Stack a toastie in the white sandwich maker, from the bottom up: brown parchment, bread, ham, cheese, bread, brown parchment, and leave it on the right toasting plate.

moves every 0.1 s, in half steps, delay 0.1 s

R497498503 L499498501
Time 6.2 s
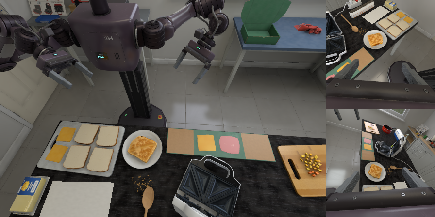C556 R423602352577550459482456412110e311609396 L521617371446573459440501580110e544592471

R500496503 L499494501
R500486503e500488500 L499486504e500488500
R497474503e499474501 L499476504e500474500
R497464503e499464501 L500464503e500462500
R499456504e501460496 L497454503e503460497
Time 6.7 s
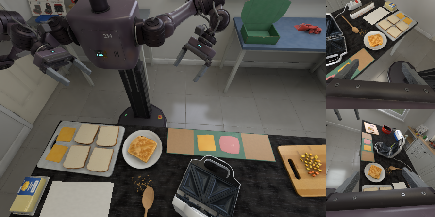C556 R423597352577550459482456412110e311604396 L521611371446573459440500580110e544586471

R499448501e503456494 L497448503e503458497
R499454501e501458496 L499454501e503458497
R499460504e500462500 L500460503e501460499
R499460504e499460501 L500460503e500458500
R499458501e500460500 L499458504e500460500
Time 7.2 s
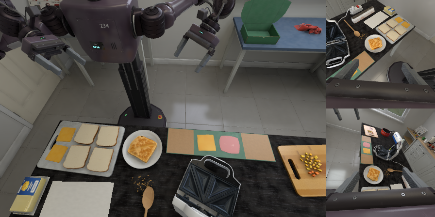C556 R423584352577550459482456412110e311592395 L521599371446573459440500580110e544575471

R497462503e500464500 L497460503e501462499
R497462503e500464500 L499460501e501462499
R499466501e500466500 L499466501e501466499
R500466503e500468500 L497468503e501468499
R499462504e500464500 L497462503e501464499
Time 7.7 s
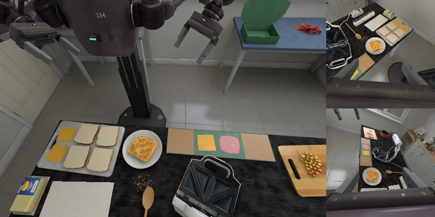C556 R423574352577550459482456412110e312582395 L520589371446574459440500580110e544565471

R499460504e500464500 L499460504e501462499
R497460503e500462500 L499458504e501460499
R499460501e500460500 L499460501e501460499
R499464501e500464500 L499464501e501462499
R497468503e499466504 L499468504e500464500
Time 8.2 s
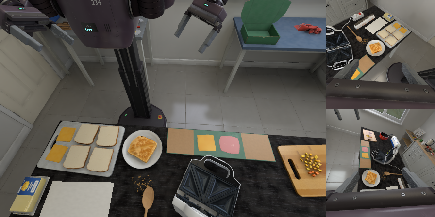C556 R423563352577550459482456412110e312571395 L521578371446573459440500580110e544554471

R499474504e496470507 L499474504e499468501
R499486504e499484504 L500486503e500482500
Le501494499
hold
hold
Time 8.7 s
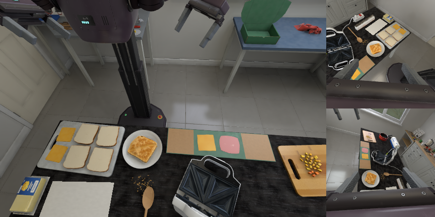C556 R423560352576550459482456412110e311567396 L521575371446574459440500580110e544549471

hold
B500505502
B499514504
B498523506
L511502503 B497531509
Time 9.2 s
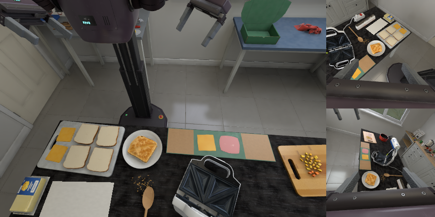C556 R428560352577549460482456412110e317567394 L525574371447574458439501579110e549549472

B496538511
B495544513
B495549514
B495553515
B494555516
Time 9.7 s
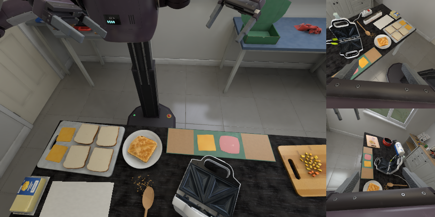C556 R460560352579550464487456411110e345567389 L556575377449574456435500576110e573550479

B494556517
B494556516
B495554515
B495550515
B496545513
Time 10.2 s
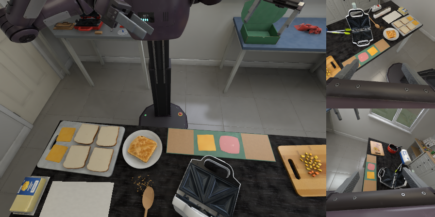C556 R497560355581550469493456410110e380567384 L591575385451573452430500572110e601550488

B496540511
B497533510
B498525508
B498517505
B499508502
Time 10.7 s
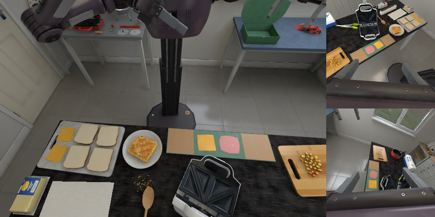C556 R517560357582550472496456410110e398567383 L610575391453573451428500569110e617550494

hold
hold
hold
hold
hold
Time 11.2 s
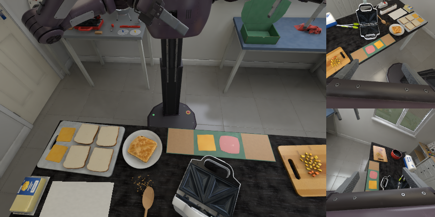C556 R516560357582550472496456410110e399567383 L609574390453574451428501569110e617550494

hold
hold
hold
hold
hold
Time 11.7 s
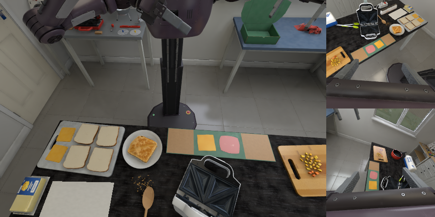C556 R517560357582550472496456410110e399567383 L610575391453573451428500569110e617550494

hold
L499500496
L500504486499502499500
L501506476
L499508466499502499500e522490480
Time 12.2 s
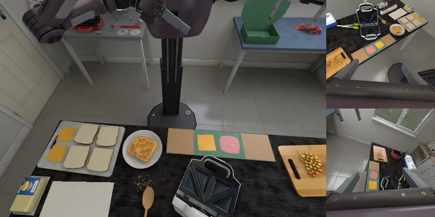C556 R517560357582550472496456410110e399567383 L610575387453574451428501570110e620549492

L495512456497504500500e526488476
L491514446494504500500e531492468
L486516437494502500500e535492461
L483520428494502503500e540492453
L476522421492500506500e540500447
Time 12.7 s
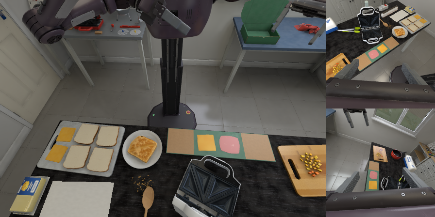C556 R517560357582550472496456410110e399567383 L607580370451571450431503572110e629546481

L467526413490498507500e540502439
L456530407492498511500e543502430
L445532405490496516500e540506424
L435534403490494521500e538514420
L428536408492490526500e531522413
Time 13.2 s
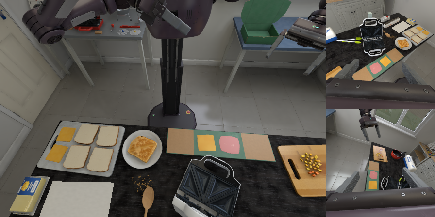C556 R517560357582550472496456410110e399567383 L595589344443560444429499571110e640548461

L419540411493486530500e528532413
L411542417495484534500e521538409
L407546424499480538500
L406548434504478542500
L406550442506476545500
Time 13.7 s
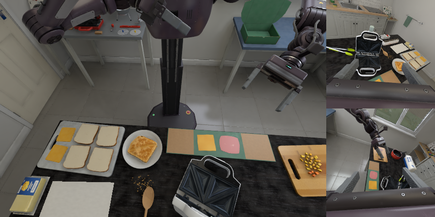C556 R517560357582550472496456410110e399567383 L571602321436538434423474559110e645559436

L407554455509472548500
L410556466514468549500
L419560474519466549500e472578428
L433566477521462545500e463576431
L447574480523458539500e456574436
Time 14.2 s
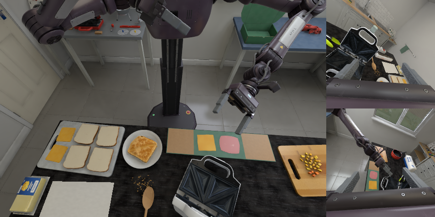C556 R517560357582550472496456410110e399567383 L548619310445522419431433528110e639579416

L455580489526458536500e451572441
L456582502527458535500e447570449
L455582515527460532500e443566456
L457580528529462528500e441560463
L458576537527464526500e441554468
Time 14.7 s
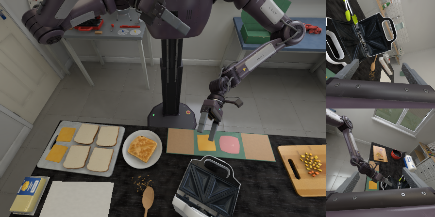C556 R516560357582550472496456410110e399567383 L536642311470532410454412484110e625598403

L458570543526468525500e442550474
L460562547524470521500e445544480
L464556549524474518500e447538482
L467548549521478515500e453530488
L471540547517480514500e456526491
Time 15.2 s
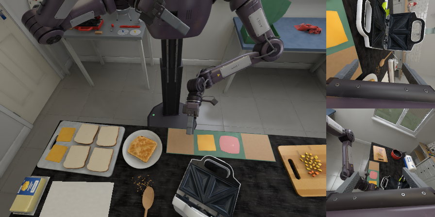C556 R516560357582550472496456410110e399567383 L525659324486548414481413454110e610609398

L475532543516482512500e462522494
L479526536513486510500e469518495
L484518529510490507500e477514498
L490512521507494504500e484510499
L496506513503496503500e492504500
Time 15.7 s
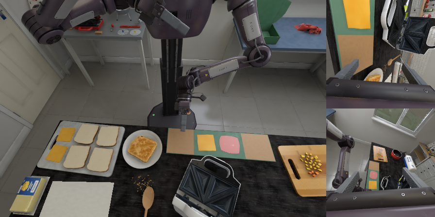C556 R516560357582550472496456410110e399567383 L519666332492557418494418443110e602614397

hold
hold
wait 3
L501496504
L503496506
hold
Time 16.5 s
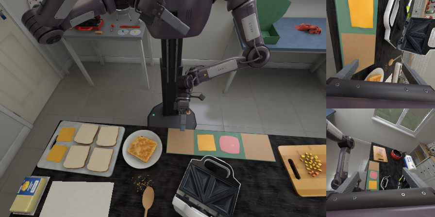C556 R516560357582550472496456410110e399567383 L519666333492557418495418443110e602613397

hold
R501498504500500500460 L501498501500500500460
R501498504500500500460 L501498501500500500460
R503500503500500500460 L500498503500500500460
hold
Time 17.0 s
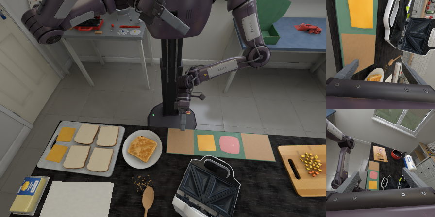C556 R516560357582550472496456410097e399567383 L519666333493557418495418443099e602613397

R503498503500500500460 L500500503500500500460
R501498504500500500460 L503500503500500500460
R501498504500500500466 L503498503500500500470
hold
L500498503
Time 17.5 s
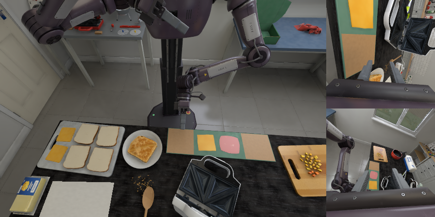C556 R516560357582550472496457410043e399567383 L519666333493558419495418443040e602613397

hold
hold
L500514497
L500540489
L500556486
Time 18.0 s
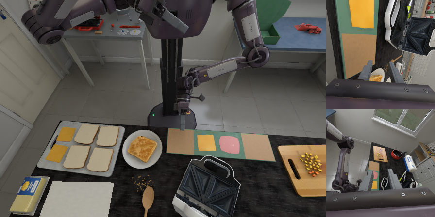C556 R516560357582550472496457410036e399567383 L519670331493557418495418443040e601615398

L501558484
L500546489
L500530497
L501522501
L501518501
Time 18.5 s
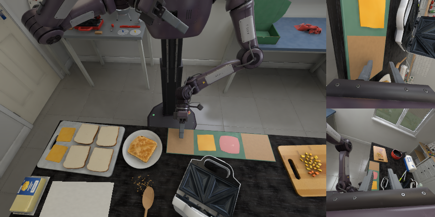C556 R516560357582550472496457410036e399567383 L519682328493557418495418443040e598618400

L500512503
hold
R501500501
L503504503
hold
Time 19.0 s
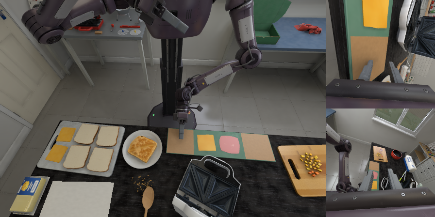C556 R516560357582550472496457410036e399567383 L519684328492557418495418443039e597619401

hold
hold
R503498506
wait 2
L503504506
L503502517
R503498503 L505502530
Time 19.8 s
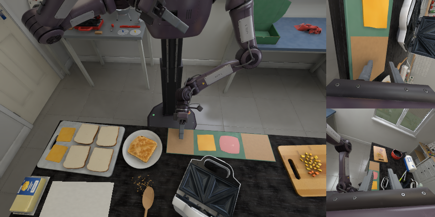C556 R516560357582550472496457410036e399567383 L519684329492557418495418443039e597619401

L506502537
L506502537
L505502524
L504500510
L501490504e503494491
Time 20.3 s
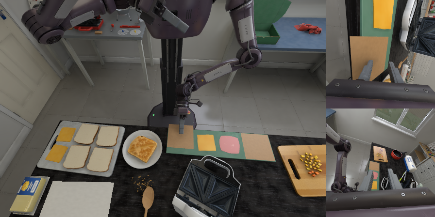C556 R517560358582550472496457410036e399566382 L520683336492557418495418443040e598619402

L502480507
L505480527497500500500
L508490552
L507494568494500500500
L505496569493500502500
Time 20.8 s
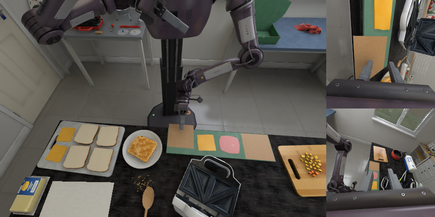C556 R516560357582550472496457410036e399566382 L521680343492556418495417444040e599619403

L505508558494500500500
L504522542e489522537
L503534525497498500500e492524545
L502540513e492520537
L501538501e492510520
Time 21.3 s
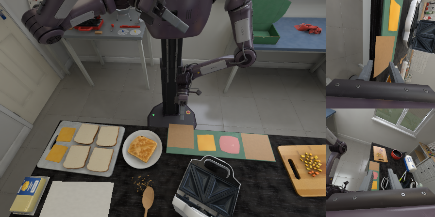C556 R516560357582550472496457410036e399567382 L521686355493553416495415447040e596625412

L501532493
L500518483
L498504473
L498500470
L498498473
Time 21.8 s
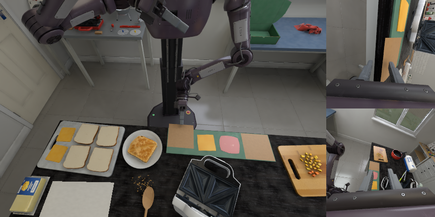C556 R516560357582550472496457410036e399567382 L521692350493553415495415447040e595625412

L501498484
L501498496
hold
hold
L500498503500500500460
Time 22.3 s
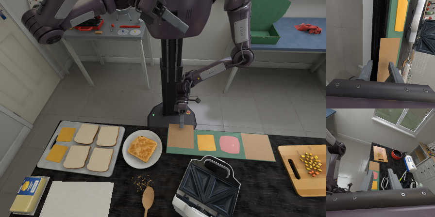C556 R516560358582550472496457410036e399566382 L521692347493553416495415447040e595625411

hold
hold
hold
hold
hold
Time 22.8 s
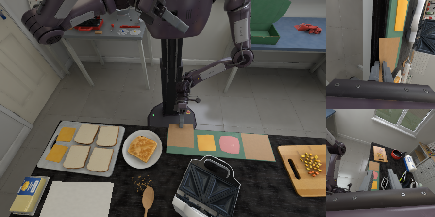C556 R516560357582550472496457410036e399566382 L521692347493553416495415447002e595625411

L501496501
L501476499
L501456493503500500500
L501444490
L501438487503500500500e518484478
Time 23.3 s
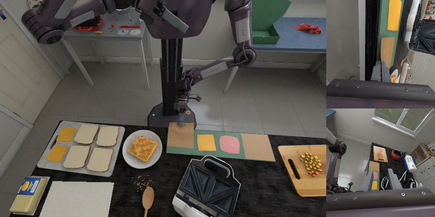C556 R516560357582550472496457410036e399566382 L520683345493555417495416446002e598623409

L500428483e517482474
L498418479503500500500e514482474
L498412476e511480474
L500414477503500500500e507480473
L500430480
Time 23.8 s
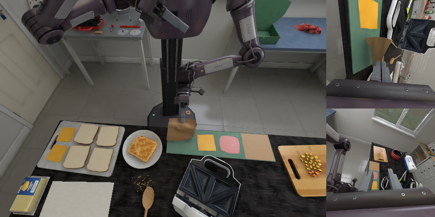C556 R516560357582550472496457410036e399566382 L520661339492557418495418443002e602617402

L500448486501500499500
L500470494
hold
hold
hold
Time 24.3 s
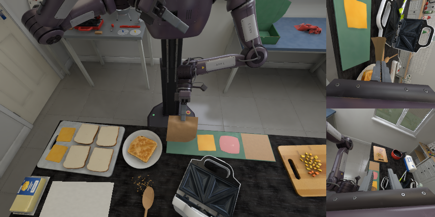C556 R516560357582550472496457410036e399567382 L520654337493558419494418443002e601616399

hold
hold
hold
hold
hold
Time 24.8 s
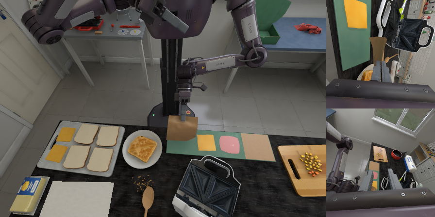C556 R516560357582550472496457410036e399567382 L520654337493558419494418443002e601616399

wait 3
L507488473500506500500
L513478443500510500500
L517472430500514503500
L520472425499516501500
L523476419500518500500
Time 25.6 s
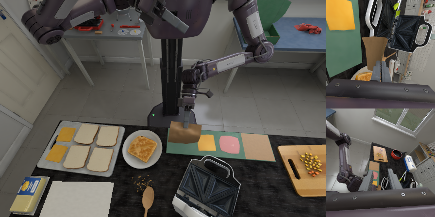C556 R517560357582550472496457410036e399567382 L523649322485557419489418444002e610614406

L524480409500520500500
L525488402500522500500
L527494401501522501500
L527496398501522501500
L525498399501522501500
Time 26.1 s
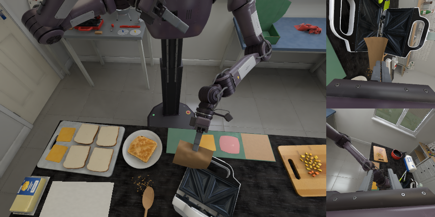C556 R517560357582550472495457410036e399566382 L529647294470558424478418447002e607614402

L521502412500518500500
L514512430500514500500
L508526457499508501500
L505540486
L507548510
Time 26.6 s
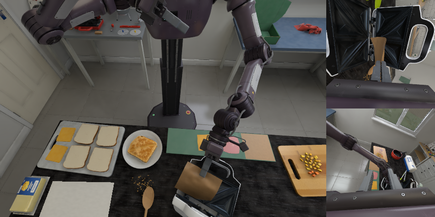C556 R517560357582550472496457410036e399566382 L533653277462558428473418449002e601612393

L513546529
L520546536
L520546536
L517546531
L512546522
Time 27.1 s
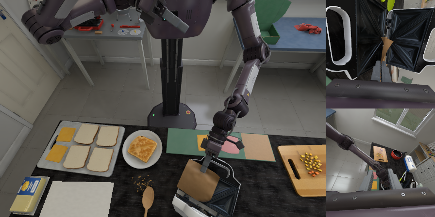C556 R517560358582550472496457410036e399566383 L537667286462557428473418449002e604615401

L509542517
L505540515
L504530510
hold
L501500504
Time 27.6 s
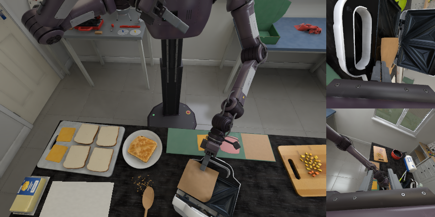C556 R517560357582550472496457410036e399566382 L538676288462557428473418449002e603617403

hold
hold
hold
L500498500511500494510
L500498500521500490511
L500498500527500487500
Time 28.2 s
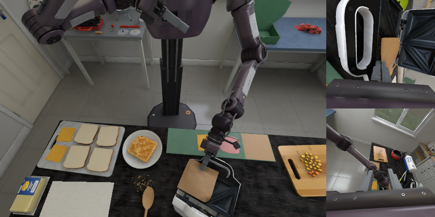C556 R517560358582550472496457410036e399566382 L538676288464562431471422445002e603615400

L500498503531500483518
L501496501532500481500
L500496506532500484504
L503494511524500487500
L507494515514502491500
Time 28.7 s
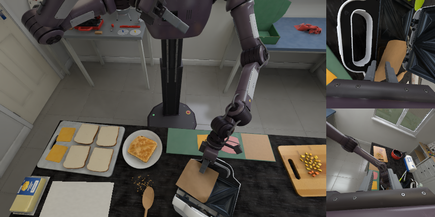C556 R517560357582550472496457410036e399566382 L538675288475584452461446426022e595610388

L513494524
L517488531
L518468534496498504500
L519448532492500506500
L525444535487508502500
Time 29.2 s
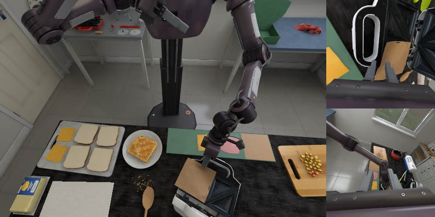C556 R517560357582550472496457410036e399566383 L542670295475585453460447425022e603611394

L530452538489514497500
L532474536494522489500
L533492529495528482503
L533502529497530480500
L536506529498530479500
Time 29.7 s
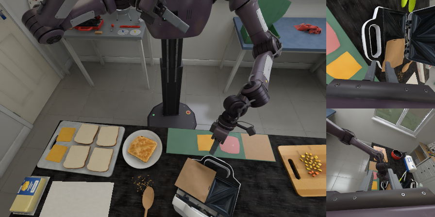C556 R517560357582550472496457410036e399567382 L551662304474584452442447438022e615607400

L536506529498530479500
L534506531498532479500
L536508532498532479500
L537506530498530479500
L537506530497530477503
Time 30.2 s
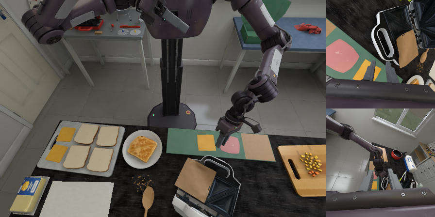C556 R517560357582550472496457410036e399566382 L561665312478588457417460461025e622601403

L536508529497530477500
L536508529498530479500
L536506529498530479500
L536504529498530479500
L536506529498530479500
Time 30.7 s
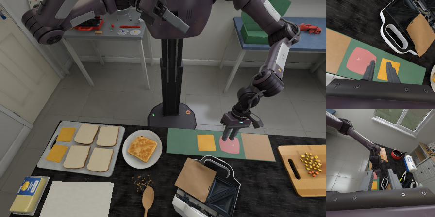C556 R517560357582550472496457410036e399566382 L571667320485591460403479489028e628596407

L537506528498530479500
L534506528498530479500
L530504524498524482503
L523504519498518487500
L512502511498510493500
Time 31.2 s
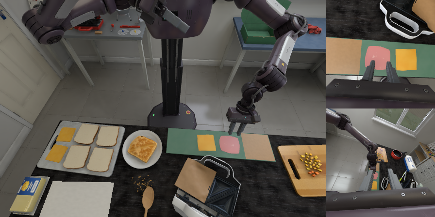C556 R517560357582550472496457410036e399567382 L581669327492592462401498515028e633591412

hold
hold
hold
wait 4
L499496501
hold
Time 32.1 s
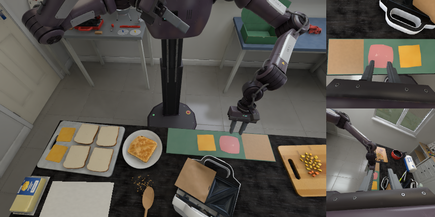C556 R517560357582550472496457410036e399566382 L581669327493592462402500518031e633591412

L499498501
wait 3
R500498503
R503498503500500497500
R507496504503500494500
R511494503506498491500
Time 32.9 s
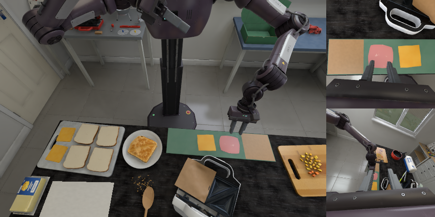C556 R518559358583548472495457410036e399567382 L581669327493592462402500518031e633591412

R514492503508498489500e508524494
R517492503511500486500e508532494
R520488500512500481500e514534494
R521486498515500479500e514540497
R523484497517502474500e513544501
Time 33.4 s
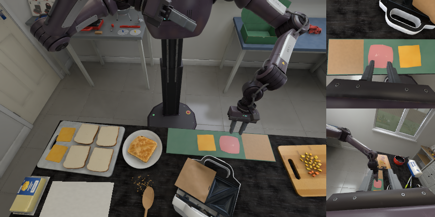C556 R523557357590538478490469405036e402575381 L581669327493592462402500518031e633591412

R520482491519502471500e514550505
R518478487522504469500e514554508
R512480481523506467500e519554512
R508480474526508467500e521562515
R502480466529510464500e522564521
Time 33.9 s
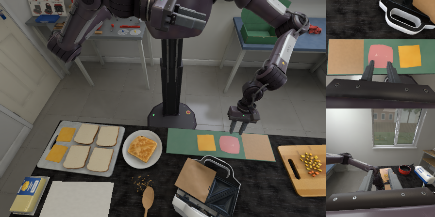C556 R528552351597514479480496402036e407590384 L581669327493592462402500518031e633591412

R495486459532512461500e522568529
R485492449535516461500e523568536
R474498441536520460500e525566546
R464508434539522460500e526566553
R454522427540526461500e526564559
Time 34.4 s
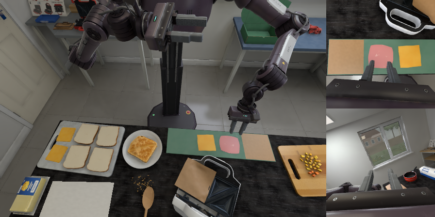C556 R523551335592487464471538412036e413608395 L581669327493592462402500518031e633591412

R441538423540528461500e525558566
R429554423543530461500e527554573
R420570425545534462500e528548577
R411586431543536467500e530540582
R401602441545538468500
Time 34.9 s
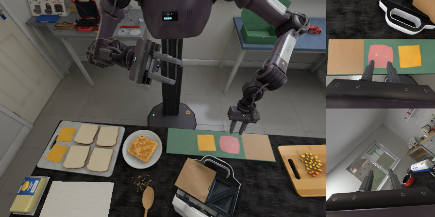C556 R502568314570480431470579447036e420622417 L581669327493592462402500518031e633591412

R395616454543540470500
R391626469542540474500
R388634483542540477500
R387638499541542478500
R387638516538542481500
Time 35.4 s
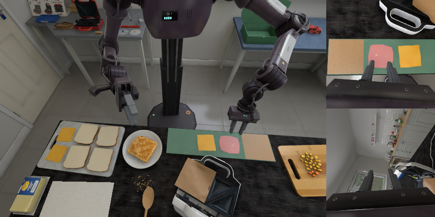C556 R472604306534501406482598494036e426625442 L581669327493592462402500518031e633591412

R390636533538540484500
R395630546535538487500
R402618555532536490500
R409608562530534492500
R416596566525530494500
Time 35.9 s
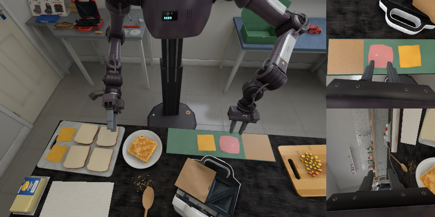C556 R443640320501530405498595530036e432621462 L581669327493592462402500518031e633591412

R426584568523528494500
R435570565520524497500
R446556559517520500500
R456544552514518500500
R467532540510514498500
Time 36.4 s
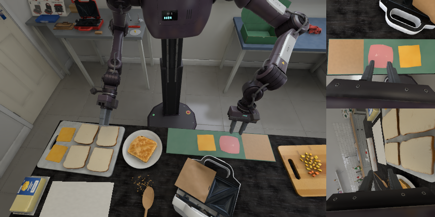C556 R426658336483547413510588546036e437615473 L581669327493592462402500518031e633591412

R478522529507508498500
R486512517506504500500e496496504
Re494498500
hold
hold
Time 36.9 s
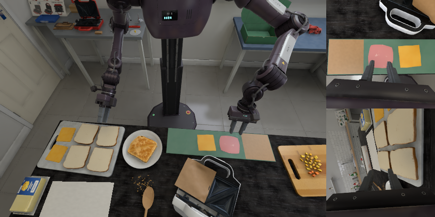C556 R423662340479550416512586549036e437614475 L581669327493592462402500518031e633591412

hold
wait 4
R494524483
R492550465
R491562458499498499500
R492560459
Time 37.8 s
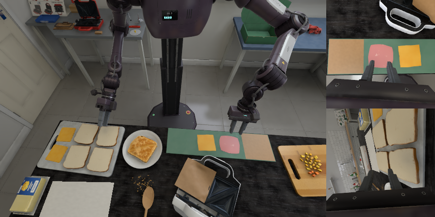C556 R422669335480550416512587549036e436619467 L581669327493592462402500518031e633591412

R495546473
R497532489
R499524499500498500500
R500520503
R500510503
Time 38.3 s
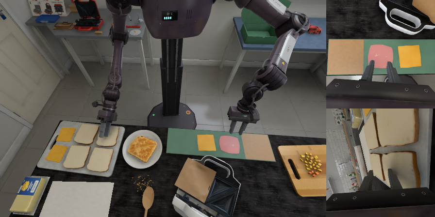C556 R421680329481550415511587548036e436623461 L581669327493592462402500518031e633591412

hold
hold
hold
R500500514
R500500525
R501500531
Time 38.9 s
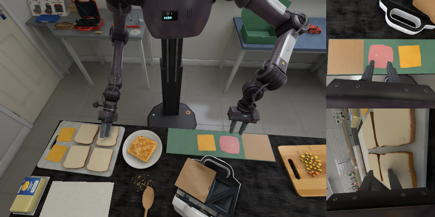C556 R421681331481550415511587549036e436622463 L581669327493592462402500518031e633591412

R501500534
R502500535
R502498532
R502500532
R502500530
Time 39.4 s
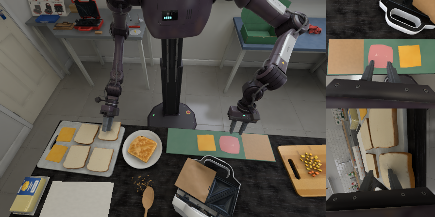C556 R422681340481550415511587549036e437618470 L581669327493592462402500518031e633591412

R500500520
hold
hold
hold
hold
R499486501
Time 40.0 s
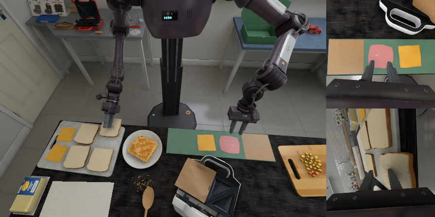C556 R422681343481550415511587549036e437616472 L581669327493592462402500518031e633591412

R500476506
R503480531493502502500
R507488556486502503500
R508492572483502503500
R508494575482502505500
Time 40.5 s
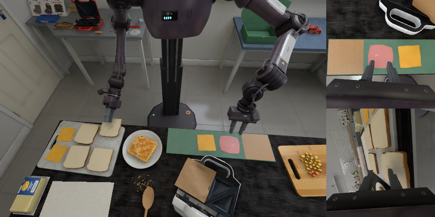C556 R423677353479543412510590541036e440610481 L581669327493592462402500518031e633591412

R508504566485502505500
R507516554489500503500
R503534534493500502500
R500546514
R500540497
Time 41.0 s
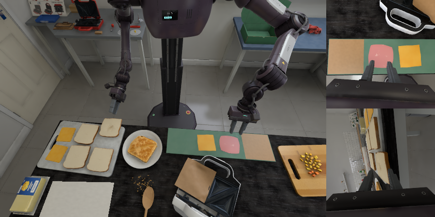C556 R425683365478534409508594533036e444607484 L581669327493592462402500518031e633591412

R498530487
R497516477
R495504470
R495500468e502520480
R494500469
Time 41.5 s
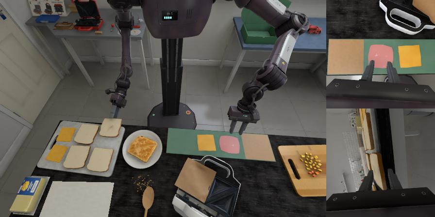C556 R425687358478534409508594533036e445613479 L581669327493592462402500518031e633591412

R495500482
hold
R499498504
hold
hold
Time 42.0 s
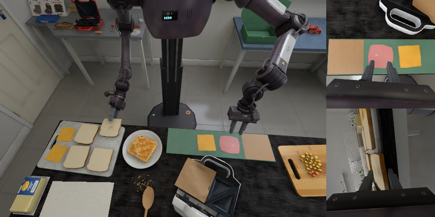C556 R424687356478534409508594533036e444614477 L581669327493592462402500518031e633591412

hold
R499500501500500500474
hold
hold
R499498501
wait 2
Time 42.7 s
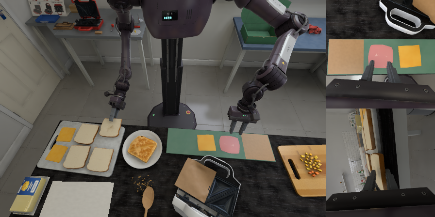C556 R424687356478534409508594533011e444614477 L581669327493592462402500518031e633591412

R499500501500500500497
hold
R499488499501500499504
R499468496507500498500
R500452492511500497500
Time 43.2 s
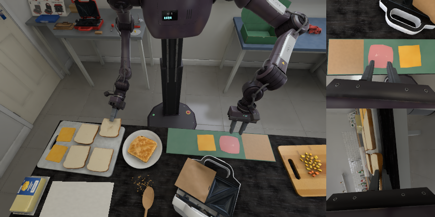C556 R424685355478535409509594534006e443613479 L581669327493592462402500518031e633591412

R500448483515500495500
R498448473515500495497
R497452463518500495500
R496452458518500495500
R499450458518500495509
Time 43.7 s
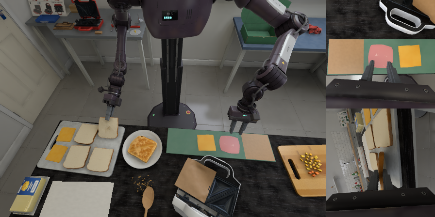C556 R424672348479550416512587549006e438612478 L581669327493592462402500518031e633591412

R498444465514500497500
R498432473
R498432484
R498440490
R499458496
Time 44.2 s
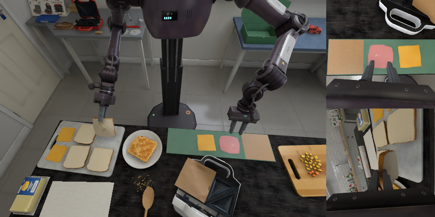C556 R423655340480557420514582555009e432613473 L581669327493592462402500518031e633591412

R499480499
hold
hold
hold
hold
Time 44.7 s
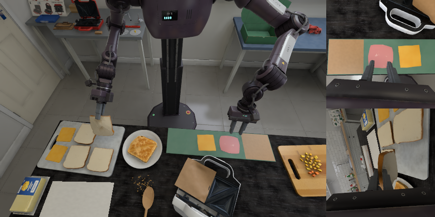C556 R423651339480557420514582555009e432613473 L581669327493592462402500518031e633591412

hold
hold
hold
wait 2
R528492485500492500500
R557486467500484500500
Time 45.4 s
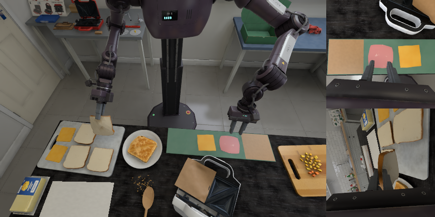C556 R424651338481557420513582555009e431614472 L581669327493592462402500518031e633591412

R577484455500478500500
R590484448500474500500e496534443
R594486446500474500500
R595490447500474500500
R597494449499474499500
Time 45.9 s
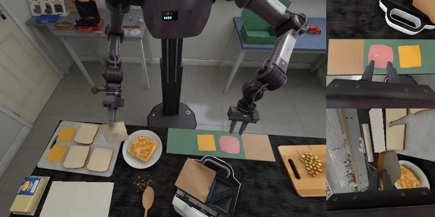C556 R448647324499557418500582557009e430623456 L581669327493592462402500518031e633591412

R597496449499472499500
R595498447500472500500
R595498447500474500500e527526418
R595498447500474500500e535524417
R597498449500472500500
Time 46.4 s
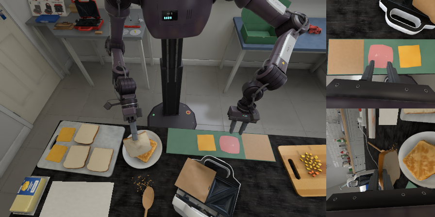C556 R475647308520557420486582555009e435630434 L581669327493592462402500518031e633591412

R597498449500472497500
R594496449500474497500
R593496450500474500500
R593498450500472500500e548492416
R595498450499472499500e554486416
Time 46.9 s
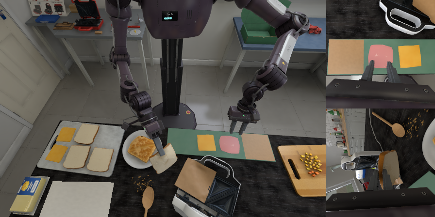C556 R502647293539557428472582550009e445630411 L581669327493592462402500518031e633591412

R597498452499474499500e552478414
R594496452500474500500
R593496450501472499500
R588498452500474497500
R580502458499478499500
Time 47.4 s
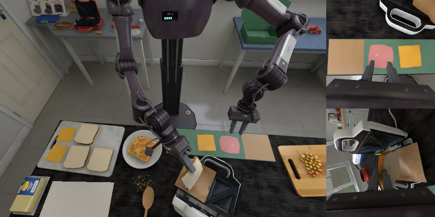C556 R529647278557557441460582541009e459621387 L581669327493592462402500518031e633591412

R555516472500484500500
R528530488500492500500
R500538503
R478538515500500497500
R462536522
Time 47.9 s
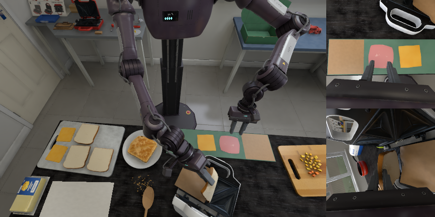C556 R538654273562557447456582537009e462616381 L582669327493592462402500518031e633591412

R457532525e482518522
R457536525500500500500e482516522
R462540522e483512517
R466544518e487508510
R475544515e493504504
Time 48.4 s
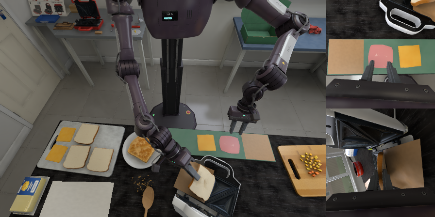C556 R528665279562557447456582537009e457621388 L581669327493592462402500518031e633591412

R482542510e497500500
R486538509e501498496
R490522507
hold
hold
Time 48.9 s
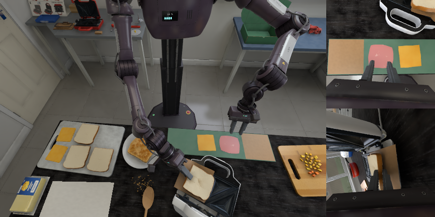C556 R524674280563557447457582537009e456622389 L581669327493592462402500518031e633591412

hold
hold
hold
R496496501
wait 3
R500498503506500508505
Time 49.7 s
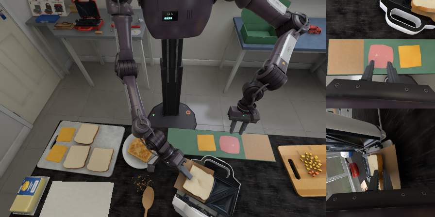C556 R524674280563557447456582537009e456622389 L581669327493592462402500518031e633591412

R501498501514500517513
R503496500520500522500
R500498500523500528520
R500496500523500528500
R499496501522500527514
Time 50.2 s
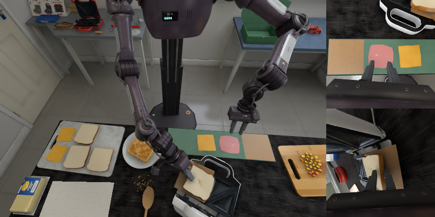C556 R525674280548578459441563551029e460615380 L581669327493592462402500518031e633591412

R494494506517500520500
R487494513512500514500
R478496520
R469494526
R468482527497500494500
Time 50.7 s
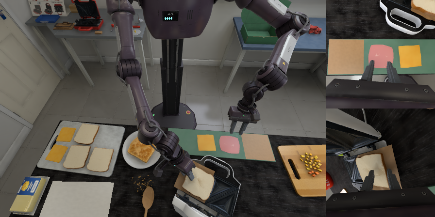C556 R521673283538586467434551556032e460614378 L581669327493592462402500518031e633591412

R469464526493500490500
R464444529487500485500
R452434535481502479500e459542563
R430454541484514485500
R409480545489526492500
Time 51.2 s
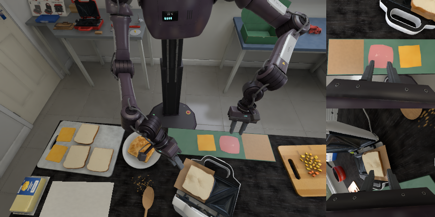C556 R508660292547576455444565551032e448625395 L581669327493592462402500518031e633591412

R399496544490530496500
R399504544491528497500e452518590
R399506544491528497500e458512590
R399504544491530497503e458504590
R399504544491530497500e462496588
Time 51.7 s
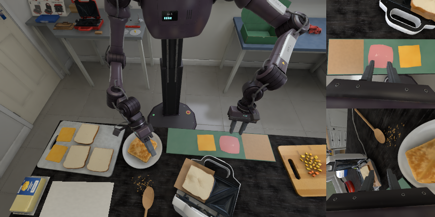C556 R480661304533570437462571559032e434629421 L581669327493592462402500518031e633591412

R400504546491528497500e468490588
R400504546491528497500e473486585
R398504546491530497500e482484582
R398506546491530497500
R400506546490530499500
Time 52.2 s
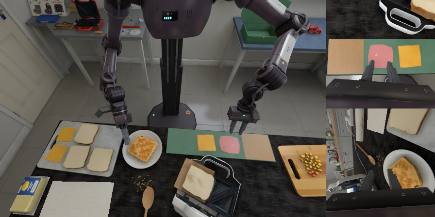C556 R452662316516564424481577561035e427625446 L581669327493592462402500518031e633591412

R399504547490530499500
R399504547491530497500e510480562
R399504547491530497500e516482555
R399504547491530497500e518482548
R398504548493530499500e518484542
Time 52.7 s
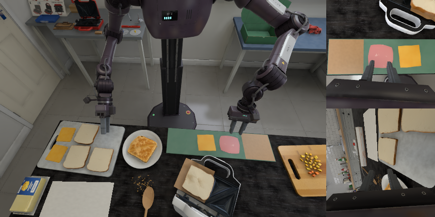C556 R424663329494557418500582557035e429619464 L581669327493592462402500518031e633591412

R398506548493530499500e520488536
R399506550490528499500
R402504547490528499500
R420502540493524499500
R440502531496518499500
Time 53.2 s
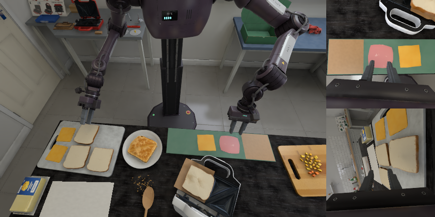C556 R397664342474551418515586548035e434615472 L581669327493592462402500518031e633591412

R466502518497510500500
hold
hold
R501498501
hold
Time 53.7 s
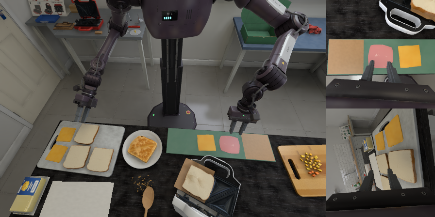C556 R393665344470550419517587546035e435615473 L581669327493592462402500518031e633591412

hold
hold
R501500501
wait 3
L486518495503500500500
L470540485504500499500
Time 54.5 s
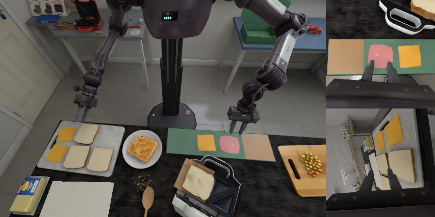C556 R393665344470550419517587546035e435615473 L580670327493592462402500518031e632592410

L461554479504500499500
L459558479504500499500
L466550484504500499500
L477536489503500500500
R501498504 L489524495
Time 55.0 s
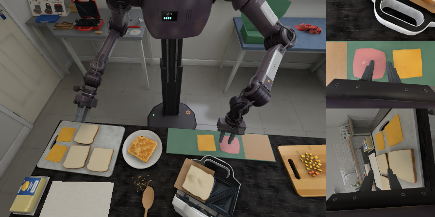C556 R393665344470550419517587547035e435615473 L571685321494594467402500518031e622601402

L496518499
L500518500
L500516500
hold
L500502503
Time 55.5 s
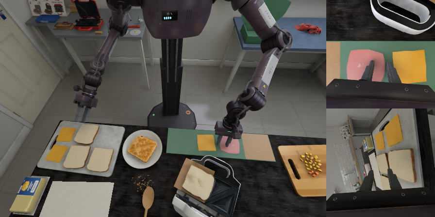C556 R393665344470550419517587547035e435615473 L570689320494594466402500518031e620602402

hold
hold
L500502503500500500469
hold
hold
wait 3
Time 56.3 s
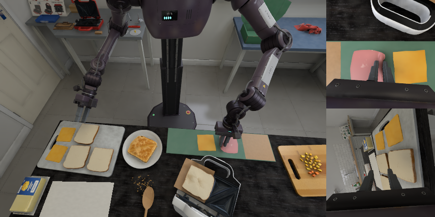C556 R393665344470550419517587547035e435615473 L570689320495594466402501518003e620602402

hold
hold
L501490501
L507468501
L514450500
L516442498499500501500
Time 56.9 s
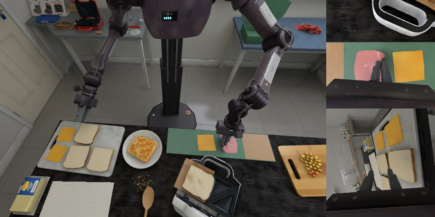C556 R393665344470550419517587547035e435615473 L572683320494594466402500518003e622600402

L516430498496500501500
L516418498492500500500
L514418497490500502500
L511430497492500503500
L507454498494500500500
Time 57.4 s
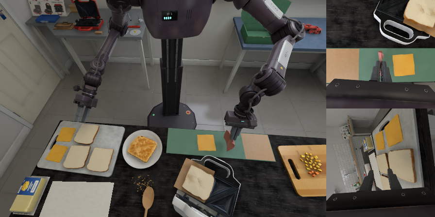C556 R393665344470550419517587546035e435615473 L576662319493591460402500518003e629593405

L503480500497500500500
hold
hold
hold
hold
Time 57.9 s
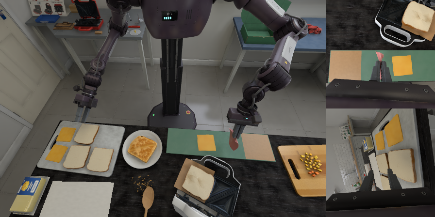C556 R393665344470550419517587547035e435615473 L576660319493591459402500518003e630592405

hold
hold
L485488478500504500500
L468476452500508500500
L455468434500512500500
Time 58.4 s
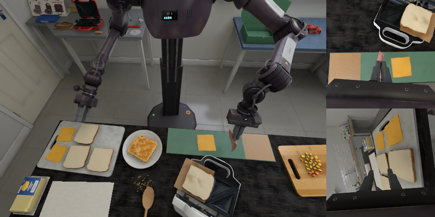C556 R393665344470550419517587546035e435615473 L573658313491591459402500521003e626593400

L449466423497514500500
L445470419497516500500
L443476417497516500500
L445484416497516500500
L443492415497516500500
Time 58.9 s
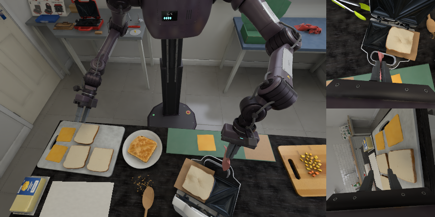C556 R393665344470550419517587547035e435615473 L558651290485590459406500535003e609591381

L443498415496516501500
L445500419496514501500
L451510439497512500500
L454522461497510500500
L462536491
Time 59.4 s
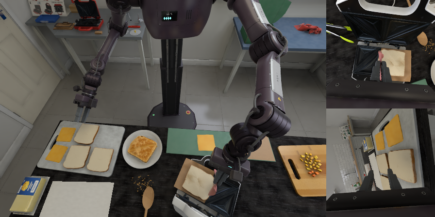C556 R393665344470550419517587547035e435615473 L542654270479589460412500547003e586584367

L469544512
L473542522
L472534523
L468532522
L465532522
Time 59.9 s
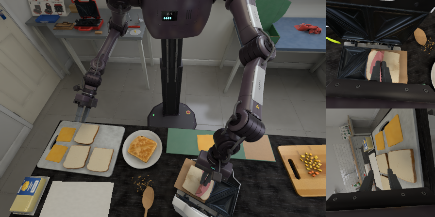C556 R393665344470550419517587547035e435615473 L533665274479589460412500547003e581589369

L468526519
L473524519
L478522517
L480518517
L489510512
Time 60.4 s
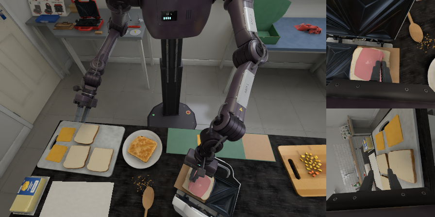C556 R393665344470550419517587547035e435615473 L525672279479589460412500547003e578593370

hold
hold
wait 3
L506498503
hold
hold
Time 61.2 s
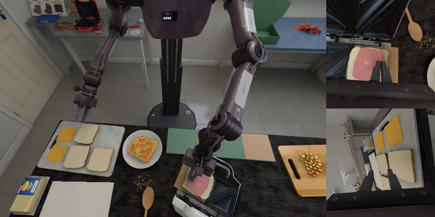C556 R393665344470550419517587547035e435615473 L525673279479589460412500547003e578594370

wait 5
L500496506500500500510
L499494507500500500523
L497494506
L499496504500500500536
L497494506
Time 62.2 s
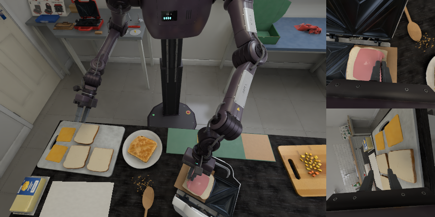C556 R393665344470550419517587547035e435615473 L524672279479589460412500547004e578594370

L499492507500500500529
L503478508
L507462513
L512450520
L517450531
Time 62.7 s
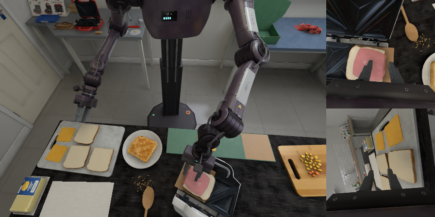C556 R393665344470550419517587547035e435615473 L525666281479589460412501547040e584593371

L529470553503490500500
L541492576503478500496
L548510588503474500500e562538548
L553518595506474500494e556538554
L554520597506474500500
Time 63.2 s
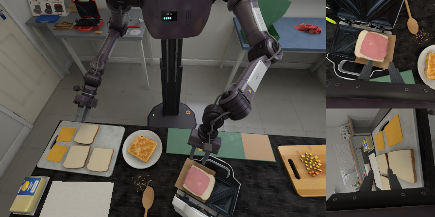C556 R393665344470550419517587547035e435615473 L534662299486590459405500533034e601600382

L553520595504472499500
L553522595504472499500
L551522594504474499496
L542518580504478499500
L532514559504484499500
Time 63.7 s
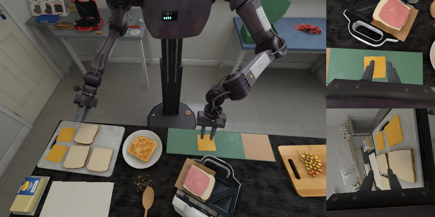C556 R393665344470550418517587547035e435615473 L548667325497591460400500508030e614604397

L519508532503492500500
hold
hold
hold
L500500503
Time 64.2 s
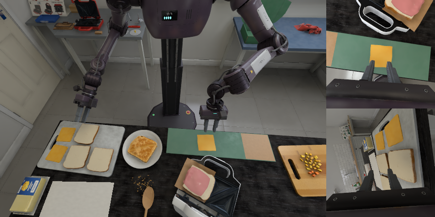C556 R393665344470550419517587547035e435615473 L552668330499592461400500503030e616604399

hold
L494510497
L484530488503500500500
L476548479506498500500
L468558472506498500500
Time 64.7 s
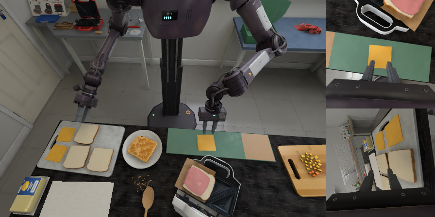C556 R393665344470550419517587547035e435615473 L549673328499593463400500503030e612607397

L470554474506500500500
L478542482
L487530490
L496520496
L500516500500500500500
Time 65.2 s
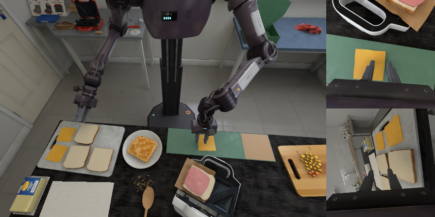C556 R393665344470550419517587547035e435615473 L543686322500594466400500502030e605609393

L503516500
L501514499
hold
hold
hold
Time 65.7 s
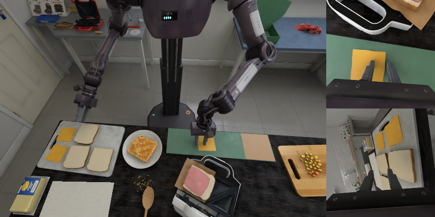C556 R393665344470550419517587546035e435615473 L543689322500594466400501502030e604609392

L501504501500500500470
hold
L500504503500500503500
hold
L500504503
L499504504
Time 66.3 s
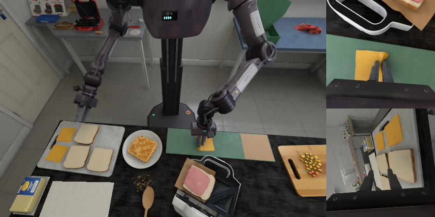C556 R393665344470550419517587547035e435615473 L543689322500594466400500502003e604609392

hold
hold
L504492504
L510470504
L516450501
L516440501499500499500
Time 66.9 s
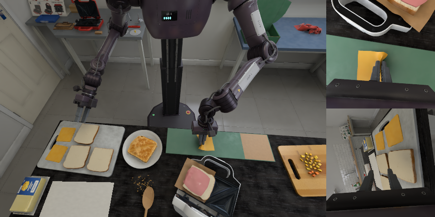C556 R393665344470550419517587547035e435615473 L545683322499594466400500502003e606608393

L518432501496500499500
L517418500492500500500
L516418498490500502500
L513432498492500500500
L508454500494500500500
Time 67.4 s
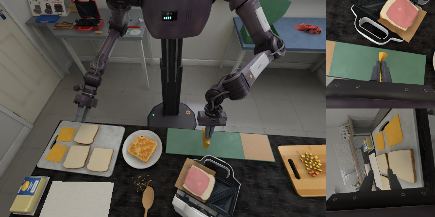C556 R393665344470550419517587547035e435615473 L549663321499591459400500502003e611604393

L504480501
hold
hold
hold
hold
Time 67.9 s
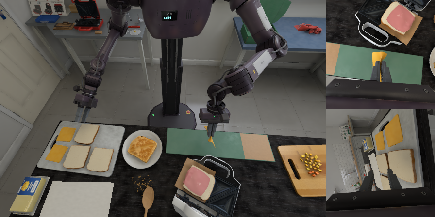C556 R393665344470550419517587547035e435615473 L549660321499591458400500502003e612603393

L497500503
hold
hold
hold
hold
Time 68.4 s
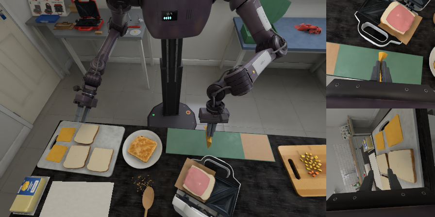C556 R393665344470550419517587547035e435615473 L549660321499591458400500502003e612603393

hold
hold
L498486473499506499500
L496470441497514500500
L496462418499520501500
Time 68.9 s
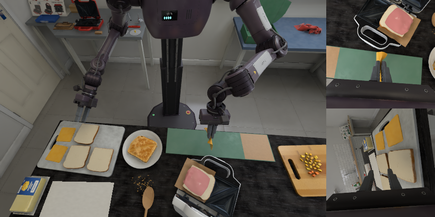C556 R393665344470550419517587547035e435615473 L548657315497591458400500508003e610601389

L494462405499524501500
L494468400499526501500
L494478397496528501500
L494488397496528501500
L493494398496528501500
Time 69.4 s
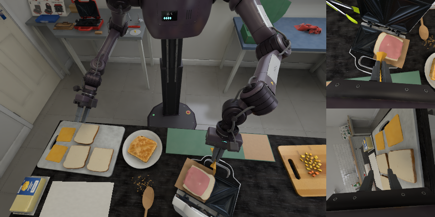C556 R393665344470550419517587547035e435615473 L546651286486590459405499532003e600591376

L490504412497524500500
L489512428497520500500
L481526462497514500500
L473542496
L469546517
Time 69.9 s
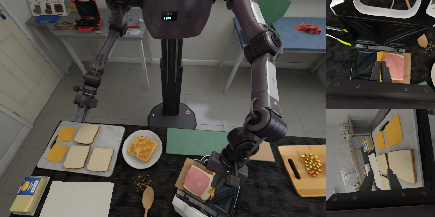C556 R393665344470550419517587547035e435615473 L541657270479589461412500547003e583585367

L468540525
L468536525
L465534522
L466530520
L469526520
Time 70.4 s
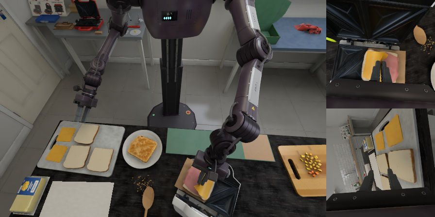C556 R393665344470550419517587547035e435615473 L531667275479589460411500546003e580591369

L475524520
L478520517
L487512513
hold
L503498503
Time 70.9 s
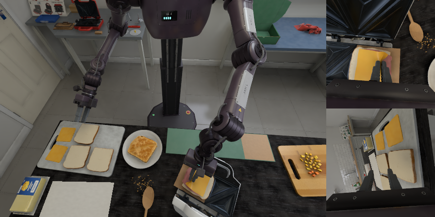C556 R393665344470550419517587547035e435615473 L526672278479589460411500546003e578594370

hold
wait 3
L504496504
hold
hold
hold
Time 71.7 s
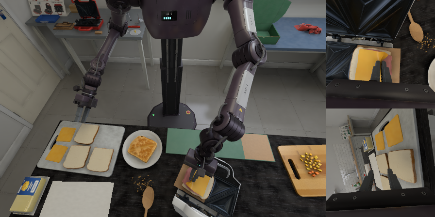C556 R393665344470550419517587547035e435615473 L526672278479589460411500546003e578594370

L500498503500500500510
L497496506500500500523
L497494506
L497494506500500500536
L497494506
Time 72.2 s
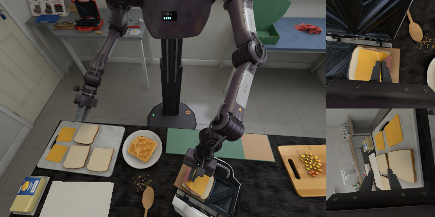C556 R393665344470550419517587547035e435615473 L526672279479590460411500546012e578594370

L497492506499502501521e499506504
L503480508
L509464514
L513450518
L522448524500498500500
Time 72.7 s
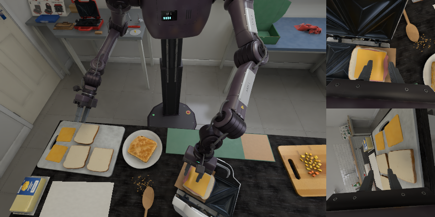C556 R393665344470550419517587547035e435615473 L526666280479589460412500547040e584594372

L529462525500488508500
L537482525500478517500
L549498527499472521500
L556504529499472521500
L557506530499472521500
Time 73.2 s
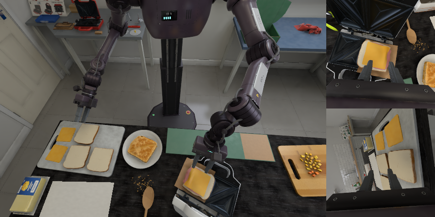C556 R393665344470550419517587547035e435615473 L536659287475586455406489531040e600600381

L557506530498470523500
L559506532498470523500
L557506530498472523500
L556506529498472523500
L557506530499470521500
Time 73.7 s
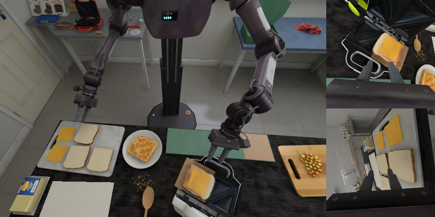C556 R393665344470550418517587547035e435615473 L552661295471579446405468504040e615605398

L557506530499470521500
L558506529498470523500
L558506529498470523500e529504562
L557506530499472521500e526502559
L557506530499472521500
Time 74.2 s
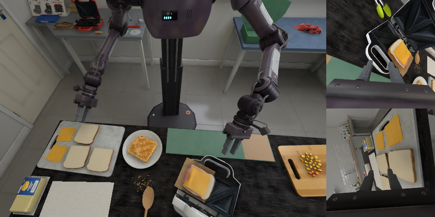C556 R393665344470550419517587547035e435615473 L568663303472572437417449478040e624606415

L558504529498470523500
L558504529498470523500
L559506532498470520500
L557506530498470520500
L558506529498472523500
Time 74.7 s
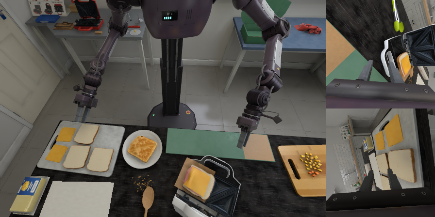C556 R393665344470550419517587547035e435615473 L584665311477566429439433458040e631601430

L558506529498472523500
L560508530499470521500
L559508532499470521500
L559506532498470523500
L559506532498470520500
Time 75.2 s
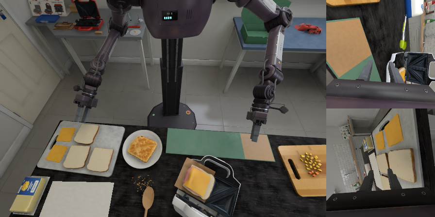C556 R393665344470550419517587547035e435615473 L601667319484561422469422446040e635596441

L556506529498472520500
L548504525499476518500
L536504521499482513500
L520502511499490507500
hold
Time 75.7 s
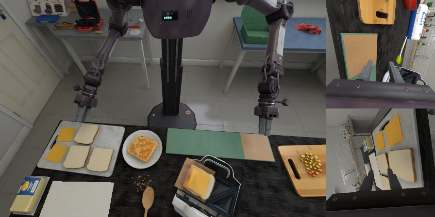C556 R393665344470550419517587547035e435615473 L614669325492558419494418443040e636592447

hold
hold
hold
hold
L496498501
hold
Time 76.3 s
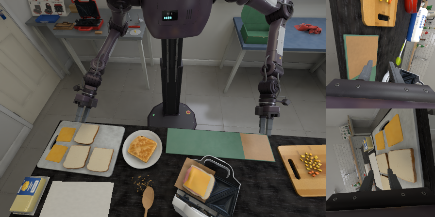C556 R393665344470550419517587547035e435615473 L614669325492557418495418443040e636593447

L496498501
hold
hold
hold
R498520484501502499500
R498542465501504499500
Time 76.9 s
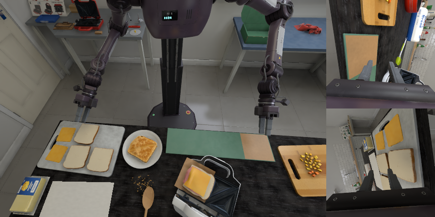C556 R393665343470550419517587547035e435617471 L614669325492557418495418443040e636593447

R498550456
R499548460500502500500
R498538476
R498526493500502500500
R499520501
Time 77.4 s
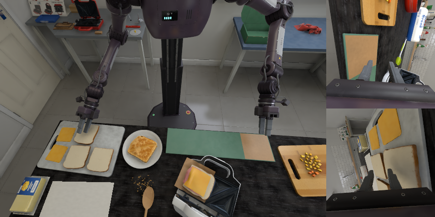C556 R393678333468550420519586547035e435623461 L614669325492557419495418443040e636593447

R500518503
hold
hold
hold
hold
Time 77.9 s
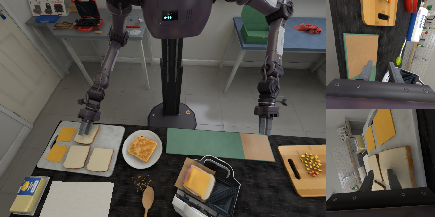C556 R393681333468550420519586547035e435623460 L614669325492557418495418443040e636593447

R500500503
hold
R499502501
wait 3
R499500513
R500500525
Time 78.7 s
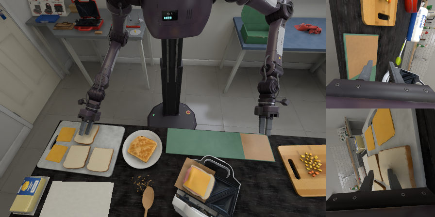C556 R393681334468550420519586546034e435623460 L614669325492557418495418443040e636593447

R502500532
R502500532
R501500531
R501498531
R501500531e513490521
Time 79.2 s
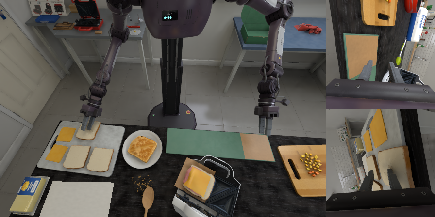C556 R394681342468550420519586547034e437620467 L614669325492557418495418443040e636593447

R502500530
R500500520
hold
hold
hold
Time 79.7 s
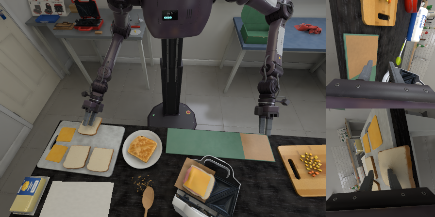C556 R394681347468550420519587546035e438618470 L614669325492557418495418443040e636593447

hold
R499486501
R500476506
R505480530493500502500
R507490556487498504500
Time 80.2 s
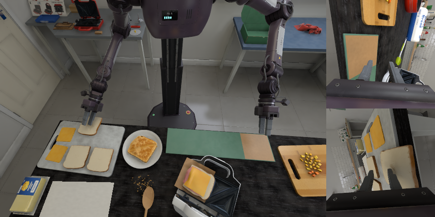C556 R394678348468550419519587546035e439616473 L614669325492557418495418443040e636593447

R508492572485498507500
R508494575483498506500
R510504565485498505500
R507518551487498504500
R503534531
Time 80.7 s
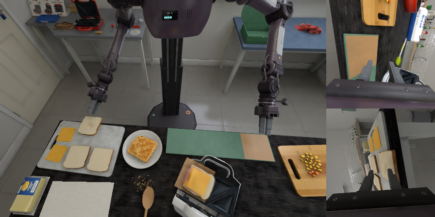C556 R397678366467536413513593534035e446609483 L614669325492557418495418443040e636593447

R502544513
R499540496
R496530487
R493516479
R491506472
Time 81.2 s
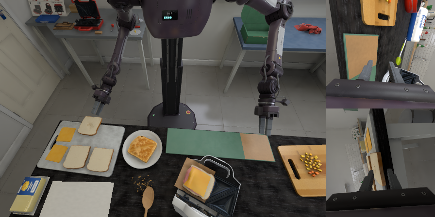C556 R397687366467534412513594532035e446613479 L614669325492557418495418443040e636593447

R490500468
R490500470
R494500483
hold
hold
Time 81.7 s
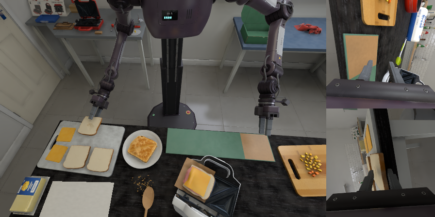C556 R395688359467535412513594532035e444616475 L614669325492557419495418443040e636593447

hold
R499498501500500500475
hold
R499500501
hold
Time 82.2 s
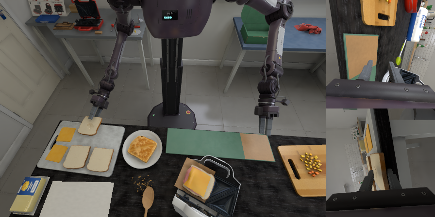C556 R396687359467535412513594532034e444616475 L614669325492557418495418443040e636593447

hold
hold
R499496501
R497478497504500499500
R496458493510500496500
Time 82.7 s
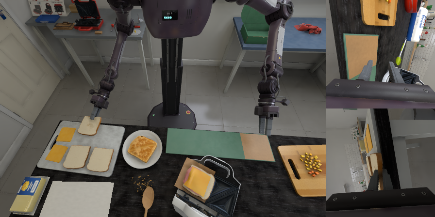C556 R396687359467535412513594533010e443615476 L614669325492557418495418443040e636593447

R496450487513500496500e493486516
R497450480514500494500
R494450469517500494500
R491452458517500494500
R489452456517500494500
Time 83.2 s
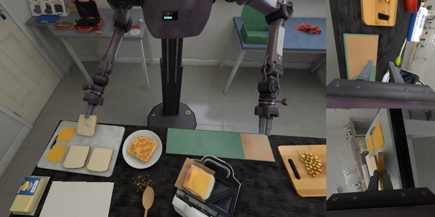C556 R395673353469549418517587546010e437613476 L614669325492557418495418443040e636593447

R492448462517500494500
R494438469510500496500
R497430477503500497500
R498436487
R498448493
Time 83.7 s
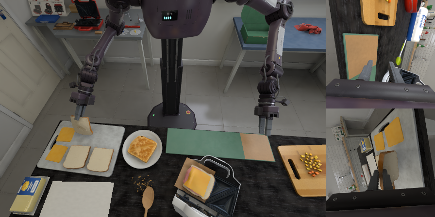C556 R393656343471558424521582554009e429613472 L614669325492557418495418443040e636593447

R497470497
R497490500
hold
hold
hold
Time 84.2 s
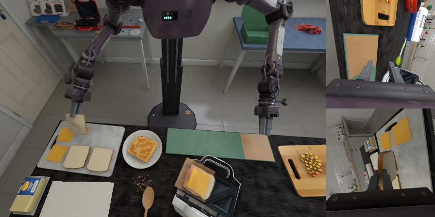C556 R393651342471558424521582554009e428612472 L614669325492557418495418443040e636593447

hold
hold
hold
hold
hold
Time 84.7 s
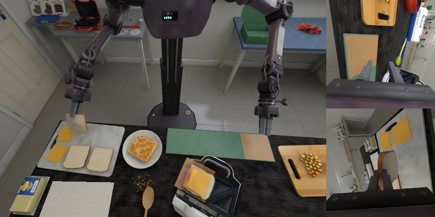C556 R393651342471558424521582554009e428612472 L614669325492557418495418443040e636593447

hold
hold
hold
hold
R525488488500494500500
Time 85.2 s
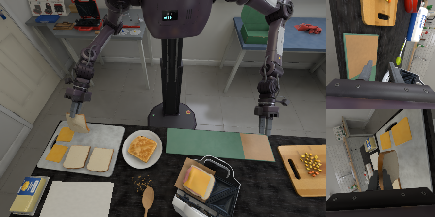C556 R393651342471558424521582554009e428612472 L614669325492557418495418443040e636593447

R555476472500486500500
R574468463500482500500
R588468458500480500500
R594474455500478500500
R595480456499476499500
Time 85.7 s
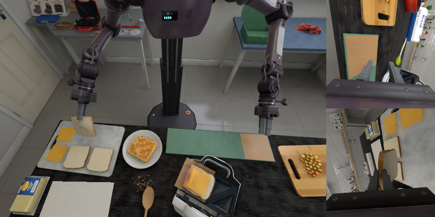C556 R411645333483558420512582556009e424615465 L614669325492557418495418443040e636593447

R597488455499474499500
R597494455500476500500e493524446
R595498456500476500500e499526443
R597498457499476499500
R598498456499476499500
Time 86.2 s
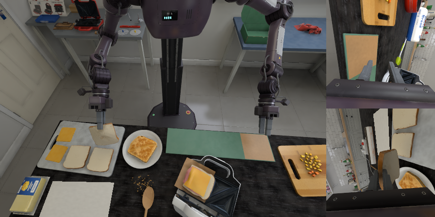C556 R438643320502558418499582558009e422621451 L614669325492557418495418443040e636593447

R598498456500476500500
R597498457500476500500
R595498456499476499500e523520427
R595498456499476499500e530520426
R597496457500476500500e531516425
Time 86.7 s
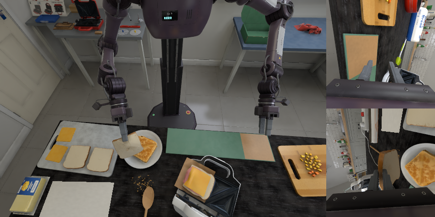C556 R466643306520557421486582556009e426627431 L614669325492557418495418443040e636592447

R598496459500476500500
R595498459499476499500
R595498459499476499500
R595498459500476500500
R595498459501476499500e552494423
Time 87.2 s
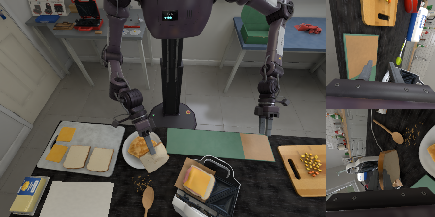C556 R494643293538557427473582551009e436628410 L614669325492557418495418443040e636592447

R594496457500476497500e555490426
R595496459499476499500e553482426
R594498460500476500500e553474426
R591498460500476500500e557466427
R591496460499476499500
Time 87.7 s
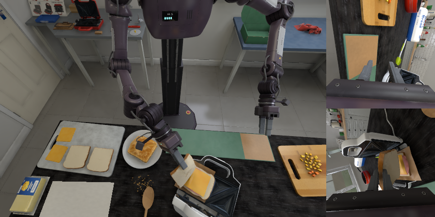C556 R521643281553558438462582544009e451622389 L614669325492557418495418443040e636592447

R584500465499478499500
R570506471500482500500
R542522482501490499500
R515538495
R485540510
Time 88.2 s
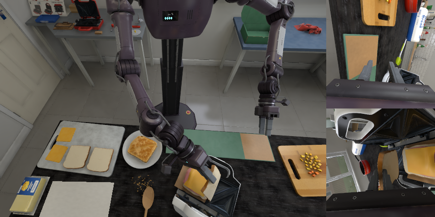C556 R540646272563558448456582537009e461613377 L614669325492557418495418443040e636592447

R466532520
R455530523
R454530525
R458536523
R464540520
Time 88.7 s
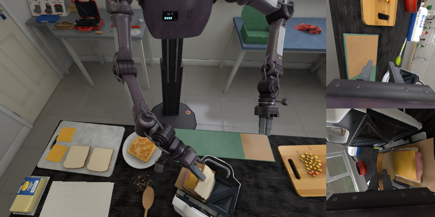C556 R531656277563557447457582537009e454619384 L614669325492557418495418443040e636592447

R471542516
R478542515
R480542512
R486536509e506504506
R492520506
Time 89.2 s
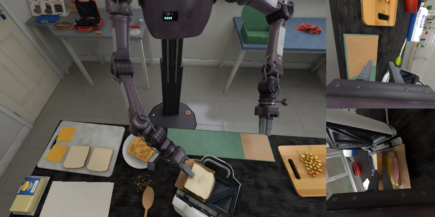C556 R524668281563557447457582538009e451621388 L614669325492557418495418443040e636592447

hold
hold
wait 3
R496496501
hold
hold
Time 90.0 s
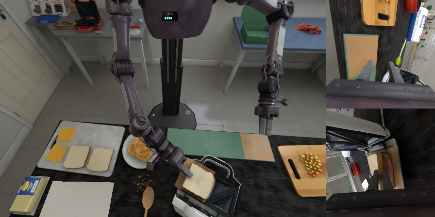C556 R523670281563557447457582538009e451621388 L614669325492557418495418443040e636592447

hold
R499496501506500508505
R500496500513500518512
R503496500517500522500
R501500501523500525519
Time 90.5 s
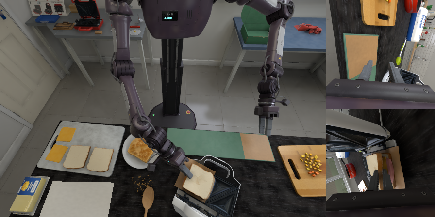C556 R524670281556568453448573544009e453618384 L614669325492557418495418443040e636592447

R500498500524500526500
R500496500522500527514
R497496506517498522500
R489494512513498515500
R479496519
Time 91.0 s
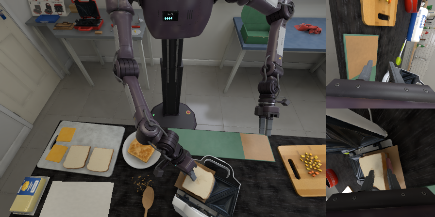C556 R524669281539586467434551555032e460609374 L614669325492557418495418443040e636592447

R471496525
R466486526497502497500
R469470526494500492500
R468448527488500483500
R462428533484500479518e454536553
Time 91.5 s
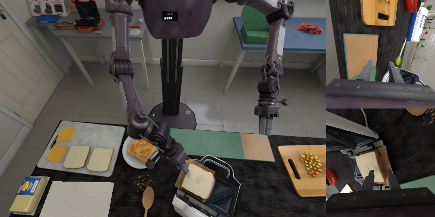C556 R516663287544582463438557553032e450617382 L614669325492557418495418443040e636592447

R447432546484500482500e453534560
R436444555487500485537e447528563
R427456561488500486500e446524565
R429466559491498489539e450518563
R440474551493498490500
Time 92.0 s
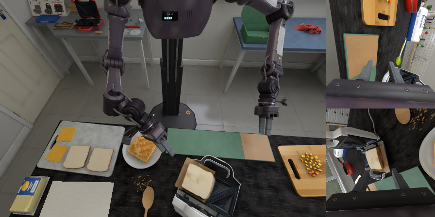C556 R498648302554570454446571545070e436625401 L614669325492557418495418443040e636592447

R455478538494500492500
R475488523
hold
hold
hold
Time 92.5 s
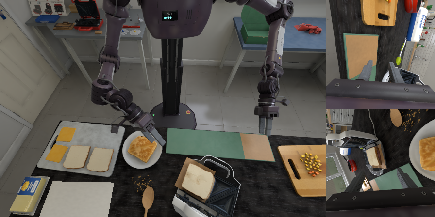C556 R492645307557567452449574543080e431625407 L614669325492557418495418443040e636592447

hold
hold
L496520493
L494542483
L493548479
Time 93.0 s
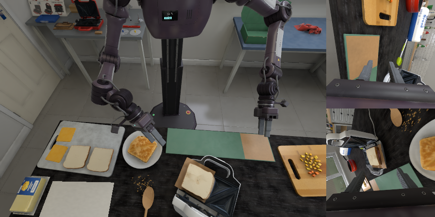C556 R493645307557567452449574543080e431625407 L614674323492557418495418443040e633598445

L493542482501498499500
L493532490
R497498503 L496522499499500499500
L499516501
L497514503500500500500
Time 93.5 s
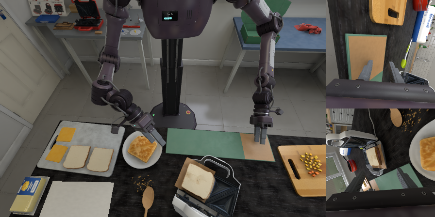C556 R492645307557567452449574543080e431625407 L613683320493557418494418443040e628605442

L500508503
hold
hold
L500502514
L502502530
L502502538
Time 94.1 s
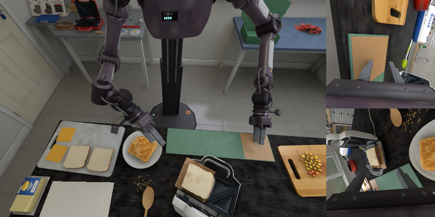C556 R492645307557567452449574543080e431625407 L613683321493557418495418443039e629604444

L502502538
L500502525
L499500510
L497488503
L500478506
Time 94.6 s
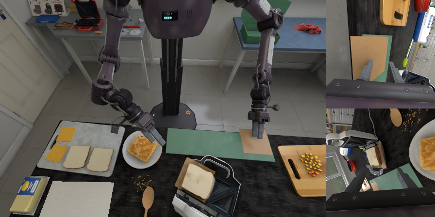C556 R492645307557567452449574543080e431625407 L613683327493557418495418443040e631601447

L502480527497500500500
L504490554494500500500
L504494568494500500500
L504494568494500500500
L502506558
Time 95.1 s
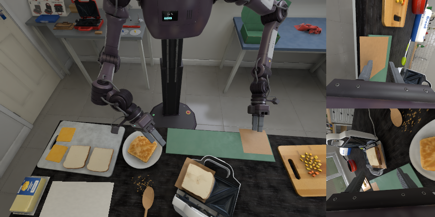C556 R493645307557567452449574543080e431625407 L614680339493555417495416445040e634592454

L501520542497500500500
L502534524497500500500
L500542511
L497538500
L496532493
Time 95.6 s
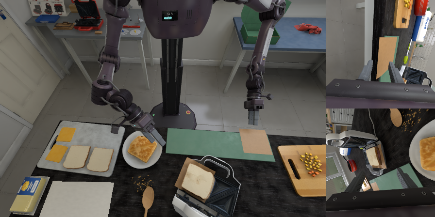C556 R493645307557567452449574543080e431625407 L615688347493553416495415447040e631597457

L495518485
L495504476
L495498470
L497496472
L498498484
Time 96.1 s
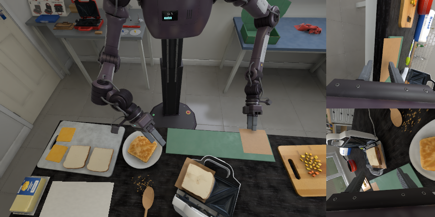C556 R492645307557567452449574543080e431625407 L614692340493553416495415447040e628603453

hold
hold
hold
L499496501500500500460
hold
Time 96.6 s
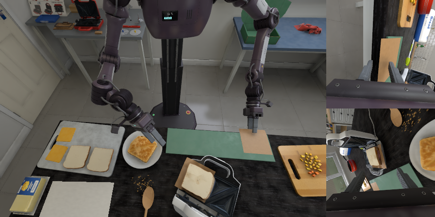C556 R492645307557567452449574543080e431625407 L614692339493553416495415447040e628603453

hold
hold
hold
hold
hold
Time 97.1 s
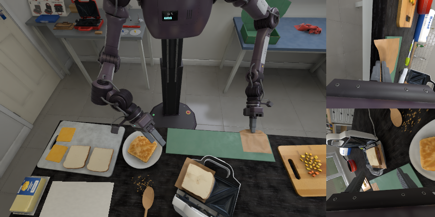C556 R492645307557567452449574543080e431625407 L614691338493553415495415447002e628603453

hold
L499492501
L499470499503500500500
L497448492503500500500
L496440490
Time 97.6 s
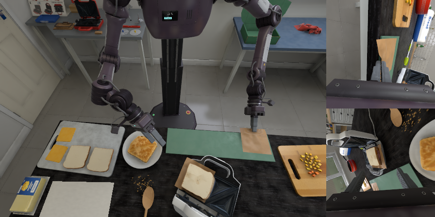C556 R493645307557567452449574543080e431625407 L614685337493554416495416446002e631598453

L496432487503500500500
L497420480
L497414475503500500500
L497412475504500499500
L495420479
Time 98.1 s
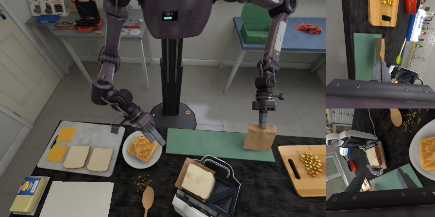C556 R493645307557567452449574543080e431625407 L614663331493557418495418443002e640583449

L495436485e517454483
L497458492500500500500e508474489
hold
L499494501
hold
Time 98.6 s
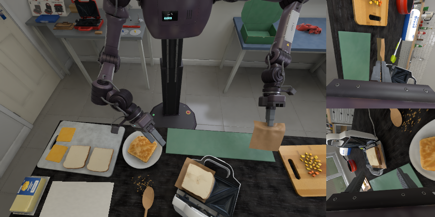C556 R492645307557567452449574543080e431626407 L613654328493557418495418443002e642575446

hold
hold
hold
hold
hold
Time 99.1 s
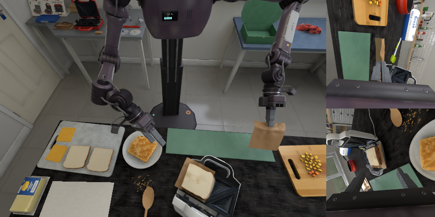C556 R492645307557567452449574543080e431625407 L613654328493557418495418443002e642575446

hold
L474482489500504500500
L449466473500508500500
L430454460501510499500
L419452452500512500500
L413460449500512500500
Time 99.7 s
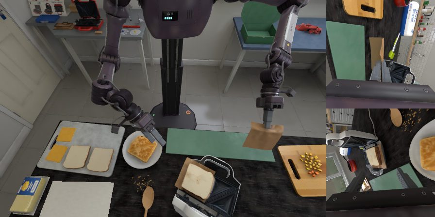C556 R493645307557567452449574543080e431625407 L602647321489557419491418443002e640585443

L409470448500514500500
L409480445500514500500
L409490445500514500500
L406496445500514500500
L404496446500514500500
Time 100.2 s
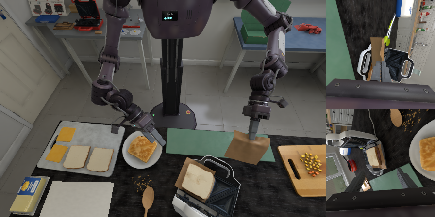C556 R492645307557567452449574543080e431626407 L577642305478558421484418444002e628605426

L404496446499514501500
L407498446499514501500
L407498446500514500500
L409498448500514500500
L413500449500512500500
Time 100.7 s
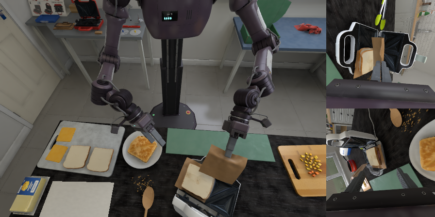C556 R492645307557567452449574543080e431626407 L550642289467558425477418447002e611613405

L421502452500510500500
L444518463500508500500
L471536478
L494546500
L509548517
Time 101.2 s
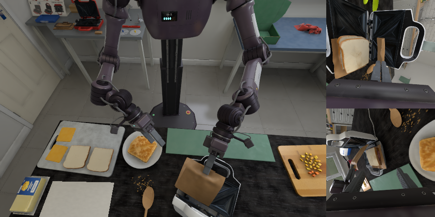C556 R492645307557567452449574543080e431626407 L534648278462558428473419449002e601614395

L517550528
L519548532
L515548528
L510546521
L507542515
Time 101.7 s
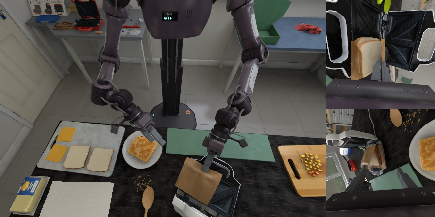C556 R492645307557567452449574543080e431626407 L538662285462558428473418449002e603617402

L507538513
L503522508
hold
hold
hold
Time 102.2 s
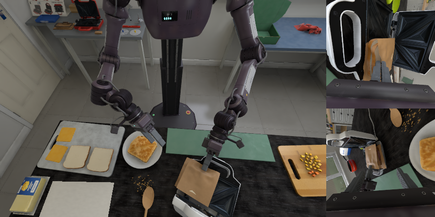C556 R492645307557567452449574543080e431626407 L539668287462558428473419449002e603618404

hold
L501498501
L504498501
hold
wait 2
L500498503508500494510
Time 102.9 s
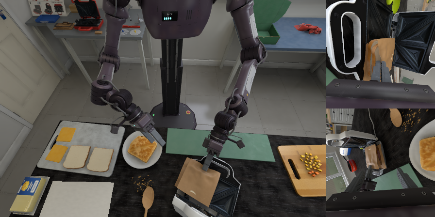C556 R492645307557567452449574543080e431626407 L539668287462558428473419449002e603618404

L499498501518500490500
L497496500525500488500
L499498501529500484517
L501496501531500483500
L501496504529500484511
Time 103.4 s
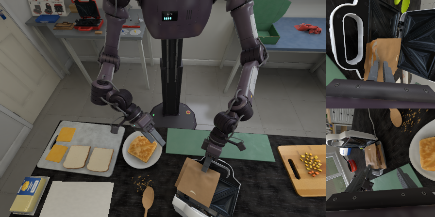C556 R492645307557567452449574543080e431626407 L539668286471578444464437431019e598613393

L502496507525500488500
L504494510518500490500
L510494521511500494500
L515494528
L517482531496502501500
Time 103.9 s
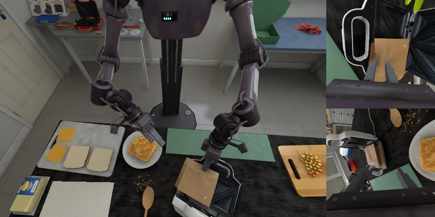C556 R492645307557567452449574543080e431626407 L541667290477587456459451423023e595611388

L517464531492500503500
L518442536489500506500
L521424542486500509536
L525422552486500509500e545506552
L528428558486500509540e545504557
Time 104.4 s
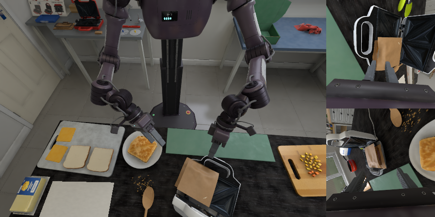C556 R492645307557567452449574543080e431625407 L546651301472580447463440429023e607613401

L528442552487502507540
L522458541490502504540
L509476522494500503531
L502492507
hold
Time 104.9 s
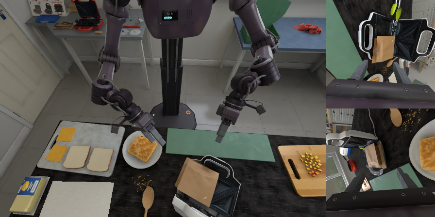C556 R492645307557567452449574543080e431625407 L551641310469574441465433434078e615612410

hold
hold
hold
hold
hold
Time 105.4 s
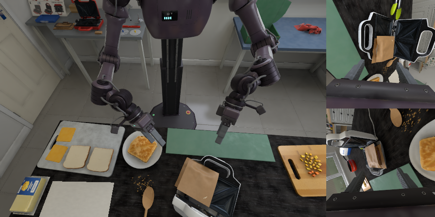C556 R492645307557567452449574543080e431625407 L551641309469574441465433434081e615612410

hold
hold
hold
hold
hold
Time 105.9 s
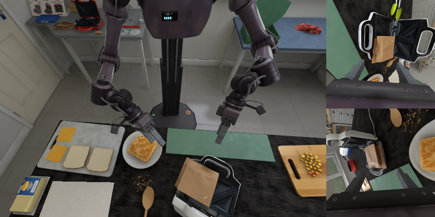C556 R492645307557567452449574543080e431625407 L551641309469575441465433434081e615612410

hold
hold
hold
hold
hold
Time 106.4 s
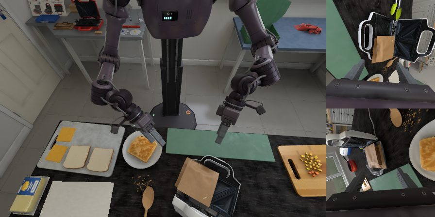C556 R492645307557567452449574543080e431625407 L551641309469574441465433434081e615612410

done
